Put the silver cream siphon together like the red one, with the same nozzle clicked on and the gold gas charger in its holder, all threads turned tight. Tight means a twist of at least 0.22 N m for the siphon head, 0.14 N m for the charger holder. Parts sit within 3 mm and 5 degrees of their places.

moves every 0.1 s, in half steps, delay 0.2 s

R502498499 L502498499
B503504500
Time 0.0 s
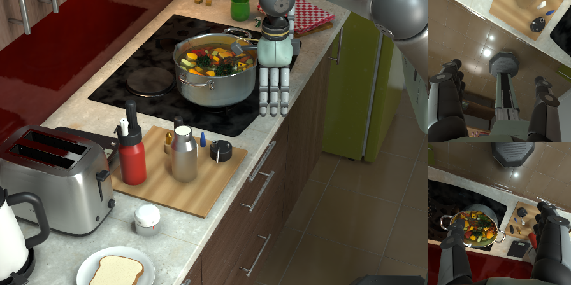C538 R542727668501600499495499400126t500425645i523574647m500574647r477574647e600647717 L532726589500600500504500600126t500576645i523426647m500426647r477426647e582646530

B509513500
B518524500
R496500488 B526535500
L495504486 B532543500
B535546500
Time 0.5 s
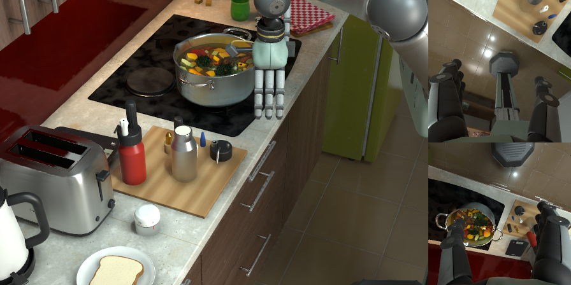C538 R533727657501600499495499400126t500425645i523574647m500574647r477574647e592647707 L523726578499600499504501600126t500576645i523426647m500426647r477426647e574646521

B535546501
B530541501
B525534500
B517523499
B508510500
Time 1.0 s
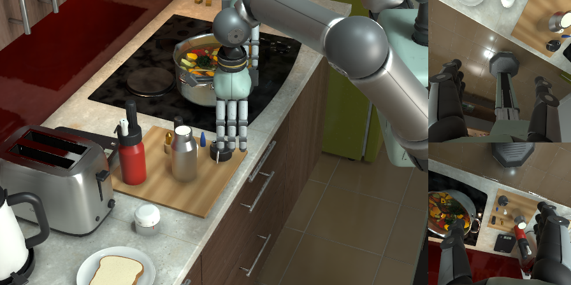C538 R515727634501600500496500400126t500425645i523574647m500574647r477574647e575647685 L505726555500600500504500600126t500576645i523426647m500426647r477426647e556646498

hold
hold
L504498505
hold
hold
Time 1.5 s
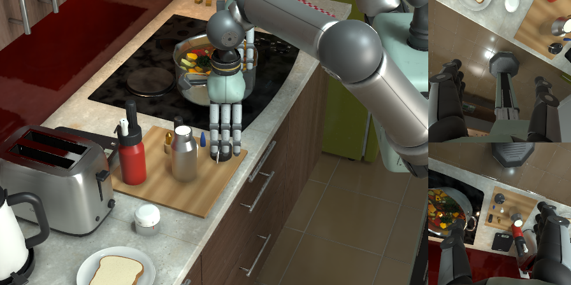C538 R515727634501600499496499400126t500425645i523574647m500574647r477574647e573647683 L506726555499600499504501600126t500576645i523426647m500426647r477426647e554646496

hold
hold
hold
hold
R514486535491506502500 L500518510508478491500t500499500i500501500m500501500r500501500
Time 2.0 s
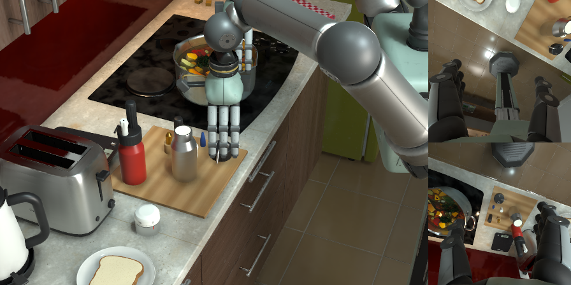C538 R514727633501600499496499400126t500425645i523574647m500574647r477574647e572647682 L504726554500600500504500600126t500576645i523426647m500426647r477426647e554646496

R523474570481510504500t500504500i500496500m500496500r500496500e564524572 L492540519517456482500t500496500i500504500m500504500r500504500
R532472599472514506500t500507500i500493500m500493500r500493500e601536591 L489554528521438472500t500492500i500508500m500508500r500508500
R543478610466514508500t500510500i500490500m500490500r500490500e622544589 L491556534522428466500t500490500i500510500m500510500r500510500
R553492610460508510500t500510500i500489500m500489500r500489500e629568591 L492558533518422461500t500489500i500511500m500511500r500511500
R555510596457502512500t500509500i500489500m500489500r500489500e612600589 L493554530516422458500t500491500i500504500m500504500r500504500
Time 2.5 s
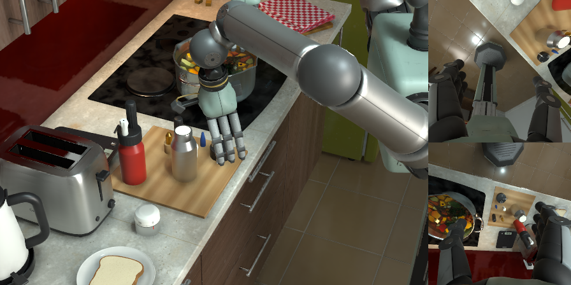C538 R520722652496598480487479403118t500431645i523567647m500567647r477567647e593655701 L502737560515597517461490591117t500569645i523434647m500434647r477434647e543659490

R543528570460496513500t500508500i500489500m500489500r500489500e579614575 L492552529514422455500i500504500m500504500r500504500
R528540544467488512500t500506500i500490500m500490500r500490500 L490546527511424452500t500500501i500501500m500501500r500501500
R516546521474484512500t500506499i500496499m500496499r500496499 L488542524507426450500t500494502i500507501m500507501r500507501
R509548506477482512500t500506499i500497499m500497499r500497499 L488542524505426446500t500502499i500501500m500501500r500501500
R504546495481480512500t500499500i500499500m500499500r500499500 L489538526504428442500t500498499i500502500m500502500r500502500
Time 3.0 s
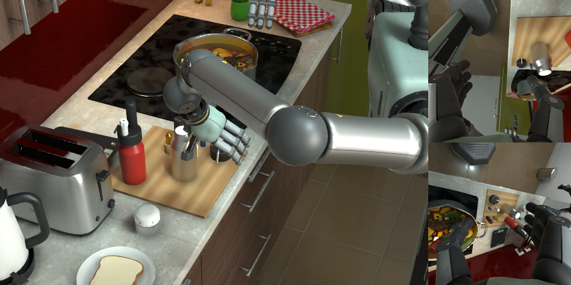C538 R529730669487583446497445417092t500442646i523552647m500552647r477552647e612686721 L500750570532583546410513541103t500562646i523441647m500441647r477441647e532683481

R502548486485476514500t500509501i500492500m500492500r500492500 L492534526501432439500t500495500i500502500m500502500r500502500
R494558469488466517500t500500499i500499500m500499500r500499500e464574509 L492528523500436440500t500483501i500509501m500509501r500509501
R488568454488456521500t500504499e445584504 L490526520500440440500t500500499i500500499m500500499r500500499
R490562453493460520500t500501499i500503500m500503500r500503500e444572502 L487528520500444437500i500498499m500498499r500498499
R488540461498468517500e452542496 L488526521499446436500
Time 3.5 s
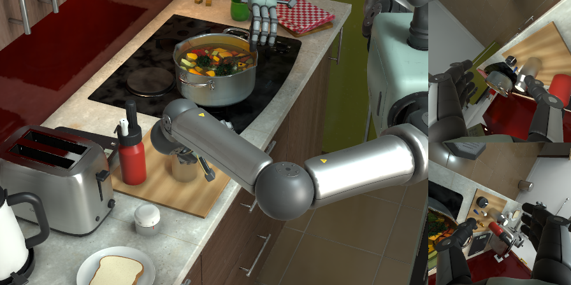C538 R528745662494571430529434430084t500446645i523549646m500549646r477549646e604711725 L496758577537562569423562485087t500551647i523447648m500447648r477447648e529707475

R490536463501470514500e452524493 L490526520498448434500
R487534460505468516500e443520491 L489524518501450432500
R485540456508462521500e436514488 L484526519500452427500
R482544453511456524500e429504486 L483530518501452424500
R479546456515450526500e421488482 L484532519503454420500
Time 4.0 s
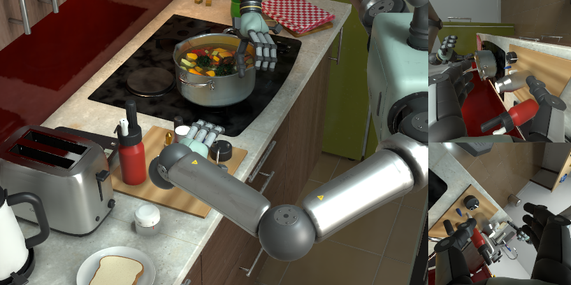C538 R524756652505572431560443444085t500447645i523550647m500550647r477550647e590717724 L492765584532540586489592462099t500559645i523443646m500443646r477443646e532729473

R479546458519446528500e418478477 L485534516505458421500
R476546465524440532500e412468466 L484534515505460421500
R473548470532430536500e405452457 L484540515507462420500e534580512
R466550475537422540500e405434447 L484546515509462418500e538588514
R458548484543414540500e407416433 L484556515511464414500
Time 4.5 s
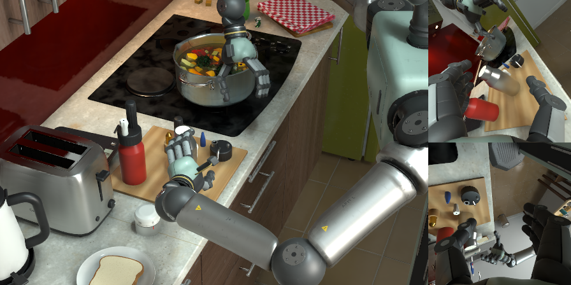C538 R517770642516587453594473481085t500447645i523550647m500550647r477550647e568710716 L486774589516517597567570477099t500559645i523443646m500443646r477443646e540750475

R452550483544410539500e410404420 L483554520513466418500
R452562476539412536500e417412407 L489568528515470424500
R462570473532426529500e428452414 L494564535511476439500
R482572479520454517500 L499546536508486464500
R498560487508480507500 L499520528502494486500
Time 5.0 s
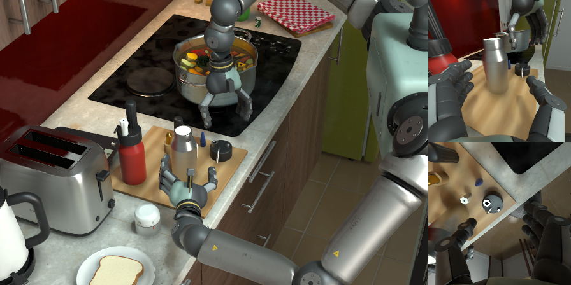C538 R504786637503600496584499554085t500447645i523550647m500550647r477550647e546689695 L481791595494501600600507506099t500559645i523443646m500443646r477443646e551773483

R504534495501494504500 L502510516499498496500
R503512498500498503500
R503502498 L504498499
hold
hold
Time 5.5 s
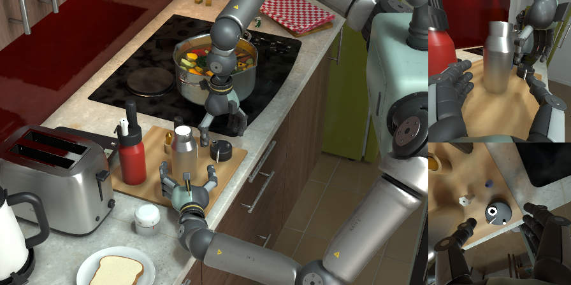C538 R503795636500600500579500562085t500447645i523550647m500550647r477550647e542693692 L480794599491500600600500509099t500559645i523443646m500443646r477443646e552776487

hold
hold
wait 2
R504498499
R506496498 L504496499
hold
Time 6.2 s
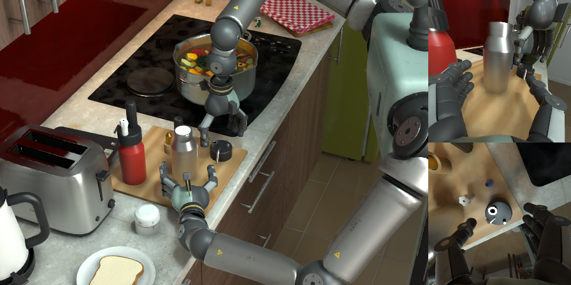C538 R503795635500600500579500562085t500447645i523550647m500550647r477550647e542693692 L480794599491500600600500509099t500559645i523443646m500443646r477443646e552775487

hold
hold
R500514497t500505500i500497500m500497500r500497500 L496492515t500495500i500504500m500504500r500504500
R501530494t500508500i500493500m500493500r500493500 L493488530t500491500i500507500m500507500r500507500
R502538496t500511500i500490500m500490500r500490500 L491490542t500488500i500510500m500510500r500510500
R502534499t500510500i500488500m500488500r500488500 L494494542t500490500i500511500m500511500r500511500
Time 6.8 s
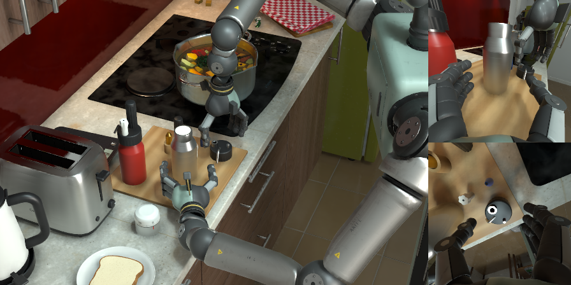C538 R504798635500600500579500562080t500450645i523548646m500548646r477548646e541695691 L480793602491500600600500509093t500556645i523446646m500446646r477446646e551776489

R502528499i500488500m500488500r500488500 L499494538t500493500i500512500m500512500r500512500
R502522499t500505500i500488500m500488500r500488500 L500496533t500495500i500512500m500512500r500512500
R502512499t500506500i500495500m500495500r500495500 L500498523t500495500i500506500m500506500r500506500
R502506499t500499500i500495500m500501500r500495500 L501498514t500493500i500500501m500500501r500500501
Rt500511498i500497499m500495499r500497499 L503498508t500492500i500498500m500498500r500498500
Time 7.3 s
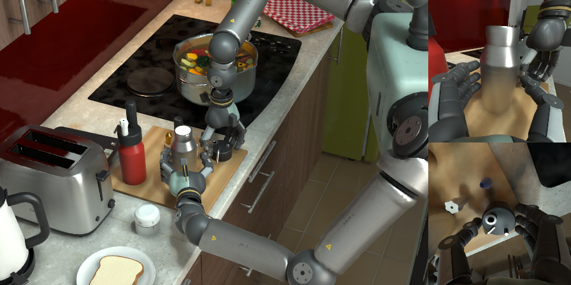C538 R504805635500600500579500562059t500459645i523533647m500535647r477533647e539699690 L478792612491500600600500509069t500547645i523460646m500460646r477460646e548776496

Rt500521496i500491498m500488498r500491498 Lt500501500i500501500m500501500r500501500
Rt500530492i500487497m500482497r500487497 Lt500491499i500508499m500508499r500508499
Rm500481497 Lt500480496i500514498m500514498r500514498
Rt500529492i500486497m500477496r500487497 Lt500470493i500517498m500517498r500517498
Ri500486497 Li500515498m500515498r500515498
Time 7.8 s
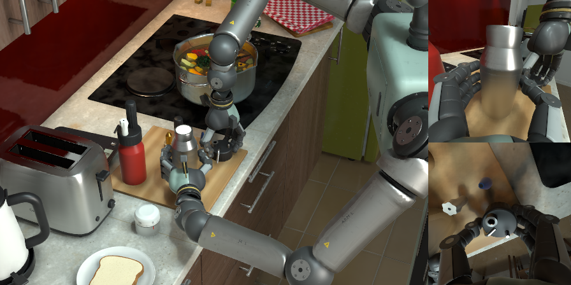C538 R503806635500600500579500562056t500463644i523529646m500537646r477528646e539699690 L478792613491500600600500509063t500542645i523461646m500461646r477461646e547776497

R503486498500498500500 Lt500469492i500517497m500517497r500517497
R503468498500492500500t500529492 L502498496
R501438494500478500500e506460495 L500496490
R496410488500460500500e509440488 L498492481
R488390474500438500500 L497492472
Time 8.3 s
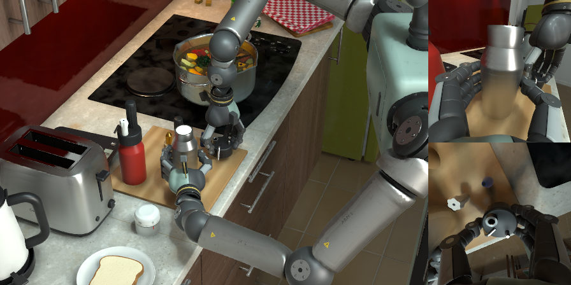C538 R503799634500600500574500568056t500463644i523528646m500536647r477528646e540695691 L478792613491500600600500509061t500541644i523463646m500463646r477462646e547776497

R478380461501420502500 L495494466
R467386450501406502500 L496496471t500471493
R455398441502396499500 L497500480
R445416437502392499500e479440413 L500500490
R441438435501394502500e479452406 L501500494
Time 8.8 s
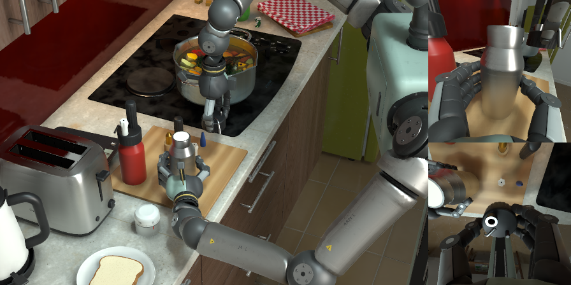C538 R495770623500600500505500600056t500463644i523528646m500536647r477528646e541676680 L476792606491500600600500509061t500541644i523463646m500463646r477462646e548775493

R435460437501394502500e475468401
R434480439501396502500e474484399 L503500498
R450508453498414501500e477500422
R471528474498438501500
R487524492500464503500
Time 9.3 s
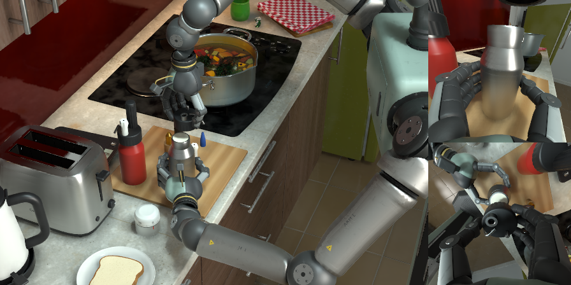C538 R479762607501600500422501563056t500463644i523528646m500536647r477528646e535668655 L476792605491500600600500509061t500541644i523463646m500463646r477463646e548775493

R497510500501486502500
R503502500500496500500
R503500500
hold
hold
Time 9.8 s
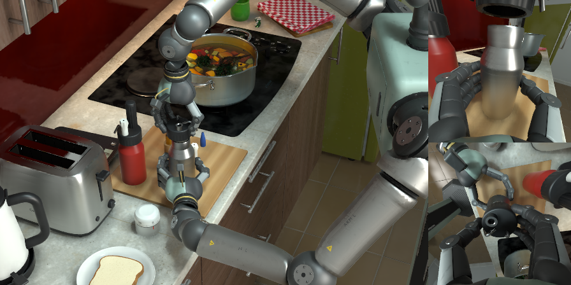C538 R477765605500600500413500549056t500463644i523528646m500536647r477528646e534669652 L476792605491500600600500509061t500541644i523463646m500463646r477463646e548775493

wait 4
R502498503
hold
hold
hold
R506506501
R508512501
R510516503
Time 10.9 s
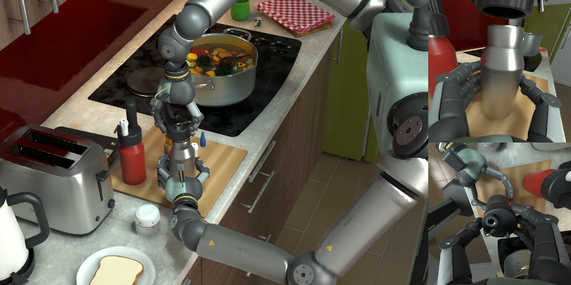C538 R477766606500600500413500549056t500463644i523528646m500536647r477528646e534670653 L476792605491500600600500509061t500541644i523463646m500463646r477463646e548775493

R507520502
R504522502
R503520500
R503512500
R501504502500504500500
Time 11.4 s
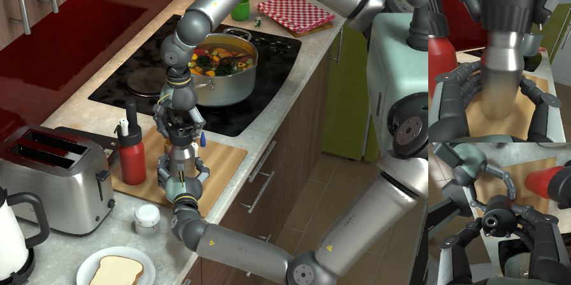C538 R478771606500600500413500549055t500463644i523528646m500536647r477528646e532672654 L476792605491500600600500509061t500541644i523463646m500463646r477463646e548775493

R502504503500526500500 L503500500500498500500
R504504502500554500500
R503504500500582500500 L503500500500498500500
R501504502500604500500 L503500500500496500500
R501504502498612501500 L503500500500496500500
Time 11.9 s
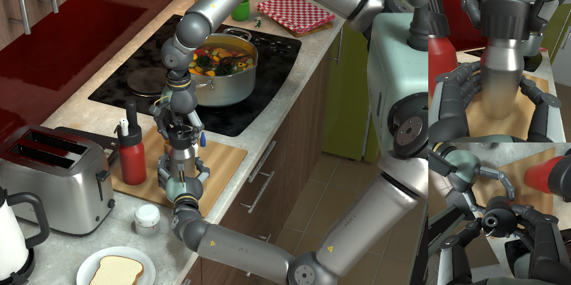C538 R478772606500600500429500571055t500463644i523528646m500536647r477527646e531675655 L476792605491500600600500509061t500541644i523463646m500463646r477462646e549775493

R503504500498614501500e490524507 L503500500500496500500
R503504500499616498500e493514498 L503500500500496500500
R503504500499616498500e497504492 L503500500500494500500
R503504500500614500500t500528493i500487497m500478495r500489498e496506495
R503504500500614500500e496506495 L503500500500496500500
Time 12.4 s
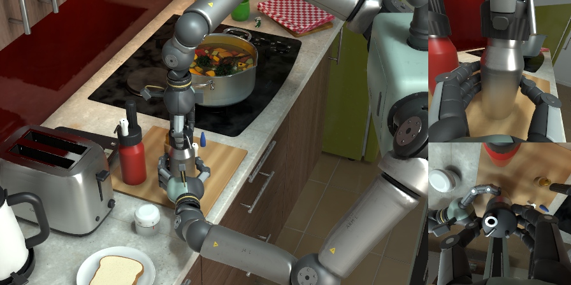C538 R478772606500600500526500597055t500463644i523528646m500536647r477527646e530679657 L476792605488500599599500512060t500541644i523463646m500463646r477462646e550777492

R501504502497612500500e495508496 L503500500500494500500
R501504502497614500500e496504495
R501504502499614498500e496506495 L503500500500496500500
R500504500500614500500e497504492 L503500500500494500500
R500504500500614500500e496508498
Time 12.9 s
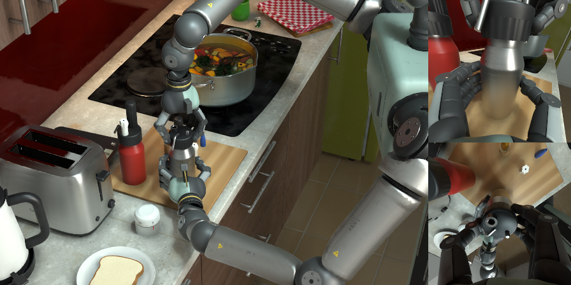C538 R478772606500600500599500515055t500463644i523528646m500536647r477527646e530679657 L476792605484500599599500516060t500541644i523463646m500463646r477462646e552778492

R501504502498614501500e496506498 L503500500500496500500
R500504503497614500500e498504497 L501500502500496500500
R501504502497616500500e498504497 L503500500500494500500
R501504502500614500500e498502494 L503500500500494500500
R501504502500614500500e496506495
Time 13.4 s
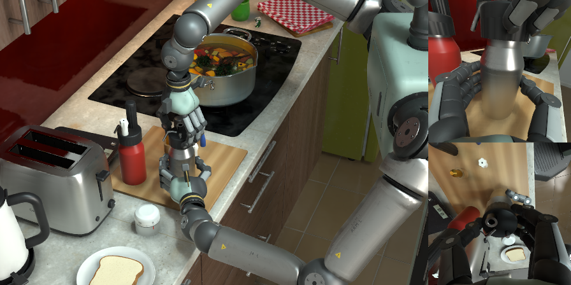C538 R478772606500600500569500428055t500463644i523528646m500536647r477527646e530679657 L476792605481500598598500519060t500541644i523463646m500463646r477462646e554779491

R501504502500614500500e498504497 L503500500500496500500
R502504503500614500500e496508498 L503500500500494500500
R502504503500614500500e498504497
R502504503497614500500e499504498 L503500500500496500500
R502504503497614500500e498504497 L503500500500494500500
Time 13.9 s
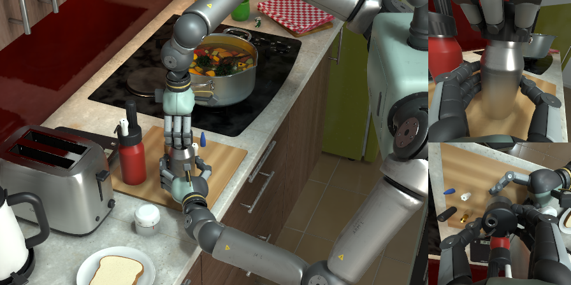C538 R477773606500600500471500404055t500463644i523528646m500536647r477527646e529680657 L476792605477500597597500523060t500541644i523463646m500463646r477462646e556780491

R502504503499614498500t500527493i500488497r500490498e498504497 L503500500500494500500
R501504502500614500500e496506495 L503500500
R501504502500612500500 L503500500500496500500
R501504502499602498500 L503500500500494500500
R502504503497586500500e492520506
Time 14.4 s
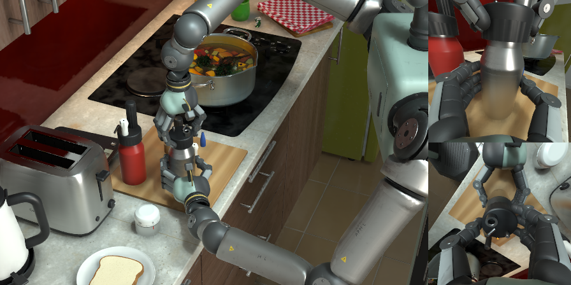C538 R478773606500600500402500478055t500463644i523528646m500536647r477527646e529681657 L476792605475500597597500525060t500541644i523463646m500463646r477462646e558782491

R502504503498552501500
R503502500500520500500
hold
hold
R503498500
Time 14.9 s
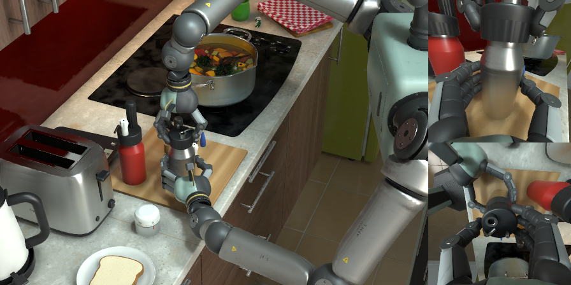C538 R478773606500600500404500529055t500463644i523528646m500536647r477527646e528683658 L476792605473500596596500527060t500541644i523463646m500463646r477462646e559782491

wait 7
R501502502t500519496i500491498m500485497r500493498
R501504502500498500500t500506500i500497500m500495500r500498500
Rt500499500i500501500m500501500r500501500
hold
Ri500501500m500501500r500501500
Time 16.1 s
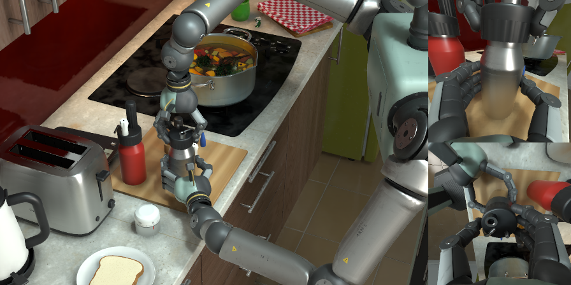C538 R478773606500600500404500528058t500461645i523529646m500537647r477527646e528683658 L476792605473500596596500527060t500541644i523463646m500463646r477462646e559782491

Rt500500499i500501500m500501500r500501500
R503492500t500498500i500504500m500503500r500504500
R503484500500498500500t500493500i500511500m500507500r500510500e507480492
R503478500501474502500t500489500i500516500m500509500r500516500e510466487
R503476500501446502500t500491500i500512500m500507500e510468487
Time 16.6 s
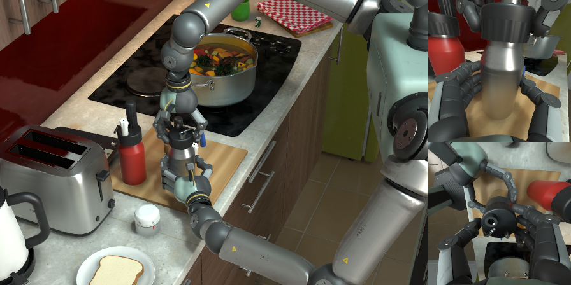C538 R478772606500600500404500528064t500459644i523533646m500540647r477532646e529681658 L476792605473500596596500527060t500541644i523463646m500463646r477463646e559782491

R503476500500418500500t500496500m500503500e510472487 L502500499500502500500
R503478500500398500500t500501500m500499500e511472484 L500500500500504500500
R502486499500390500500m500499500e508480487 L500500500500504500500
R502496499501388502500e506482485 L502500499500504500500
R501500502501386502500r500500501
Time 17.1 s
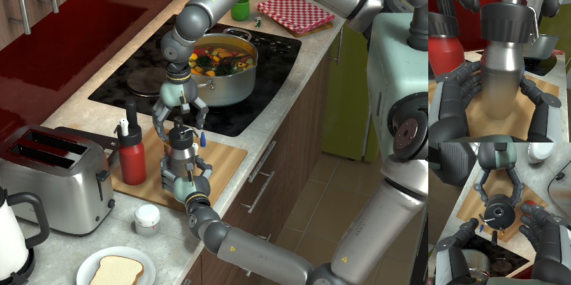C538 R478766606500600500412500452076t500452645i523545646m500546647r477545646e532673655 L476792605475500597597500525060t500541644i523463646m500463646r477463646e558781491

R501498502503388500500 L502500499500504500500
R503498500503390500500
R503498500500388500500e500498493 L501500502500504500500
R503500500500388500500e497506500 L501500502500504500500
R501500502500388500500e496504495 L501500502500504500500
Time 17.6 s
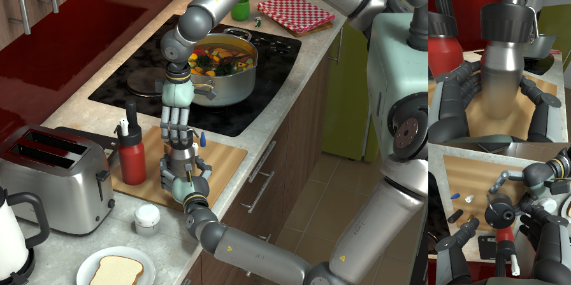C538 R478766606500600500499500400075t500453645i523545646m500545647r477545647e535668653 L476792605477499597597500523060t500541644i523463646m500463646r477463646e556781491

R501498502501388502500e496504495 L502500499500504500500
R502498499501388502500e496506498 L502500499498506501500
R503500500501388502500
R503500500501388502500e496502495 L501500502499504498500
R503498500503388500500e495506496 L503500500500504500500
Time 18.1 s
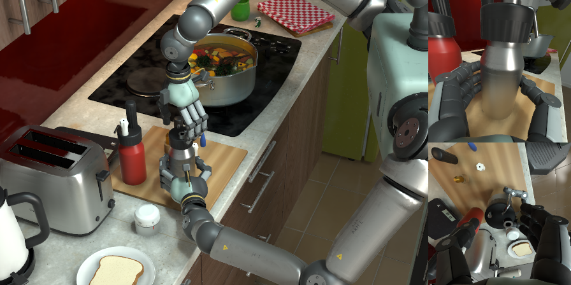C538 R477767606500600500587500451075t500453645i523545646m500545647r477545647e535668652 L476792605481500598598500519060t500541644i523463646m500463646r477463646e554779491

R503498500503388500500e496504495 L501500502500504500500
R503500500500388500500e498504497 L500500500500504500500
R503498500500388500500e499502496 L502500499500504500500
R502498503501388502500e499500496 L503500500500504500500
R503498500501386502500e496504498 L501500502500506500500
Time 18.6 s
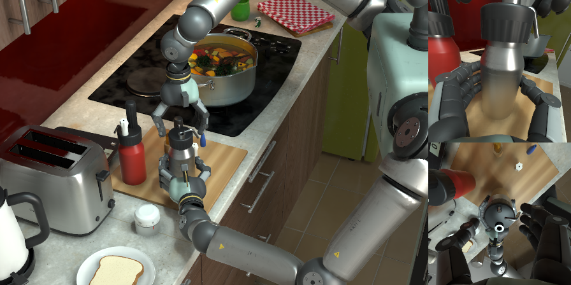C538 R478767606500600500586500551075t500453645i523545646m500545647r477545647e535668652 L476792605484500599599500516060t500541644i523463646m500463646r477463646e552778491

R503498500501388502500e496506498
R501500502501388502500e498502494 L503500500500504500500
R504500502500388500500e496502495 L503500500500504500500
R504500502500390500500e496502495 L501500502498504501500
R501512502501388502500e494510495 L502500499498504501500
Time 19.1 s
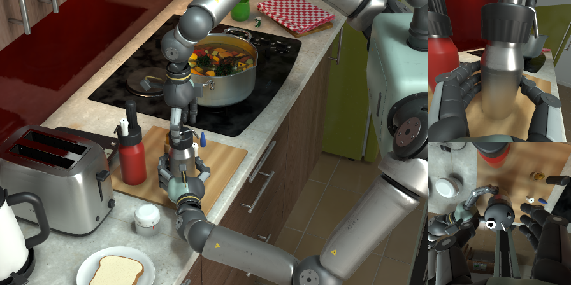C538 R478767606500600500486500599075t500453645i523545646m500545647r477545647e535668653 L476792605488499599599500512060t500541644i523463646m500463646r477463646e550777492

R501524502501390502500e493508490 L502500499500504500500
R503528500501406502500 L500500500500504500500
R503524500501424502500 L502500499500504500500
R503514500500454500500
R503504500500478500500
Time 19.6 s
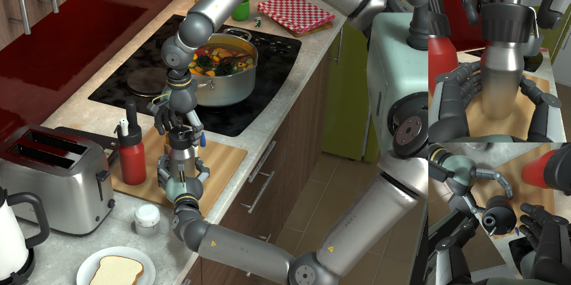C538 R478773606499600500418499557075t500453645i523545646m500545647r477545647e534668651 L476792605490500600600500510060t500541644i523463646m500463646r477463646e549775493

R501500502
R501500502500498500500
hold
hold
hold
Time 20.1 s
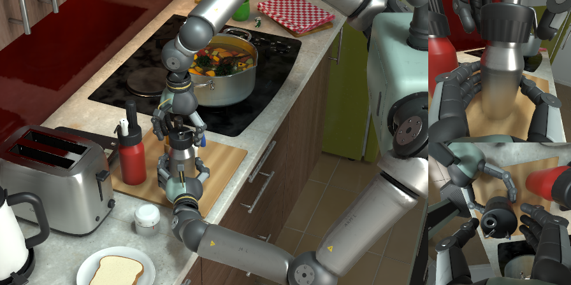C538 R478773606500600500413500549075t500453645i523545646m500545647r477545647e534668650 L476792605491500600600500509060t500541644i523463646m500463646r477463646e548775493

R502496499t500504501i500496501m500497500r500497500
R500494497500498500500t500507501i500493501m500493500r500493500
R500494497t500510500i500489500m500490500r500490500
Rt500512500i500488500m500488500r500489500
Rt500503500i500500499m500498500r500499500
Rt500507499i500498499m500497499r500498499
Rt500518496i500494498m500492498r500494498
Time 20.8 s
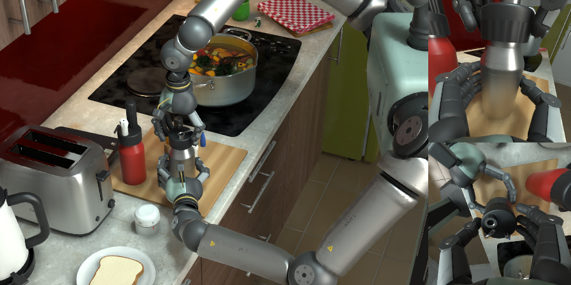C538 R477773606500600500412500548058t500461645i523534647m500537647r477535647e534668650 L476792605491500600600500509060t500541644i523463646m500463646r477463646e548775493

Rt500529492i500486498m500485497r500486497
Ri500488498r500488498 L503500500
R501498502500504500500t500530491i500487498m500478496r500486498
R500498503500528500500m500477496
R500498503500556500500
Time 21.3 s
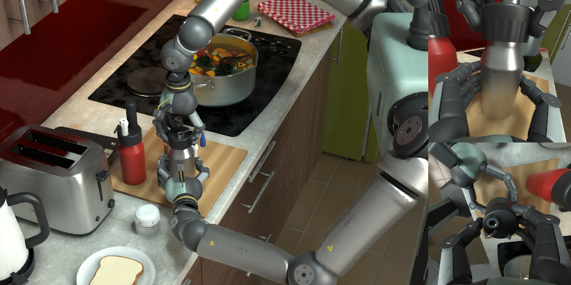C538 R477773605500600500412500548056t500464644i523529645m500538646r477531646e534668650 L476792605491500600600500509060t500541644i523463646m500463646r477463646e548775493

R501498504500582500500 L503500500498498501500
R502498503498602501500 L504500499500496500500
R502498503498610501500 L504500499500496500500
R504498502499612498500t500528492i500490498m500479496r500488497
R503500500499612498500 L502500499500496500500
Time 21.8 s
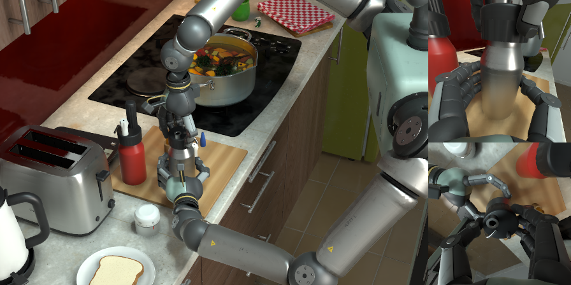C538 R477773606499600500463500593055t500464644i523528646m500537646r477530646e532673654 L476792605489500599599500511060t500541644i523463646m500463646r477463646e549776492

R503500500500612500500
R506498501498610501500 L502500499500496500500
R503498500497612500500e496514505
R503498500497612500500e499504498 L500500500500496500500
R504498499498612501500e499500496 L502500499500496500500
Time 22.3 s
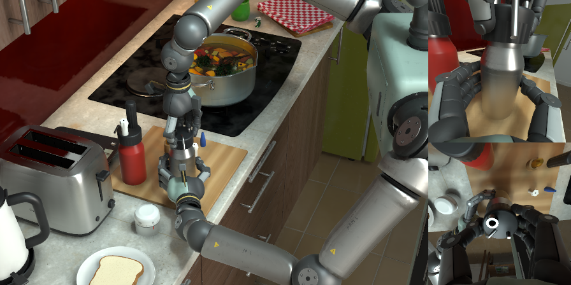C538 R477773606500600500570500572055t500464645i523528646m500537646r477530646e529679657 L476792605487500599599500513060t500541644i523463646m500463646r477463646e551777492

R503498498498612501500 L502500499500496500500
R503498498497610500500e498502497 L500500500500496500500
R502498499497612500500e499500498
R503498498498612501500e499498496 L501500502500496500500
R503498498498612501500e500500497
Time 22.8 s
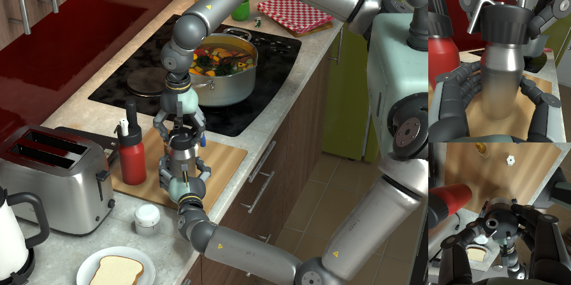C538 R478773606501600500597499475055t500464645i523528646m500537646r477530646e529680656 L476792605484500599599500516060t500541644i523463646m500463646r477463646e552778491

R503498498498612501500e498502497 L502500503499496498500
R500498497498610501500e496504495 L502500503499496498500
R500498497498612501500e496506495 L502500503500496500500
R502498499498612501500e498502494
R502498499498612501500e496504495 L504500502500498500500
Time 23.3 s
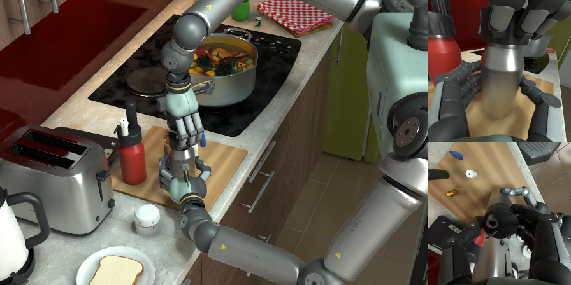C538 R478773606500600500537500407055t500464645i523528646m500537646r477530646e529680657 L476792605481500598598500519060t500541644i523463646m500463646r477463646e554779491

R499498498498612501500e498500494 L504500502500496500500
R499498498498610501500e496506495
R500498500498612501500e498502494 L505500504500498500500
R498498501498612501500e499500496 L505500504500496500500
R498498501498612501500e498500494
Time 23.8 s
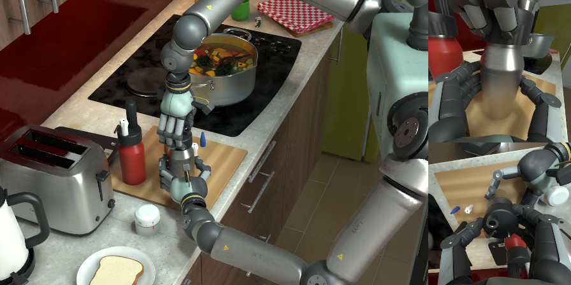C538 R478773605500600500437500422055t500464645i523528646m500537646r477530646e529680657 L476792605479500598598500521060t500541644i523463646m500463646r477463646e555780491

R500498500498608501500 L506500501498498501500
R500498500498592501500 L506500501498498501500
R500498503500574500500 L506500501500498500500
R500498503500552500500e496508498
R500498503500538500500 L506500501500498500500
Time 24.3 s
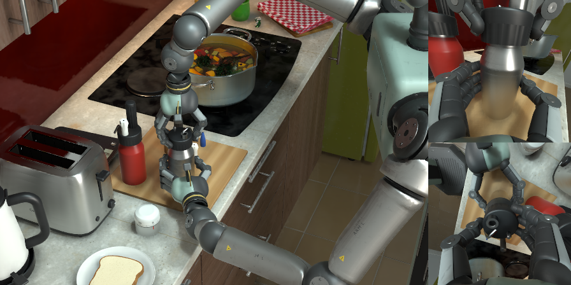C538 R478774605500600500400500506055t500464645i523528646m500537646r477530646e528683658 L476792605476500597597500524060t500541644i523463646m500463646r477463646e556781491

R500498503500522500500
hold
hold
Rt500521495i500493498m500484498r500492498
Rt500507499i500498500m500495500r500497500
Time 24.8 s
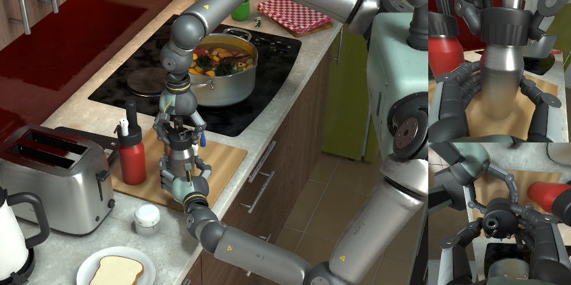C538 R477774605500600500404500528057t500463645i523528646m500538647r477530646e528683657 L476792605476500597597500524060t500541644i523463646m500462646r477462646e557781491

Rt500499500i500501500m500501500r500501500
hold
Ri500501500m500501500r500501500
Rt500501500i500502500m500501500r500501500
Rt500499500i500504500m500503500r500503500
Rt500495500i500510500m500507500r500509500
Rt500490500i500515501m500510500r500513501
Rt500490500m500507500
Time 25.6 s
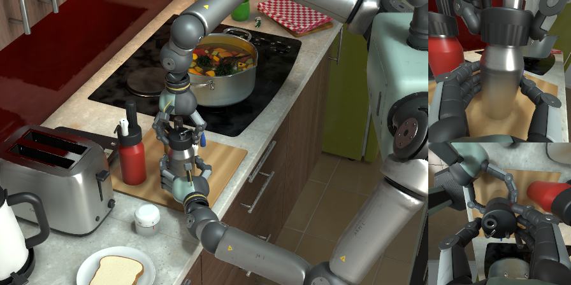C538 R477774606500600500404500529064t500459645i523532646m500541647r477533646e528683657 L476792605476500597597500524060t500541644i523463646m500463646r477462646e557781491

Rt500494500m500503500r500507500
Rt500499500
Rt500502500m500498500
Rr500501500
R503494500
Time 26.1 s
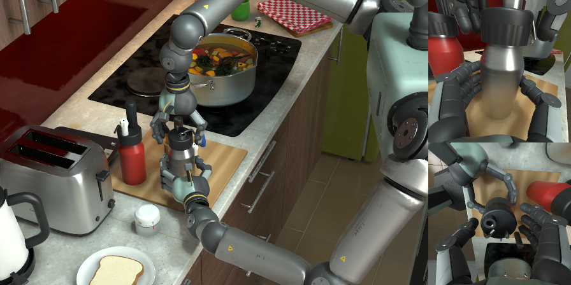C538 R477774606500600500404500529077t500452645i523545647m500546647r477544646e528683657 L476792605476500597597500524060t500541644i523463646m500463646r477462646e557781491

R503478500e506484495
R504464499e513466490
R504472499e509474488
hold
hold
R501500502
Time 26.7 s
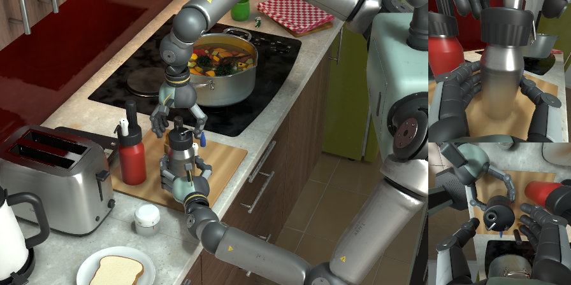C538 R477768605500600500404500529075t500453645i523545647m500545647r477545647e530678656 L476792605476500597597500524060t500541644i523463646m500463646r477462646e557781491

Ri500501500
Rt500496501i500509500m500504501r500508501
Rt500490503i500523499m500513502r500525499
Rt500477502i500546490m500523501r500542493
Rt500477500i500543487m500524499r500541488
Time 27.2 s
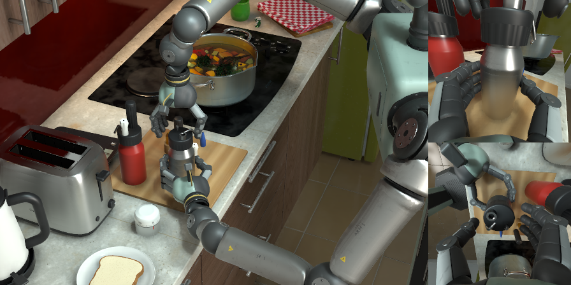C538 R477768606500600500404500529082t500450646i523553647m500550648r477553648e530678656 L476792605475500597597500525060t500541644i523463646m500463646r477462646e557781491

Rt500479498i500534484m500517498r500532486
Rt500489497i500518489r500519488
Ri500510493r500512491
hold
Rt500500499m500499500
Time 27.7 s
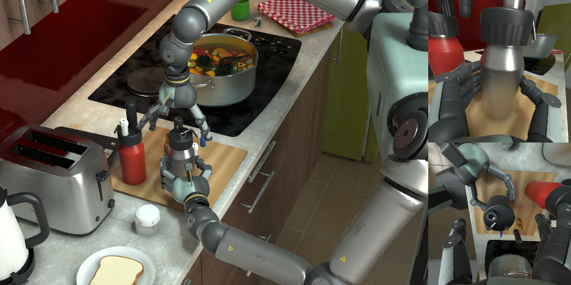C538 R477768606500600500404500529126t500426646i523601631m500574647r477599632e530678656 L476792605475500597597500525060t500541644i523463646m500463646r477462646e557781491

R505496504498496501500t500504500i500500499m500495500
R505492506500492503500t500508500m500492500
R507492510501492502500t500510500m500490500
R510494513500490500500t500511500m500490500
R512498516500488500500t500509499m500490499
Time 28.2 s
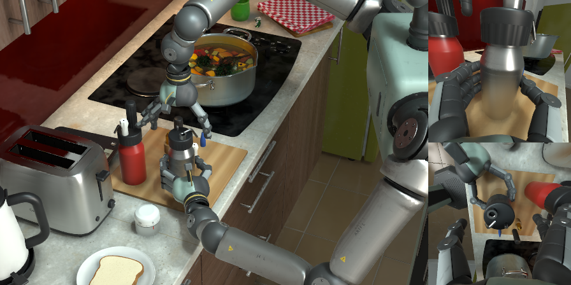C538 R478767607499600500403499523113t500434645i523599633m500564647r477602629e531677658 L476792605475500597597500525060t500541644i523463646m500463646r477462646e557781491

R513500520500486500500t500507499m500490499
R514502525500484500500t500506500m500490500
R515504526501484502500t500506500m500490500
R516506528500484503500t500507500m500489500
R517506530500482503500t500508500m500488500
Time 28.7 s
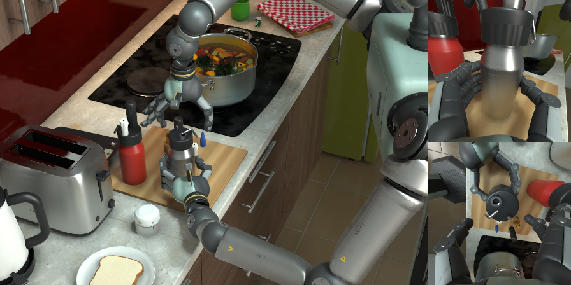C538 R481768612499600500401499511090t500443645i523598633m500551647r477602629e533677664 L476792605475500597597500525060t500541644i523463646m500463646r477462646e557781491

R516508531500482500500t500509500m500488500
R513512530500480500500t500509500m500488500e510498520
R513516530501478502500t500508500m500488500
R514514532501478502500t500508500m500494500
R512518533500476503500t500508500m500495500
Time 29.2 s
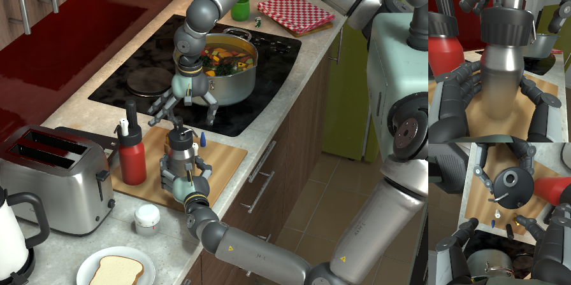C538 R484771621497600500400497492063t500453645i523598633m500534647r477602629e536676672 L476792605475500597597500525060t500541644i523463646m500463646r477462646e557781491

R510520533500476503500t500509500m500496500
R506524528500478500500t500510500
R504526522500478500500t500511500
R503526520500480503500t500506499i500504497m500489498r500499501
R502528516500482503500t500501500i500505496m500499500r500501500
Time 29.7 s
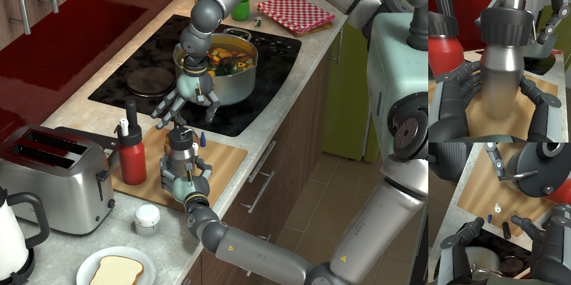C538 R485777629497600499404496471045t500465645i523598633m500528647r477602629e539679679 L476792605475500597597500525060t500541644i523463646m500463646r477462646e557781491

R501528512500486500500t500502500m500501500
R502528509500488500500t500503500
R499528506498488501500e494510499
R499528506500490503500
R500526503501492502500
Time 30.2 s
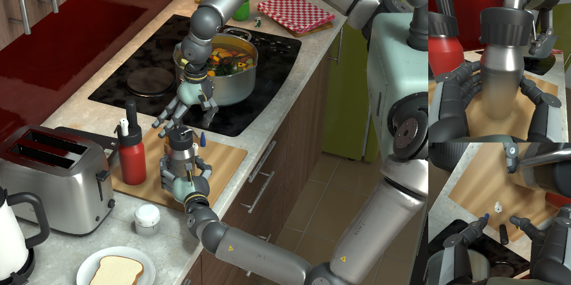C538 R485786632496600498410495457040t500469645i523602630m500527646r477602630e538682681 L476792605475500597597500525060t500541644i523463646m500463646r477462646e557781491

R502524503500494500500e491526502
R501520502500496500500e492530506
R501520502500496500500e492526503
R502516499
R502512499
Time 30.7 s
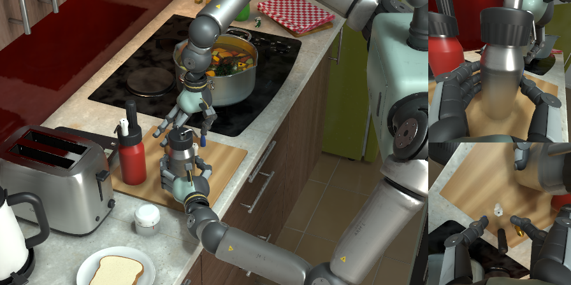C538 R485792633496600498412495452039t500470645i523602630m500527646r477601630e537688682 L476792605475500597597500525060t500541644i523463646m500463646r477462646e557781491

R502510499501498502500
R503510500
R503506500
hold
hold
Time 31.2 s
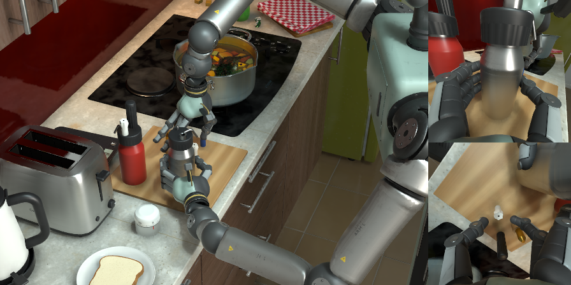C538 R485795633495600498413495451039t500470645i523602630m500527646r477601630e536690682 L476792605475500597597500525060t500541644i523463646m500463646r477462646e557781491

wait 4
R503514500t500504500i500501499m500497500
R503528500t500507500m500493500
R503534500497498500500t500510500m500490500
R502534499t500512500m500488500
R503528500500500500500m500492500
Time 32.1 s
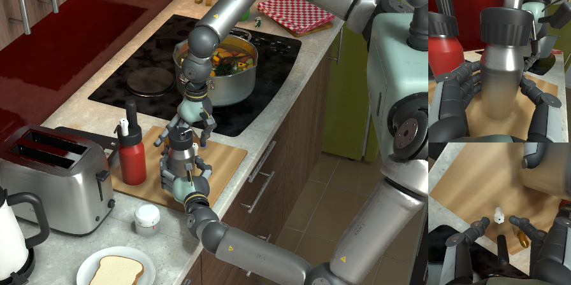C538 R485801632496600497413495451029t500475645i523601631m500522647r477601630e535693682 L476792605475500597597500525060t500541644i523463646m500463646r477462646e557781491

R503520498t500504499i500501499m500495498r500501499
R502512499t500501500i500502498m500499500
R502506499t500502499m500497499
R503502500t500506498i500499500m500493498r500499500
Rt500505499i500497503r500497503
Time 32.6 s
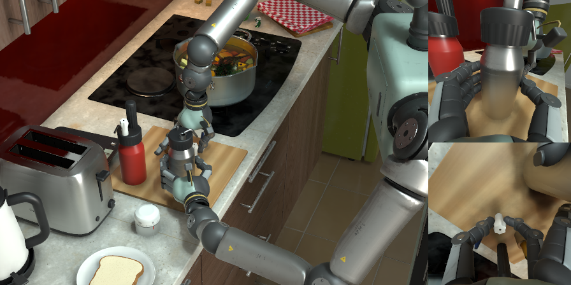C538 R485806632496600497413495451014t500483645i523601631m500515646r477601631e534696682 L476792605475500597597500525060t500541644i523463646m500463646r477462646e557781491

Rt500504499i500496504m500494498r500496504
R502496499i500497503r500497503
R502484499i500497502m500494498r500497502
R502468499t500504499i500497502m500493498r500497502
R503448500i500497502r500497502e508468501
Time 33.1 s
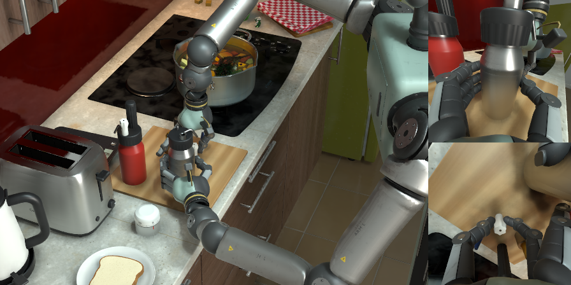C538 R485805632496600497413495451012t500484645i523595636m500514646r477595636e534696682 L476792605475500597597500525060t500541644i523463646m500463646r477462646e557781491

R503430500i500495503r500495503e513458500
R502420499t500505498i500494504m500492497r500494504e513456498
R502418499i500495503r500494503
R499416498t500506498i500494503r500494503
R498412497r500495503
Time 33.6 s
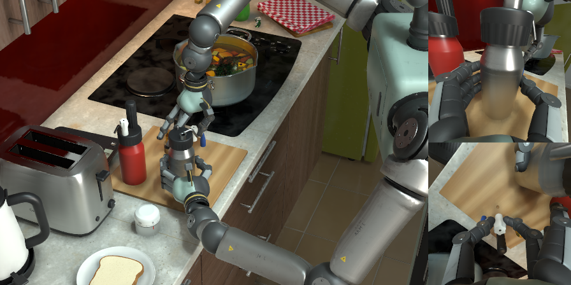C538 R485787632495600497413494451011t500484645i523588640m500513646r477588640e538685683 L476792605475500597597500525060t500541644i523463646m500463646r477462646e557781491

R496406495i500495503m500491497r500494503
R496398491500498500500i500494503r500494503e514448479
R489392478500494500500t500506498e508442461
R479396458500490500500m500490496r500497502e503434435
R471444429502488499500i500498501r500498501e482456413
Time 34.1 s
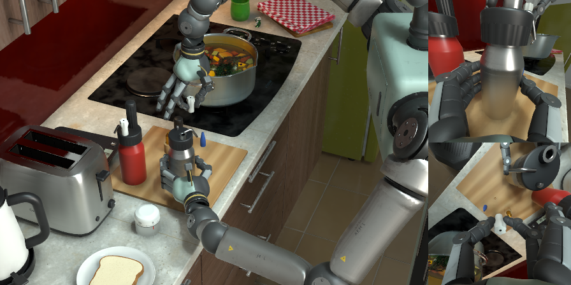C538 R483760630495600497414494449011t500484645i523580644m500513646r477580644e543672680 L476792605475500597597500525060t500541644i523463646m500463646r477462646e557781491

R467496410502488499500t500507498i500498501m500489496e461494409
R475534424t500508497e458520434 Lt500472494r500516498
R487542450m500488495e470524463
R498528477500500503500m500487495
R502510493t500508497
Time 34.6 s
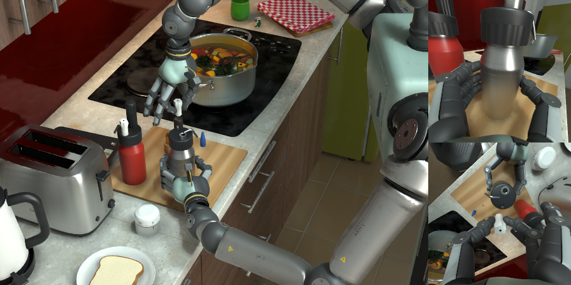C538 R476759611497600497418496443011t500484645i523578645m500513646r477578645e536669661 L476792605476500597597500524060t500541644i523463646m500463646r477463646e557781491

hold
R503500500t500509497
Rm500486494
hold
hold
R501504502t500514494i500502499m500479490r500502499
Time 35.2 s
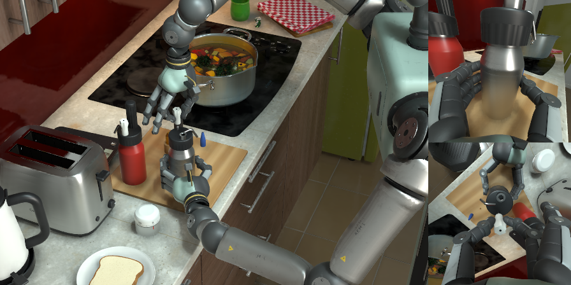C538 R476760610496600497418495443010t500485645i523578645m500513646r477578645e536670661 L476792605475500597597500525060t500541644i523463646m500463646r477462646e557781491

R500510500t500519491i500501499m500472485r500501499
R502512499
R503514500i500499500m500472485r500499500
R503516500498500501500
R501516502
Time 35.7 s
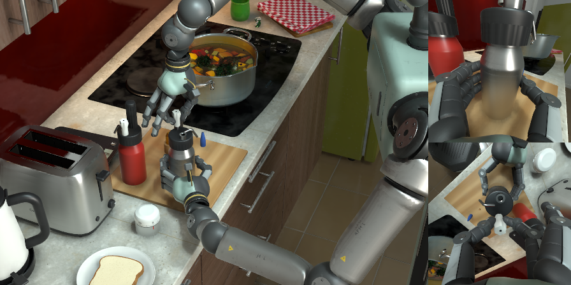C538 R476763610496600497418495443009t500485644i523578644m500512646r477578644e535671661 L476792605476500597597500524060t500541644i523463646m500463646r477462646e557781491

R501516502
R503518500
R503522500m500471484
R501526502t500519491m500470483
R501530502m500469483
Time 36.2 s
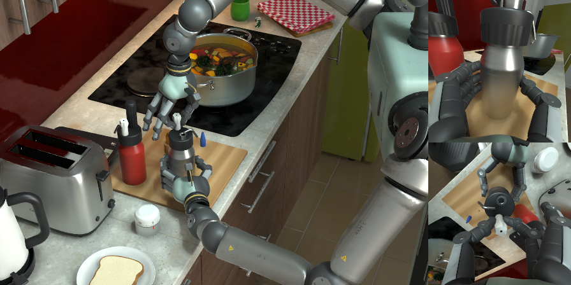C538 R476766610495600496418493443009t500486644i523578645m500512646r477578645e534673662 L476792605475500597597500525060t500541644i523463646m500463646r477462646e557781491

R501530502t500521490m500468482
R501530502t500523489m500466480
R498526501t500524488m500463477
R498510501
R501496502t500524488
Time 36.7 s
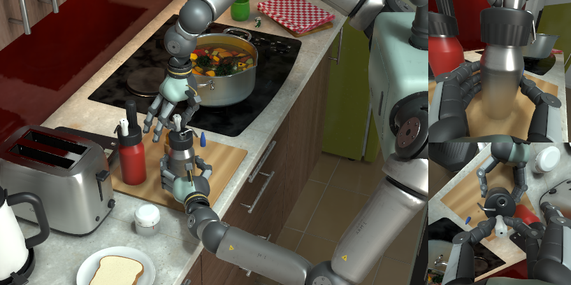C538 R476767610495600496418493443008t500487643i523578645m500512645r477578645e533674662 L476792605475500597597500525060t500541644i523463646m500463646r477462646e557781491

R500492500
R501492502
hold
R503494500
hold
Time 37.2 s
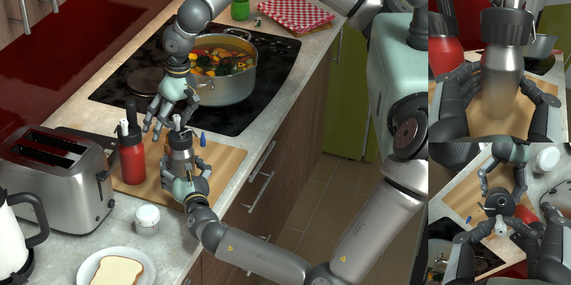C538 R476766610495600496418494443008t500486643i523578645m500512646r477578645e534673662 L476792605475500597597500525060t500541644i523463646m500463646r477463646e557781491

Rt500523488m500464478
R503498500
hold
hold
hold
R503498500
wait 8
R501496502t500513494m500479490
R500494500500498500500t500501500m500498500
Rt500499500m500501500
R503494500
R503486500t500500499
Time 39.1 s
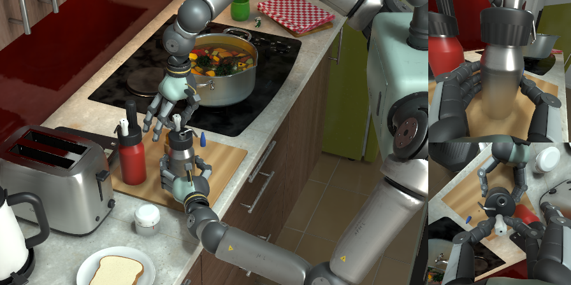C538 R476766610495600496419494442011t500485644i523578645m500513647r477578645e534673662 L476792605475500597597500525060t500541644i523463646m500463646r477462646e557781491

R503474500500502500500t500500499m500500499
R503466500t500496499i500502499m500504499r500502499
R502460503500494500500t500491500i500512494m500510500r500511494
R505458516501462502500t500486500i500514492m500514499r500514492
R508460534503426500500t500488501i500517490m500511501r500518490e524468505
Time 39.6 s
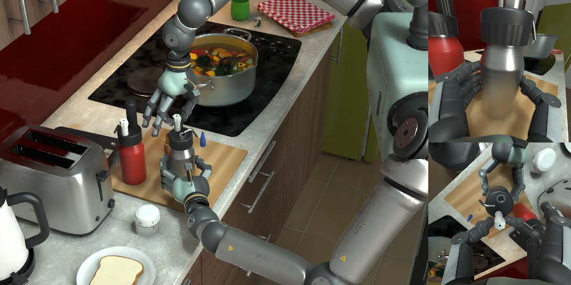C538 R476760610495600496419494442019t500481644i523579644m500517646r477579644e536670662 L476792605475500597597500525060t500541644i523463646m500463646r477462647e557781491

R506468551502404499500t500493500i500512492e526466508
R500478560500396500500t500498500i500509494m500501500r500509494e523472508
R494490565500394500500i500507494r500505495e517478502
R488502564501392502500r500504496e508486494
R483520558501396502500e496496485
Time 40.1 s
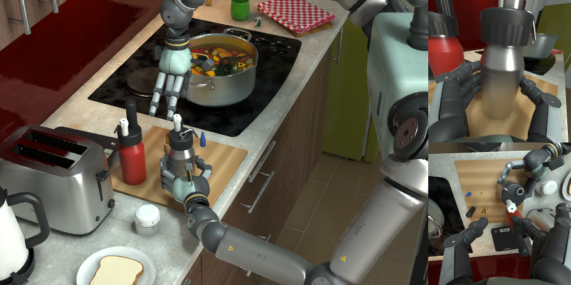C538 R475752622499600494482494402041t500469644i523598633m500529647r477599633e542662665 L476792605475500597597500525060t500541644i523463646m500463646r477462647e557781491

R480536553501400502500e485512484
R478562544501408502500i500501499e469540496
R478588537501416502500e455568506
R482608526501434502500e451588514
R489616516501450502500e455596516
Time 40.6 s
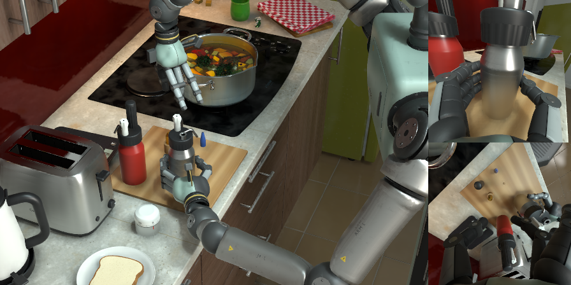C538 R470763636504600495568494427041t500469644i523602629m500528646r477598633e537668664 L476792605475500597597500525060t500541644i523463646m500463646r477462647e557781491

R496598508501466502500e465586514
R500572503501480502500e477568510
R501540502e486546505
R503516500501498502500e492528503
Re496516501
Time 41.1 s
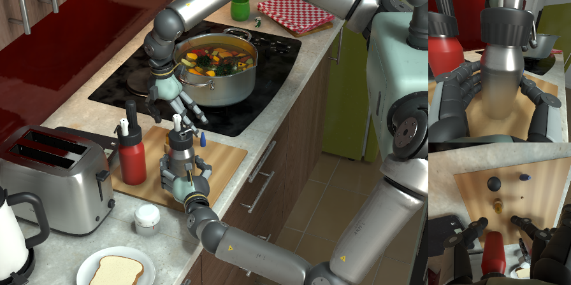C538 R467789639505600497589494456041t500469644i523602629m500528646r477598633e530688668 L476792605475500597597500525060t500541644i523463646m500463646r477462647e557781491

R502500499
hold
hold
hold
R504512499t500502500m500498500
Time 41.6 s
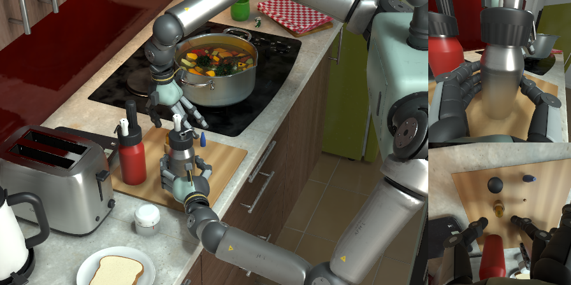C538 R467790639505600498590495456041t500469644i523602629m500528646r477598633e530690669 L476792605475500597597500525060t500541644i523463646m500463646r477462647e557781491

R504524499t500506500m500494500
R503530500t500509500m500491500
R502528499t500511500m500489500
R503526500500498500500t500511500m500489500
R503518500t500501500m500499500e494524499
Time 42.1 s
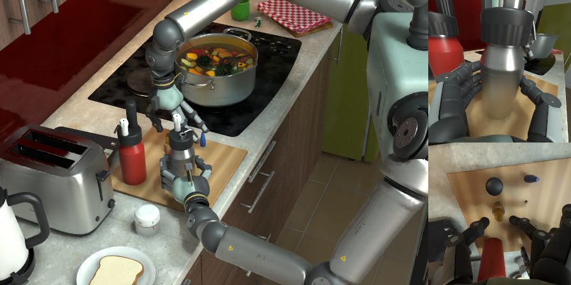C538 R467795639505600498590495456030t500475644i523602629m500522646r477598633e528693669 L476792605475500597597500525060t500541644i523463646m500463646r477462647e557781491

R503512500t500504499i500499502m500494498r500503497e495528504
R503506500t500501500i500501500m500499500r500504496
Rt500504501m500496501
Rt500499501m500502501
Rt500502499i500498502m500495498r500504496
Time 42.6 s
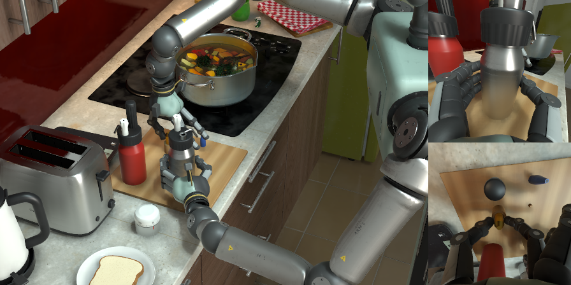C538 R468799639505600498590494457016t500481644i523603629m500515646r477598634e528697670 L476792605475500597597500525060t500541644i523463646m500463646r477462647e557781491

Rt500505497i500496504m500490495r500501499
R503488500t500508496i500493506m500487494r500497502
R503476500i500492506m500489496r500495504
R502466499t500508497i500493505m500489496r500495503
R504462499i500494505r500497502
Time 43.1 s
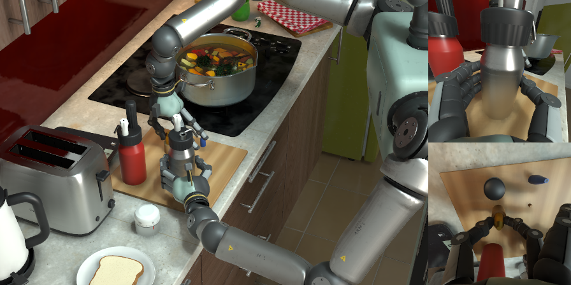C538 R467798639505600498590495457013t500483644i523598633m500513645r477594636e528696670 L476792605476500597597500524060t500541644i523463646m500463646r477462647e557781491

R504456499i500493504
R505448496i500493504
R509422486500496500500i500493504r500502499e510452487
R514396472500488500500i500493504
R519380458500480500500i500493504
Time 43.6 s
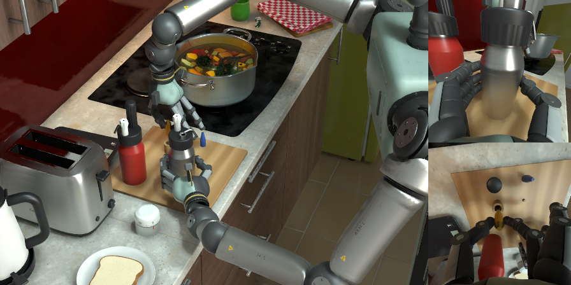C538 R468786639505600498590495457012t500483644i523587640m500513645r477587641e531688670 L476792605476500597597500524060t500541644i523463646m500463646r477462647e557781491

R523386448500474500500e516428458
R524392439500468500500e521418442
R525398431502462499500e524424432
R527410422500460500500
R527434420500458500500
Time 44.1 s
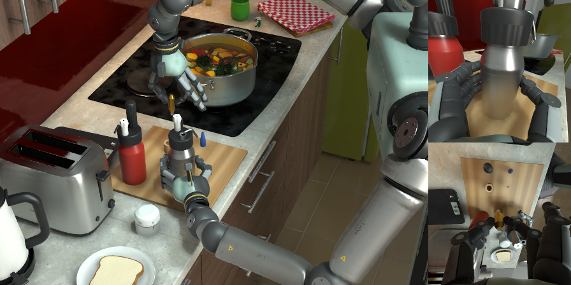C538 R473752623505600499598495483012t500483644i523580645m500513645r477589640e537666659 L476792605476500597597500524060t500541644i523463646m500463646r477462647e557781491

R526478415500452500500
R523518415500450500500
R515542444500466500500
R509544478500484500500
R504530499499494498500
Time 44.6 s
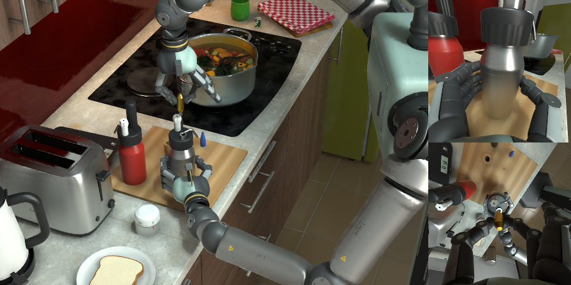C538 R479748603505600501598495522012t500483644i523580645m500513645r477589640e538662647 L476792605476500597597500524060t500541644i523463646m500463646r477462647e557781491

R502512503
hold
hold
hold
hold
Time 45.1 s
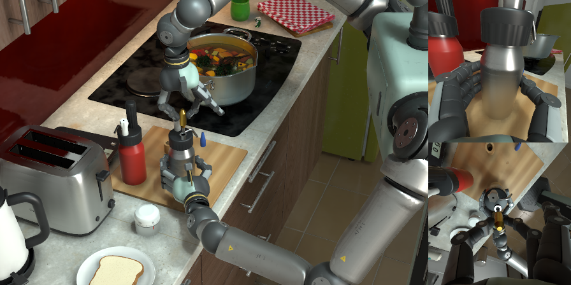C538 R480754602506600501596494526012t500483644i523580645m500513645r477589640e536664647 L476792605476500597597500524060t500541644i523463646m500463646r477462647e557781491

hold
R501504504498500501500t500514495i500501499m500479490r500501499
R501508504497500500500t500523489m500467480
R501512504t500525488i500500499m500464478
R501512504499500498500i500499500r500497502
R501514502i500498501m500464478r500495503
R503516500
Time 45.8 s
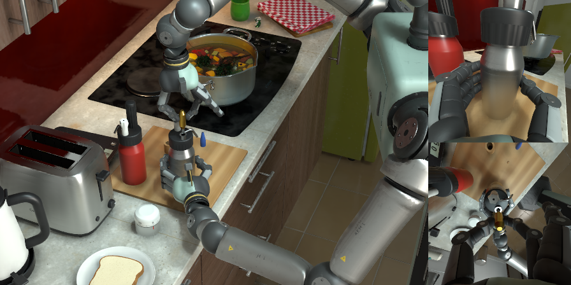C538 R479756602506600500596494526010t500484644i523580644m500512645r477590639e535666648 L476792605476500597597500524060t500541644i523463646m500463646r477462647e557781491

R503514500r500498501
R503516500r500498501
R503516500
R504518502
R502508503r500498501
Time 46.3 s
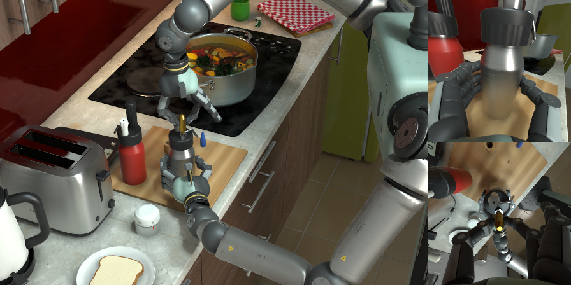C538 R479759602506600499596494526010t500485643i523578645m500513645r477585642e534667649 L476792605475500597597500525060t500541644i523463646m500463646r477462647e557781491

R501496502
R503496500
R503496500m500464477r500498501
hold
hold
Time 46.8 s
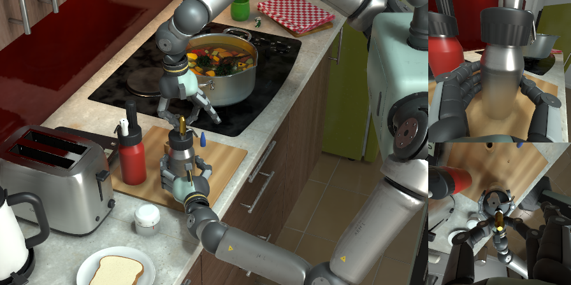C538 R479759602507600499596494526010t500485643i523578645m500513645r477582643e534668649 L476792605476500597597500524060t500541644i523463646m500463646r477462647e557781491

R504496502498498501500t500512495m500480491
Rt500501500m500499500r500501500
R501496502500498500500t500499500m500501500
R501496502
R503488500t500500499m500500499
R504476502500502500500t500499499m500500499
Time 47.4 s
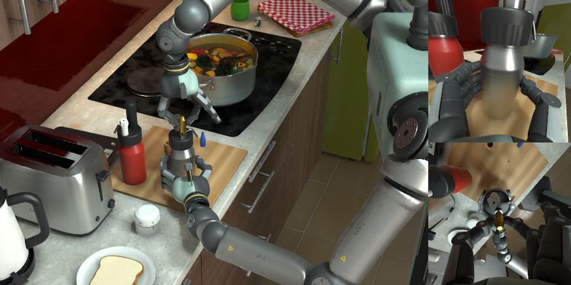C538 R479759602506600499596494527015t500483644i523578645m500515646r477583644e534667649 L476792605476500597597500524060t500541644i523463646m500463646r477462647e557781491

R504464502500498500500t500495500i500502499m500504500r500501499
R502458506501486502500t500489500i500512493m500511500r500510493
R497468532501450502500t500487501i500517491m500514501r500511493e519470488
R493484563501414502500t500486501i500516490m500514501r500511492e523468500
R491504587501400502500t500491501i500514490r500511492e514488525
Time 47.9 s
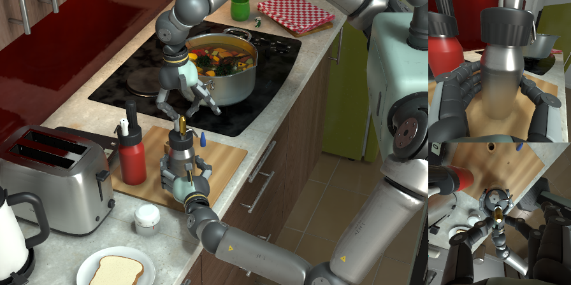C538 R479751604506600500593495536026t500477644i523583642m500521646r477587641e538661648 L476792605476500597597500524060t500541644i523463646m500463646r477462647e557781491

R489518598501398502500i500505495r500508493e502512549
R488532607501396502500i500509493r500508494e493530568
R489542608501396502500e495538576
R492558606502398503500r500504496e499546581
R496570601502404503500e501550577
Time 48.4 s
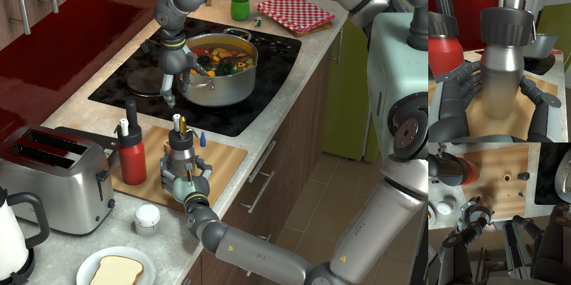C538 R475755629502600505526495596048t500466645i523598634m500532647r477599632e540664663 L476792605476500597597500524060t500541644i523463646m500463646r477462647e557781491

R497580582501420502500i500502498e497556565
R500586563501436502500r500502498
R500582540501462502500
R500568520500482500500i500502498e486546515
R500548507e487546512
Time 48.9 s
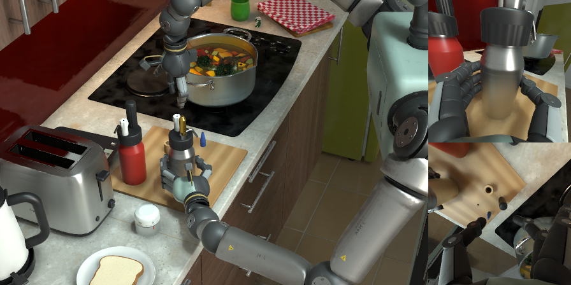C538 R473776652498600505454495588048t500466645i523601631m500532647r477599632e539677679 L476792605476500597597500524060t500541644i523463646m500463646r477463647e557781491

R502534503
R503518500r500503498
hold
Rr500504496
R502498499
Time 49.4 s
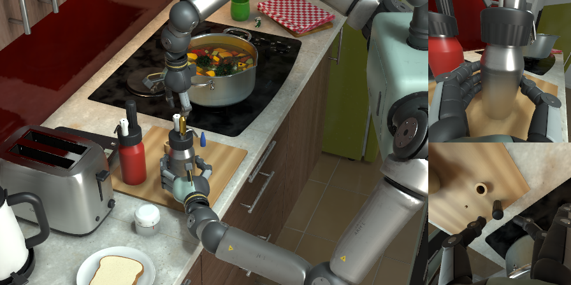C538 R473787653498600504450495586048t500466645i523601631m500532647r477599632e537684681 L476792605476500597597500524060t500541644i523463646m500463646r477462647e557781491

Rr500502498
hold
hold
R503510498t500504500i500502498m500497500
R503522498t500507500m500493500
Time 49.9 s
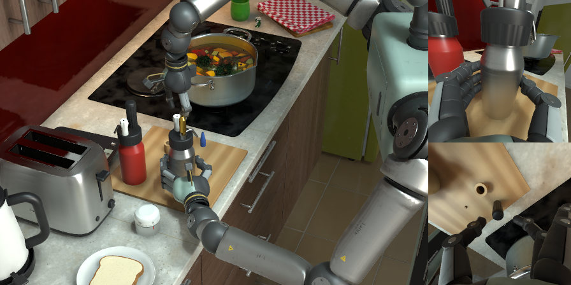C538 R473787653498600504450495586048t500466645i523601631m500532647r477603629e537684681 L476792605476500597597500524060t500541644i523463646m500463646r477462647e557781491

R503528498t500510500m500490500
R503526498t500512500m500488500
R503522500
R503516500t500504499i500502498m500494499r500498502
R503510500t500501500m500499500r500500501
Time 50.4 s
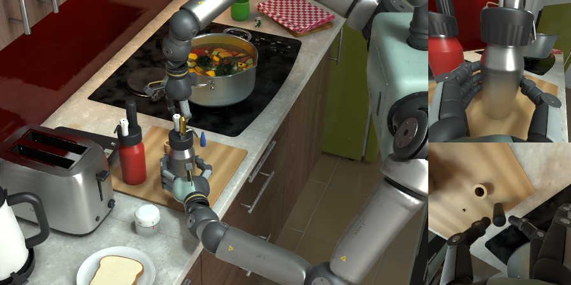C538 R473794653498600504450495586026t500477645i523600631m500521647r477603629e536687680 L476792605476500597597500524060t500541644i523463646m500463646r477462647e557781491

R502506499t500502499m500497499
Rt500506498i500501499m500492497r500497503
Rt500510497i500497502m500486495r500494505
Rt500510497i500494504m500486495r500492506
R503496500i500494505r500492506
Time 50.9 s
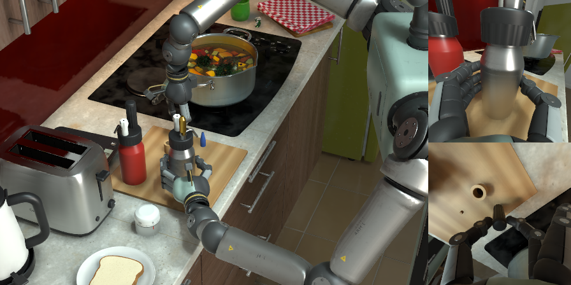C538 R473796653498600504450495586020t500480644i523596634m500518646r477598633e535688680 L476792605476500597597500524060t500541644i523463646m500463646r477462647e557781491

R503484500i500496503r500494505
R503468498i500498501r500493504
R503450488500494503500r500493504
R506436475501488502500
R509416458500482500500i500496502r500493504 Lt500471494r500517497
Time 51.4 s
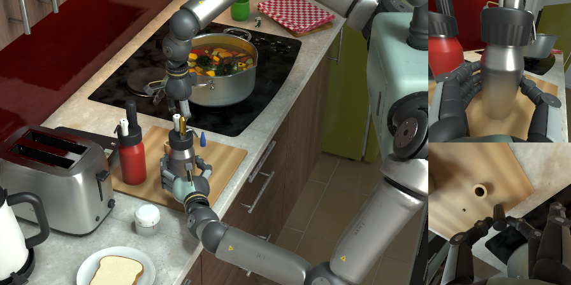C538 R473790652497600504448495586020t500480644i523589640m500518646r477588640e537685681 L476792605476500597597500524060t500541644i523463646m500463646r477463647e557781491

R510400440500480500500i500494503r500493504
R511394429502480499500
R512394426502480499500i500494503r500495502
R511394422500480500500i500494503
R511394419500478500500e514436432
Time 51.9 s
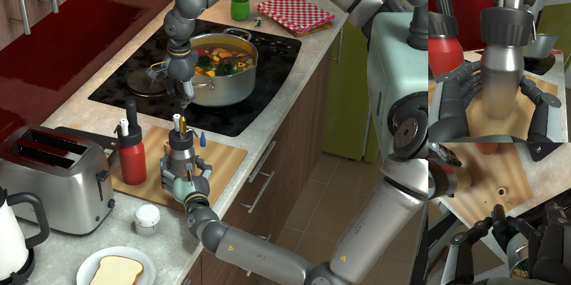C538 R476761634496600504432494573020t500480644i523583643m500518646r477579644e540670673 L476792605476500597597500524061t500541644i523463646m500463646r477463646e557781491

R513402420499478498500e517434422
R511406419499480498500e518442421
R512414413500480500500e519448413
R512426413500480500500e518460414
R510466427500484500500
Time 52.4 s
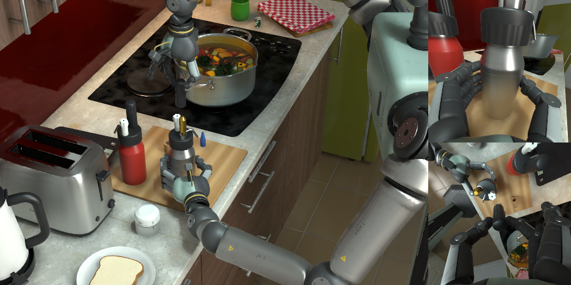C538 R478738613495600503421495560020t500480644i523579645m500518646r477578645e546653654 L476792605476500597597500524061t500541644i523463646m500463646r477463646e557781491

R507510452500488500500
R503520478500492500500
R501510494
hold
R504500499
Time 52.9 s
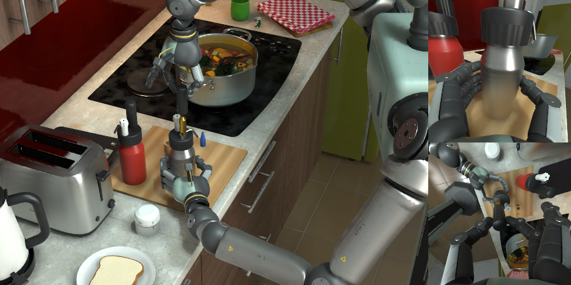C538 R479736601495600503415494552020t500480644i523579645m500518646r477578645e546652645 L476792605476500597597500524060t500541645i523463646m500463646r477463646e557781491

hold
hold
hold
R502504503499498498500t500516494i500502499m500477490r500502499
R501512504t500524489m500465481r500503499
R501524504499498498500t500526487i500501499m500462478r500501500
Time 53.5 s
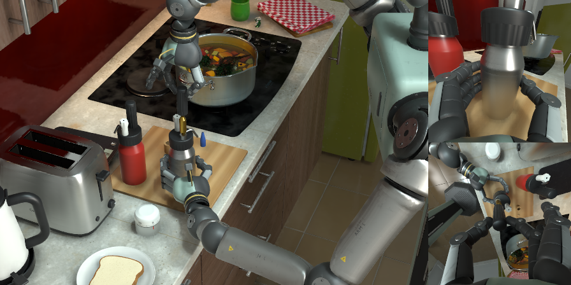C538 R480736601496600503415495552020t500480644i523579645m500518646r477578645e546652645 L477792605476500597597500524061t500541645i523463646m500463646r477463646e557781491

R502534503499498498500t500526487i500499500
R501544502499496498500r500498501
R501550502500496500500i500498501r500498501
R501550502500496500500
R501544502498496501500
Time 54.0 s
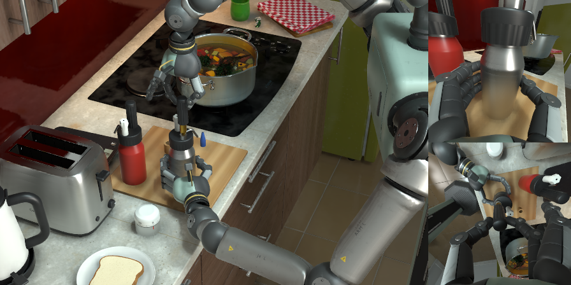C538 R479748601497600502413496549018t500481644i523578645m500517645r477579645e542657647 L476792605476500597597500524061t500541645i523463646m500463646r477463646e557781491

R502532503
R504520502500498500500
R503510500
R503504500500504500500
R501502502500528500500
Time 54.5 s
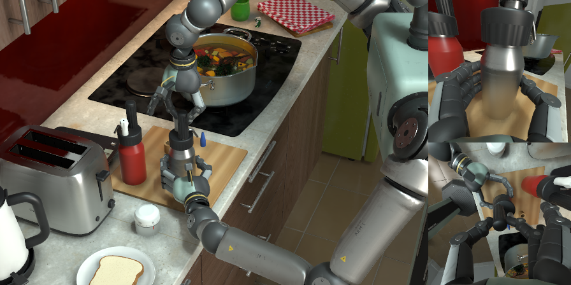C538 R479755601497600501412497547018t500481644i523578645m500517645r477578645e539660649 L476792605476500597597500524061t500541645i523463646m500463646r477463646e557781491

R500502503500554500500
R501502502499582498500
R502502503496602498500
R502502503497610500500
R502502503497612500500e489516498 L501500502500498500500
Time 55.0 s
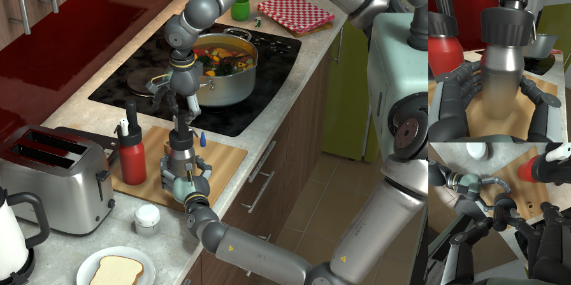C538 R479755602498600502461498592018t500481644i523578645m500517645r477578645e537664650 L476792605476500597597500524061t500541645i523463646m500463646r477463646e557781491

R504504502496614498500e493508498
R504502502496614498500e494506499
R504502502497614500500e494508499
R504502502497612500500e494508502
R503502500497612500500e497506502 L501500502500498500500
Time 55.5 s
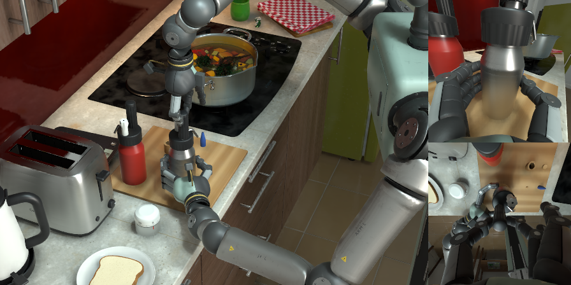C538 R479755602500600501552499585018t500481644i523578645m500517645r477578645e535666651 L476792605475500597597500525060t500541645i523463646m500463646r477463646e557781491

R503502500497612500500e495508504
R504502499498612501500e498504501
R503502500498614501500e497504500
R502502499498612501500e497504500 L501500502500498500500
R502502499497614500500e498504497
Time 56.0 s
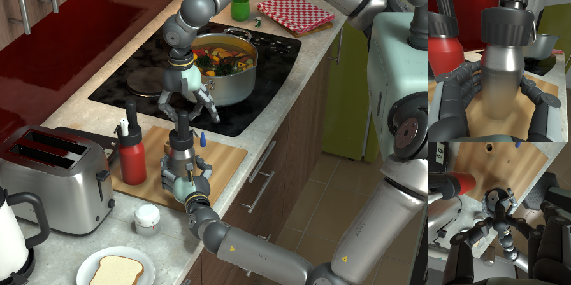C538 R480755602500600500600500497018t500481644i523578645m500517645r477578645e535667652 L477792605474500597597500526060t500541645i523463646m500463646r477463646e558781491

R502502499497612500500e496506498
R502502499500612500500e496504495
R502502499500612500500e498500494
R502502499497612500500e498502497 L503500500500498500500
R500502500497612500500e499502496
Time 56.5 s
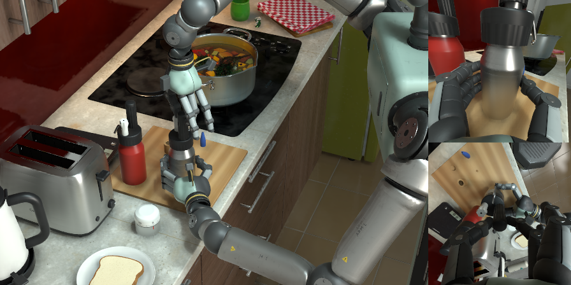C538 R480755601500600500547500412018t500481644i523578645m500517645r477578645e535667652 L476792605474500597597500526060t500541645i523463646m500463646r477463646e558781491

R501502502499614498500e496506495
R501502502500614500500e495504494
R500502500500614500500e495506496
R500502500499612498500e495506496
R501502502499614498500e496504495 L504500502500498500500
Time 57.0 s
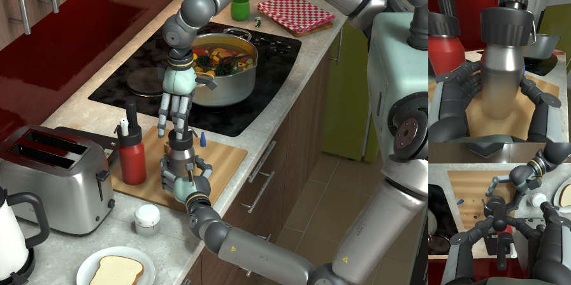C538 R479755601500600500448500415018t500481644i523578645m500517645r477578645e535667652 L476792605473500596596500527060t500541645i523463646m500463646r477463646e558782491

R501502502500612500500e496506498
R501502502500612500500
R501502502497602500500e494510499
R501502502497584500500
R502502503500550500500e496504495
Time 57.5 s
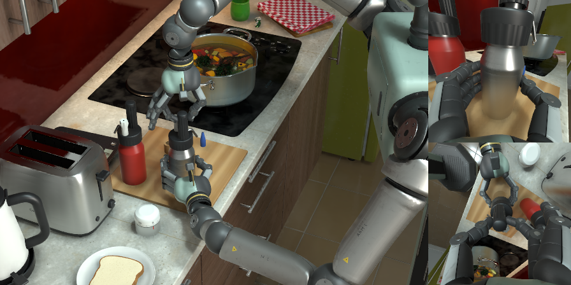C538 R479755601500600500400500500018t500481644i523578645m500517645r477578645e534668653 L476792605473500596596500527060t500541645i523463646m500463646r477463646e559782491

hold
R501502502500504500500
hold
R501502502
R501498502
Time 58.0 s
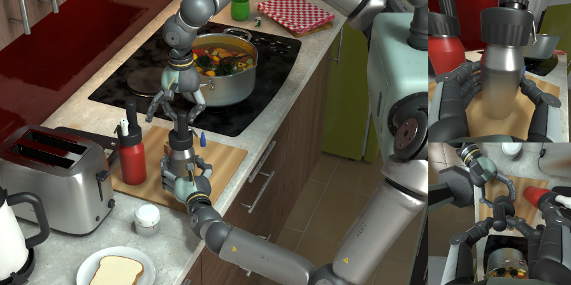C538 R479755602499600500403500523018t500481644i523578645m500517645r477578645e534668653 L476792605472500596596500528060t500541645i523463646m500463646r477463646e559782491

hold
hold
L503500500
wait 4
Rt500525488m500464480r500499500
R503502500t500512496m500481493
R503504500500498500500t500499500m500499500r500501500
Rm500501500r500501500
R501504502500494500500
R501502502502474499500t500500499m500501500
R503500500502448499500t500499500m500501500 L503500500500502500500
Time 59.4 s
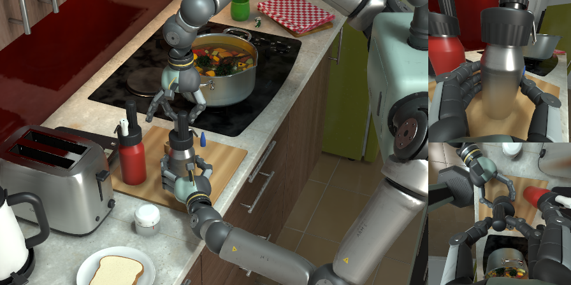C538 R479755602499600500402499521022t500479644i523578645m500519646r477579645e534668653 L476792605472500596596500528060t500541645i523463646m500463646r477463646e559782491

R503500500500420500500t500498500m500502500 L503500500500504500500
R503500500500400500500m500502500e512478486 L503498500500506500500
R503498500500390500500 L503500500500506500500
R503496500501390502500 L503500500500506500500
R503498500501388502500 L503500500500508500500
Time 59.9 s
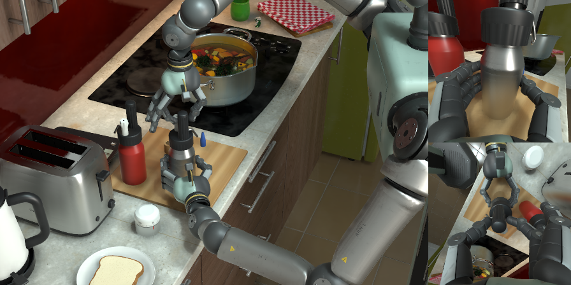C538 R479755601500600500410500456026t500477644i523578645m500521646r477579645e537664650 L476792605475500597597500525060t500541645i523463646m500463646r477463646e557781491

R504498502500390500500 L503500500500508500500
R504498502500388500500e502498496 L501500502500506500500
R506500501501388502500i500508496m500501500r500508496e497504500 L501500502500506500500
R503500500501390502500t500499500i500516491m500502500r500514492e498504497 L504500502500506500500
R501498502501390502500i500517491m500502501r500514492e496504498 L504500502500508500500
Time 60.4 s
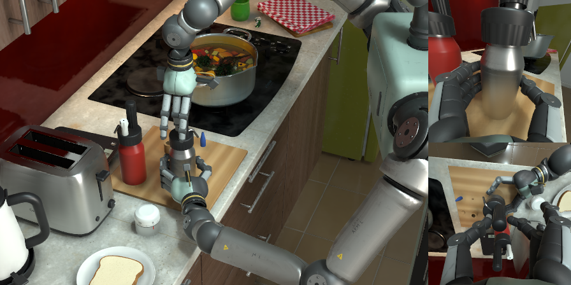C538 R480755601500600500495500400027t500476644i523578645m500521646r477579645e539661649 L477792605481500598598500519060t500541645i523463646m500463646r477463646e554779491

R503498500500388500500t500498501i500516490r500513492e496504498 L503500500500508500500
R504500502500388500500i500511492m500501501r500511492e499502496 L503500500500506500500
R502500503501388502500i500507494e498504497 L503500500500506500500
R504498502501390502500e496504498 L503500500498508501500
R503498500501390502500r500504496e496502495 L503500500498508501500
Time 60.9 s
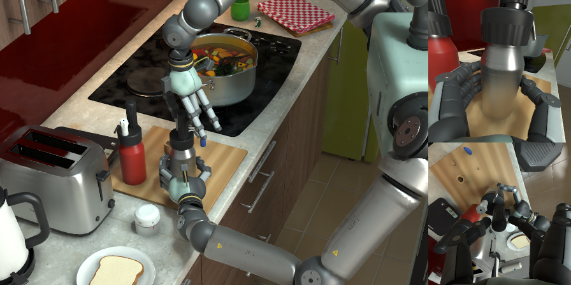C538 R480756602500600500589500455031t500474645i523600632m500524647r477599633e539661649 L477792605487499599599500513060t500541645i523463646m500463646r477463646e551777492

R501500502501390502500i500503497e496504495 L501500502500506500500
R501498502501388502500e495506496 L503500500500506500500
R501498502501388502500r500504496e496504495 L503500500500508500500
R501498502501390502500i500504496r500504496e498502494 L503500500500508500500
R503498500501390502500e496504495 L503500500500506500500
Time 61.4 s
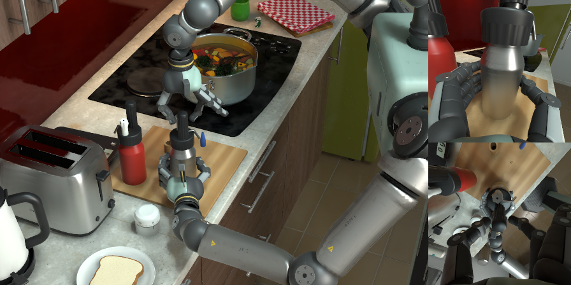C538 R479755602500600500589500546032t500474645i523600632m500524647r477599632e539661649 L477792605492500600600500508060t500541645i523463646m500463646r477463646e547774493

R503498500500390500500i500503497e496504495 L503500500500506500500
R503500500500388500500e497500492 L503500500500508500500
R501498502501388502500e497500492 L504500502498508501500
R501498502501388502500i500503498e498502494 L503500500498506501500
R503500500501388502500e498502494 L503500500500506500500
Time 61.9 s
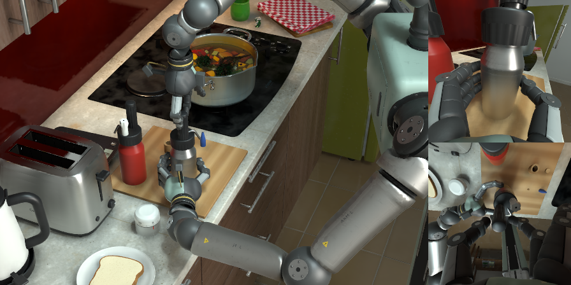C538 R479755602500600500495500600032t500474645i523600632m500524647r477599632e539660649 L477792605499500600600500501060t500541645i523463646m500463646r477463646e544771495

R503498500501392502500i500503497 L503500500500506500500
R503498500501404502500 L503500500500506500500
R503498500500422500500 L503500500500506500500
R503498500500454500500
R503500500500480500500
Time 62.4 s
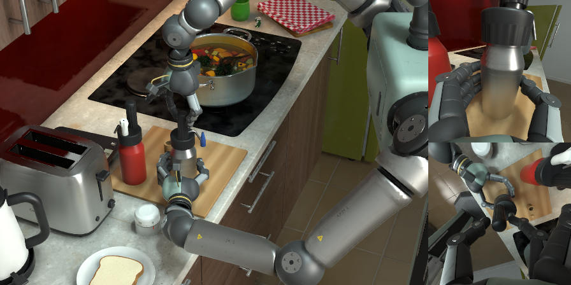C538 R479755602500600500421500561032t500474645i523602629m500524647r477599632e541657646 L477792605503500600600500497061t500541645i523463646m500463646r477463646e541769496

R503500500500494500500
R501498502500498500500
hold
hold
hold
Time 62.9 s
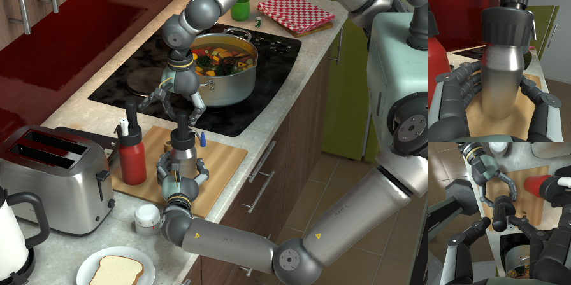C538 R479755602500600500412500547032t500474645i523603629m500524647r477599632e542657645 L477792606504500600600500496061t500541645i523463646m500463646r477463646e541769496

R503494500500498500500t500504500m500496500r500504497
R501490502t500506500m500494500
hold
Rt500506500m500494500
Rt500506498i500499501m500492497r500499500
R501498502500504500500t500515494i500495504m500477490r500496503
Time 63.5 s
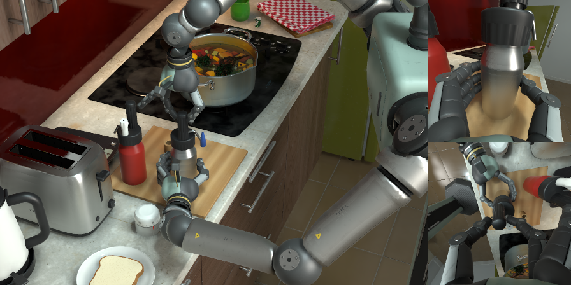C538 R479754602500600500411500546023t500478646i523603629m500519647r477602629e542656645 L477792606504500600600500496061t500541645i523463646m500463646r477463646e541769496

R501500502500526500500t500524489i500494505m500466481r500494505
R503498500498554501500t500521490i500494505m500470484r500494505 L503500500500498500500
R503498500498584501500t500521491i500494505m500470485r500494505 L503500500500496500500
R503498500500602500500i500494505r500494505 L503500500498494501500
R504498502499612498500i500493505r500493505 L503500500498494501500
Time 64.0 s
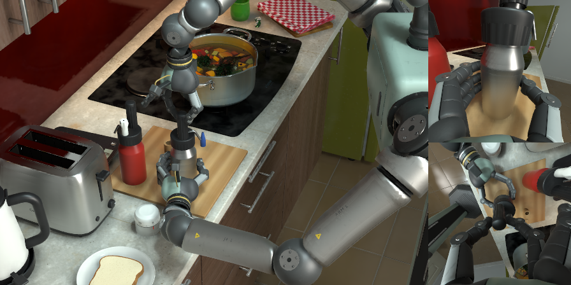C538 R479754602500600500435500576019t500480645i523596634m500517646r477596635e540659647 L477792606503500600600500497060t500541645i523463646m500463646r477463646e542770496

R503498500499614498500i500493504r500493504 L503500500500492500500
R501498502500614500500i500493504r500494504 L503500500500492500500
R503498500500612500500i500493504r500494504 L502500499500494500500
R504498499497610500500i500493504r500493504e488518504 L502500499500494500500
R502498499497612500500i500493504r500496502e494510499 L502500499500492500500
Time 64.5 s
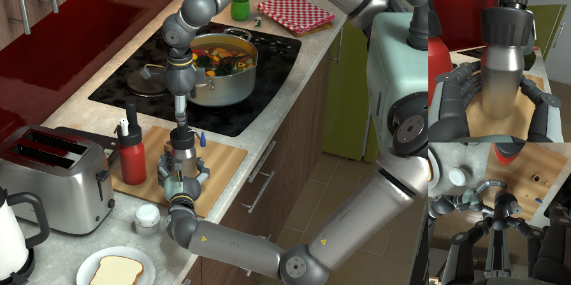C538 R479754602500600500524500597019t500480645i523587640m500517646r477588640e536666652 L477792606498500600600500502060t500541645i523463646m500463646r477463646e545772494

R502498499500614500500e498502494 L502500499500492500500
R503498498500614500500i500496502r500498501e498502494 L502500499501492502500
R502498499497610500500e498502497 L502500499500492500500
R502498499497606500500e498504497 L503500498500494500500
R503498500500582500500e498500494 L503500500500496500500
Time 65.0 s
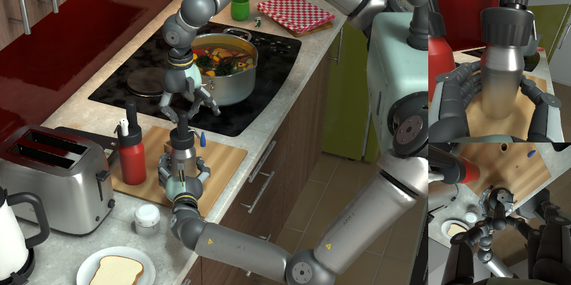C538 R479755602500600500599500517019t500480645i523579645m500517646r477582644e535666652 L477792606491500600600500509060t500541645i523463646m500463646r477463646e548775493

R503498500500554500500 L503500500500496500500
R502498499500540500500
R502498499500538500500 L503500500500496500500
R503498500500538500500e499502496
R503498500498542501500e504494495
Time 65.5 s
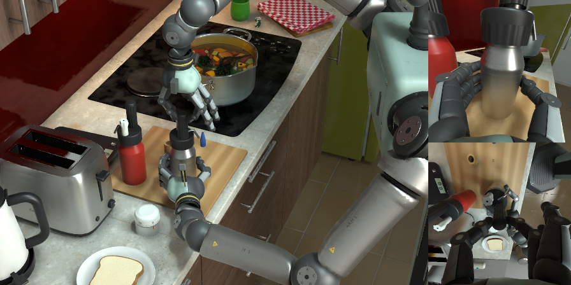C538 R479755601500600500594500466019t500480645i523579645m500517646r477581644e535667652 L477792606489500599599500511060t500541645i523463646m500463646r477463646e550776493

R503498500498568501500e502494493 L504500499498496501500
R502498499500596500500e498502494 L502500499500494500500
R502498499499610498500e497504492 L502500499500492500500
R502498499499612498500e495508496 L503500500500492500500
R503498500500610500500e496504495 L503500500500492500500
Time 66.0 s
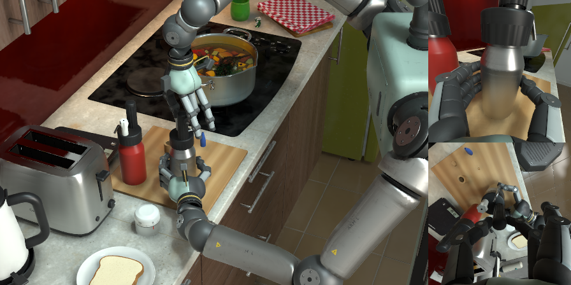C538 R479755601500600500553500415019t500480645i523579645m500517646r477581644e535666651 L477792605486500599599500514060t500541645i523463646m500463646r477463646e552778492

R501498502498612501500e498502497 L503500500500492500500
R503498500498612501500e498502497 L504500499500494500500
R503498500497608500500e500498493 L504500499500494500500
R500498500499580498500
R501498502500552500500 L503500500500496500500
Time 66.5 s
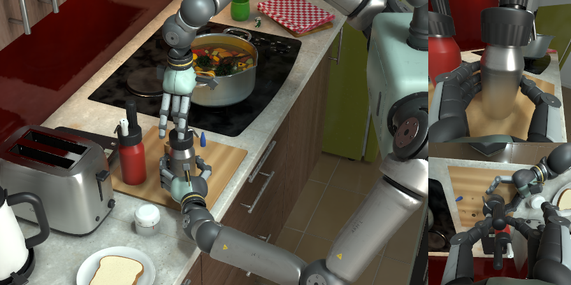C538 R479755601500600500445500417019t500480645i523579645m500517646r477581644e536666652 L476792605479500598598500521060t500541645i523463646m500463646r477463646e555780491

R503498500500540500500
R503498500500536500500e499500496 L504500499498496501500
R503498500498536501500e504490492
R503498500498542501500 L504500499500498500500
R500498500500568500500 L503500500500496500500
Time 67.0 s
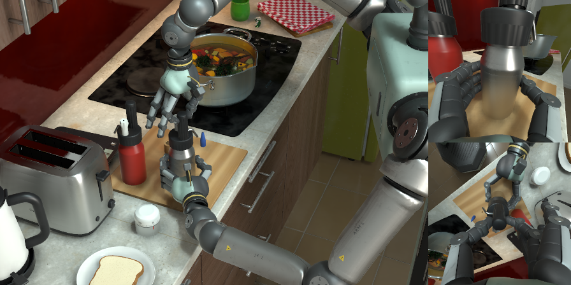C538 R479755602500600500417500444019t500480645i523579645m500517646r477581644e535666652 L476792605477500597597500523060t500541645i523463646m500463646r477463646e557781491

R500498500499594498500e494508495 L503500500500494500500
R503498500499598498500 L504500499500494500500
R504498502500584500500e494510502 L504500499498494501500
R501498502498552501500
hold
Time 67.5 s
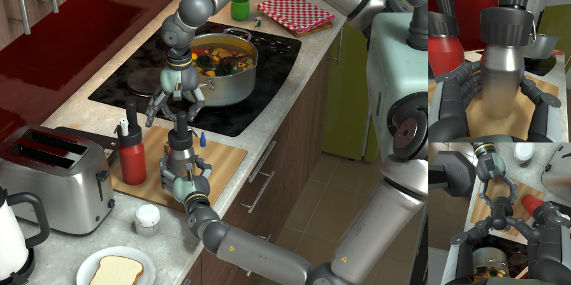C538 R479755602500600500401500513019t500480645i523579645m500517646r477581644e534668652 L476792605473500596596499527060t500541645i523463646m500463646r477463646e559782491

hold
hold
Rt500511496m500484494
R503498500500496500500t500499500m500499500
Rm500501500
R503498500500494500500
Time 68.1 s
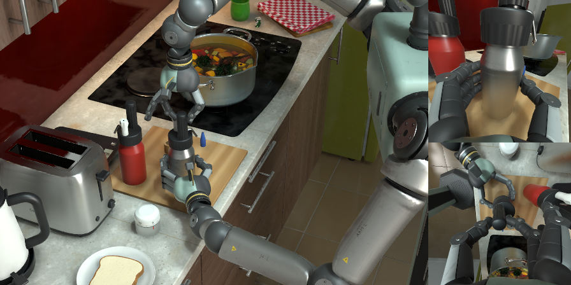C538 R479755602500600499404500527020t500479645i523579645m500517646r477581644e534669653 L476792605473500596596500527060t500541645i523463646m500463646r477463646e559782491

R502498499501474502500t500500499m500501500
R503498498501446502500m500501500 L502500499500502500500
R504498499500418500500t500497500m500504500e509482486 L502500499500504500500
R504500502502398499500t500497500 L502500499500504500500
R504500502501390502500 L504500499500506500500
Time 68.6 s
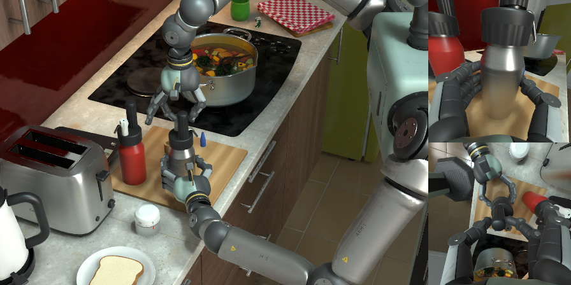C538 R479755602500600500402500479026t500476645i523579645m500520646r477581644e535666652 L476792605475500597597500525060t500541645i523463646m500463646r477463646e558781491

R503498500501388502500t500499500i500508496m500502500r500507496e512478483 L503500500500506500500
R504498502501388502500i500514492m500502500r500513492 L503500500500506500500
R506498501501388502500i500514492r500517489 L503500500500506500500
R504498502500388500500i500513491e501498494 L503500500500506500500
R502498503502386499500i500511491r500510492e496504495 L503500500500508500500
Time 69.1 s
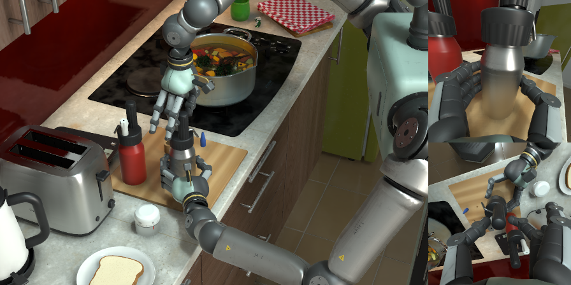C538 R479755602499600500460500408031t500474645i523590639m500523646r477591638e539660649 L477792605479500598598500521060t500541645i523463646m500463646r477463646e555780491

R502500503501388502500i500509493r500506495e496504495 L501500502500508500500
R501500502501388502500i500507495r500505496e499500496 L503500500500506500500
R502498503501390502500e498500494 L503500500500506500500
R501498502501388502500e496504495 L503500500500506500500
R501500502501388502500i500501499e496504495 L503500500500506500500
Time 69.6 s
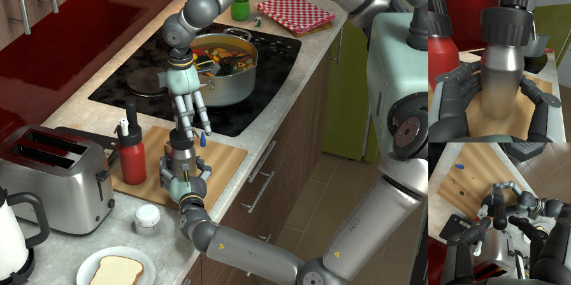C538 R479755602500600500561500421031t500474645i523602630m500524646r477603629e540660649 L477792605485500599599500515060t500541645i523463646m500463646r477463646e552778492

R501500502500388500500e498502494 L503500500500508500500
R503498500501388502500e496502495 L503500500498508501500
R503498500501388502500e496504495 L503500500498506501500
R501498502501388502500e497502492 L503500500500506500500
R501498502501388502500e495504494 L503500500500508500500
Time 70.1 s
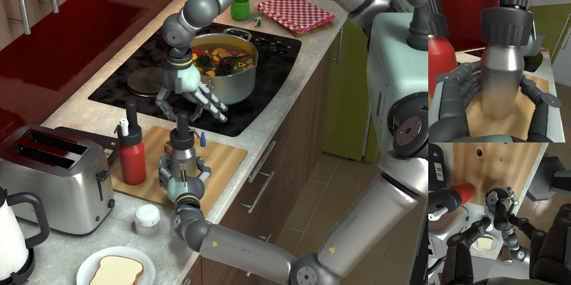C538 R479755602500600500597500524031t500474645i523601631m500524646r477602630e540660648 L477792606491500600600500509060t500541645i523463646m500463646r477463646e549776493

R503498500501388502500e493508498 L503500500500508500500
R503500500501388502500e494508495 L503500500500506500500
R500500500501388502500e497502492 L503500500500506500500
R502498499501388502500e497502492 L503500500500508500500
R503498500501388502500e495506496 L503500500500508500500
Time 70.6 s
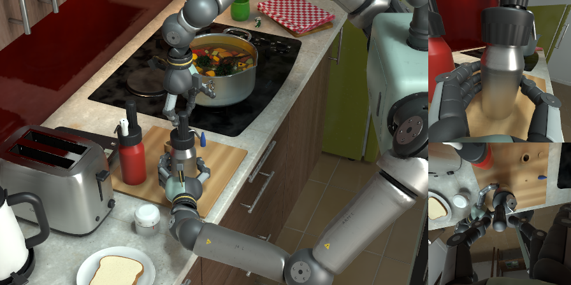C538 R479755602500600500526500596031t500474645i523601631m500524646r477602630e540660648 L477792606497500600600500503060t500541645i523463646m500463646r477463646e546773494

R503498500500390500500e493508498 L503500500498506501500
R503498500500388500500e497500492 L503500500498506501500
R503498500501390502500 L503500500500506500500
R503498500501402502500 L503500500500506500500
R504498499501422502500 L503500500500506500500
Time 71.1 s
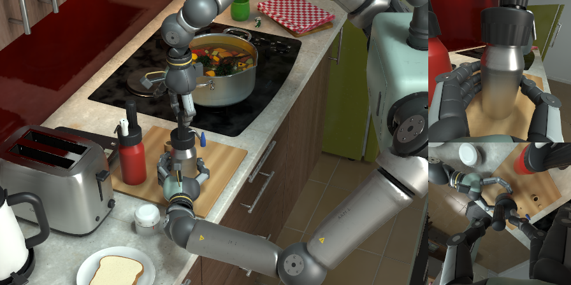C538 R479755602500600500437500578031t500474645i523601631m500524646r477602630e540659647 L477792606502500600600500498060t500541645i523463646m500463646r477463646e543770496

R503498500500454500500
R503500500500480500500
hold
R503498500500498500500
hold
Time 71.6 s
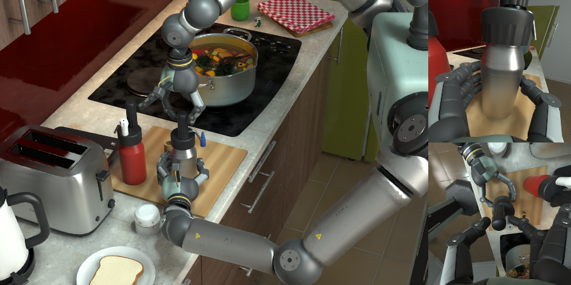C538 R479755602500600500412500548031t500474645i523601631m500524646r477602630e542656645 L477792606504500600600500496060t500541645i523463646m500463646r477463646e541769496

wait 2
Rt500503500m500497500
R504498502500498500500t500505500m500495500
hold
Rt500505500m500495500
Rt500502500m500495500
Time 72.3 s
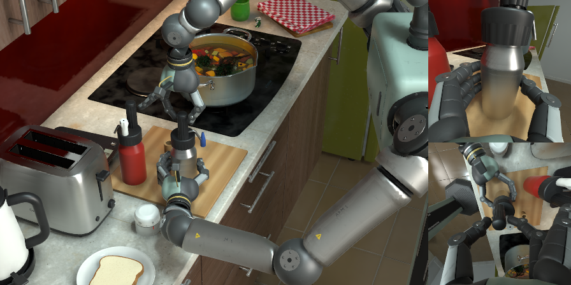C538 R479755602500600500411500546024t500478645i523601631m500520647r477602630e542656645 L477792606504500600600500496060t500541645i523463646m500463646r477463646e541769496

R503500500500504500500t500510497i500500499m500485495r500499501
R502500503500526500500t500520492i500497502m500471486r500496503
R502500503500554500500t500526487i500494505m500463478r500493506 L503500500500498500500
R503500500498582501500t500524489i500494505m500467481r500493506 L503500500500496500500
R503498500498602501500t500524489i500495503m500467482r500494505 L502500499500494500500
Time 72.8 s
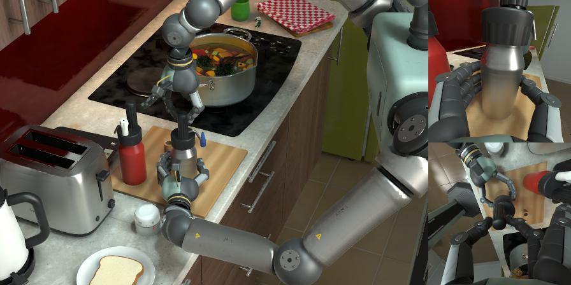C538 R479755602500600500423500563019t500480645i523596635m500517646r477599633e541657646 L477792606504500600600500496060t500541645i523463646m500463646r477463646e541770496

R504498502499610498500i500496503r500493505 L502500499500494500500
R503498500499612498500r500494504 L502500499498494501500
R503498500500610500500i500495503 L502500499500492500500
R503498500500612500500i500498501r500496503 L502500499500492500500
R503498500497610500500r500495503 L502500499500492500500
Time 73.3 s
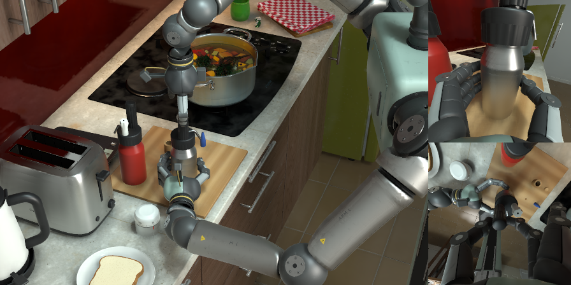C538 R479755602500600500513500599019t500481644i523590640m500517646r477589639e537664651 L477792606498500600600500502060t500541645i523463646m500463646r477463646e545772495

R503498500497612500500i500498501r500496502e493512500 L500500500500494500500
R503498500499612498500i500496502r500499500e500500493 L502500499500494500500
R503498498500610500500r500499500e497502492 L502500499500492500500
R502498499500610500500i500496502r500497502e498500494 L502500499500492500500
R502498499497606500500i500496502r500495502e498504497 L502500499500494500500
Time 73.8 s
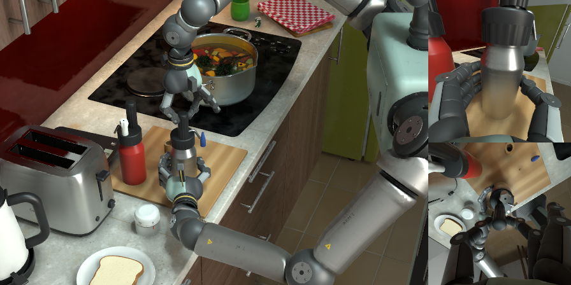C538 R480755602500600500592500538019t500481644i523585642m500517646r477586642e535667652 L477792606493500600600500507060t500541645i523463646m500463646r477463646e548775493

R503498500498580501500e499502496 L502500499500494500500
R503498500500552500500i500496502r500498501e501498494
R502498499500540500500r500497501
R502498499500536500500 L502500499500498500500
R503498500498536501500 L503500500500496500500
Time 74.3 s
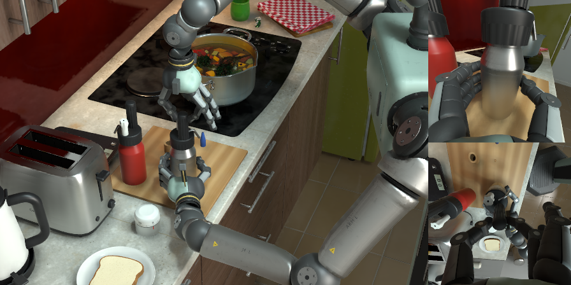C538 R480755602500600500596500471019t500481644i523580644m500517646r477581644e535666652 L477792605489500599599500511060t500541645i523463646m500463646r477463646e550776493

R503498500498542501500e500498497
R503498500500568500500e500498493 L503500500500496500500
R502498499500594500500e498500491 L503500500500494500500
R502498499497608500500e496504495 L503500500500494500500
R502498499497612500500e498502494 L503500500500494500500
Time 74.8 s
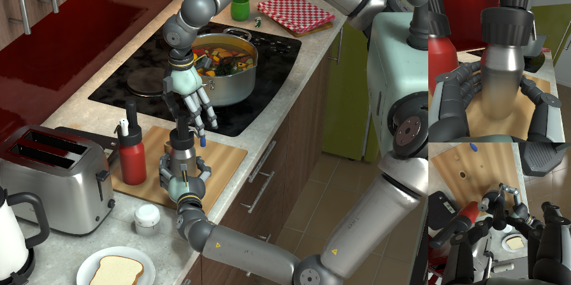C538 R479755602500600500565500424019t500481644i523579645m500517646r477578645e535667652 L477792605486500599599500514060t500541645i523463646m500463646r477463646e552778492

R501498502499612498500e498502494 L503500500500494500500
R501498502500610500500e495504494 L503500500500492500500
R503498500500612500500e496504495 L503500500500492500500t500470493m500516498
R503498500497614500500e498502497 L503500500500494500500
R501498502497612500500e499500496 L503500500498494501500
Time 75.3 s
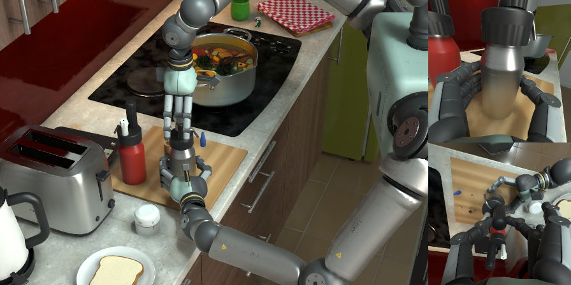C538 R479755602500600500466500406018t500481644i523579645m500517646r477578645e535667652 L477792605480500598598500520060t500541645i523463646m500463646r477463646e555780492

R501498502500610500500e498502494 L503500500500492500500
R503498500500610500500e495506496 L502500499500492500500
R502498499497608500500 L503498498500494500500
R501498502497592500500e491516502 L503500498500494500500
R502498503500572500500e500500493 L503500500
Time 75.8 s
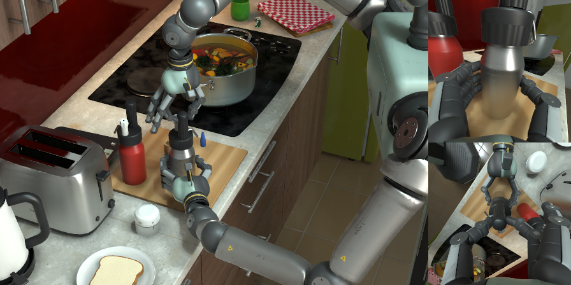C538 R479755602500600499400500491018t500481644i523579645m500517646r477578645e534668653 L476792605475500597597500525060t500541645i523463646m500463646r477463646e558781491

R503498500500552500500 L503500500500496500500
R502498499500538500500
R501498502500520500500
hold
hold
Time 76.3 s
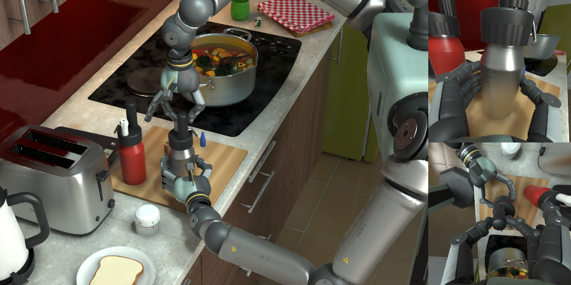C538 R479755602500600500404500527018t500481644i523579645m500517646r477578645e534669653 L476792605473500596596500527060t500541645i523463646m500463647r477463646e559782491

hold
L503500500498494501500
R503498500 L502498499498492501500
R503498500500502500500 L503498498500490500500
L503500498500490500500
L503500498500490500500
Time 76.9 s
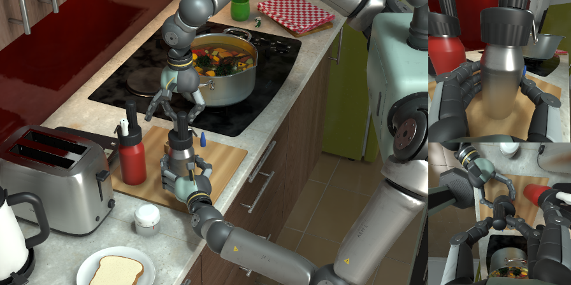C538 R479755602500600500404500527018t500481644i523579645m500517646r477578645e534669653 L476792605470500595595500530060t500541645i523463646m500463647r477463646e561783491

R502498499500502500500 L502500499500490500500
hold
R503498500
hold
hold
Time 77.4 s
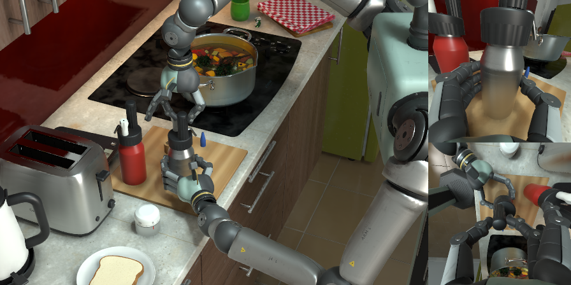C538 R479755602500600500404500527018t500481644i523579645m500517646r477578645e534669653 L476792605465500593593499535060t500541645i523463646m500463647r477463646e563785491

Rt500518493i500499500m500474488 L503500498t500478496i500512498m500512498r500513498
R503498500500500500500t500506498m500491497 Lt500492500i500504500m500504500r500504500
Rt500499500i500501500m500500501 Lt500501500i500499500m500499500r500499500
Ri500501500m500501500
Rt500499500 Lt500501500
R502498499m500501499 L502498499i500499500m500499500r500499500
R502488499t500498499m500502499 Lt500502500i500497500m500497500r500497500
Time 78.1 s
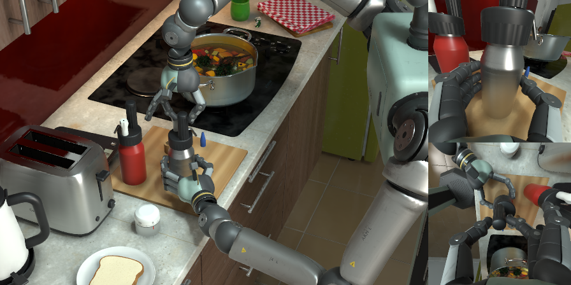C538 R479755602500600500404500527023t500478645i523580645m500519647r477578645e534669653 L476793605464500593593500536065t500543645i523461647m500461647r477461647e564785491

R503474500t500493500i500507496m500508500r500508496e508484491 L504496495t500506500i500492500m500492500r500492500
R507458502500496503500t500488499i500513492m500511500r500514492 L510494480t500511500i500490500m500490500r500490500
R516444508501486502500t500486500i500517489m500513501r500514492 L518492461t500513500i500488500m500488500r500489500
R542430523500460500500t500487500i500515489m500512500r500513491e546442515 L525492441t500512500i500488500m500489500r500489500
R567428539500438500500i500511491m500510500r500510493e566430538 L529490426501500502500t500512500i500488500m500488500r500489500
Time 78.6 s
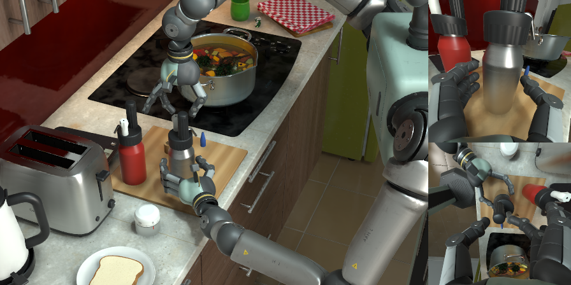C538 R480747602499600500403499523042t500469644i523590639m500528646r477589639e537664653 L478792600464500593593500536082t500552645i523452647m500451647r477451647e566785487

R571450541500440500500i500507494m500506500r500508494e556454545 L533490425t500511500i500489500m500489500r500489500
R558478534500454500500e536478541 L533490428t500507500
R533496520502474499500i500502499r500504497 L524494439
R512500509502490499500i500501499r500503498 L516496451
R504502502500498497500i500501500r500503498 L510498473
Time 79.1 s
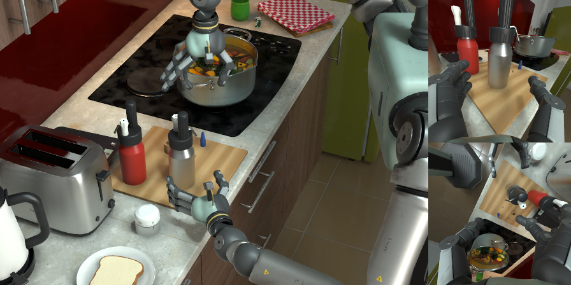C538 R495736611499600500402499478059t500461645i523602630m500537647r477599631e551652664 L486790581463500593593500537109t500564645i523438647m500438647r477438647e577780472

L504498489
R504498502500500500500 L504496499
hold
hold
hold
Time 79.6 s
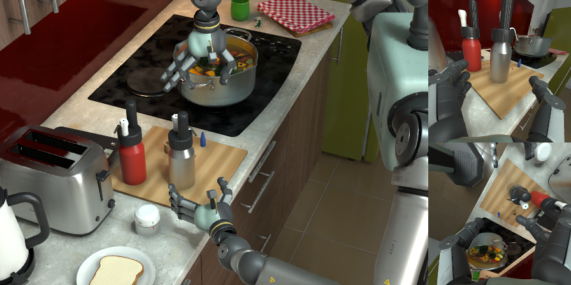C538 R495736611500600500403500477059t500461645i523603629m500538647r477603629e551652664 L487790577464500593593500536110t500565645i523437647m500437647r477438647e579779469

hold
hold
hold
L502500503
hold
L501498502
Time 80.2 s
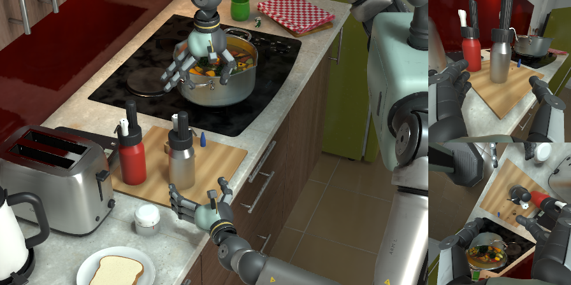C538 R495736611500600500403500477059t500461645i523603629m500538647r477602629e551652664 L487790577464500593593500536110t500565645i523437647m500437647r477438647e579779469

hold
hold
hold
hold
hold
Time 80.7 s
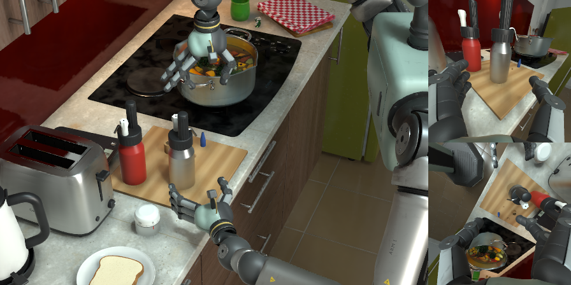C538 R495736611500600500403500477059t500461645i523603629m500538647r477602629e551652664 L487790577464500593593500536110t500565645i523437647m500437647r477438647e579779469

hold
hold
hold
hold
hold
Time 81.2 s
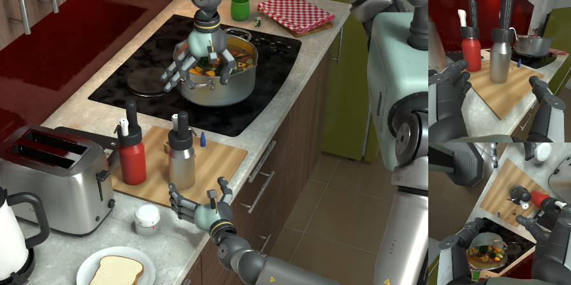C538 R495736611500600500403500477059t500461645i523603629m500538647r477602629e551652664 L487790577464500593593500536110t500565645i523437647m500437647r477438647e579779469

done
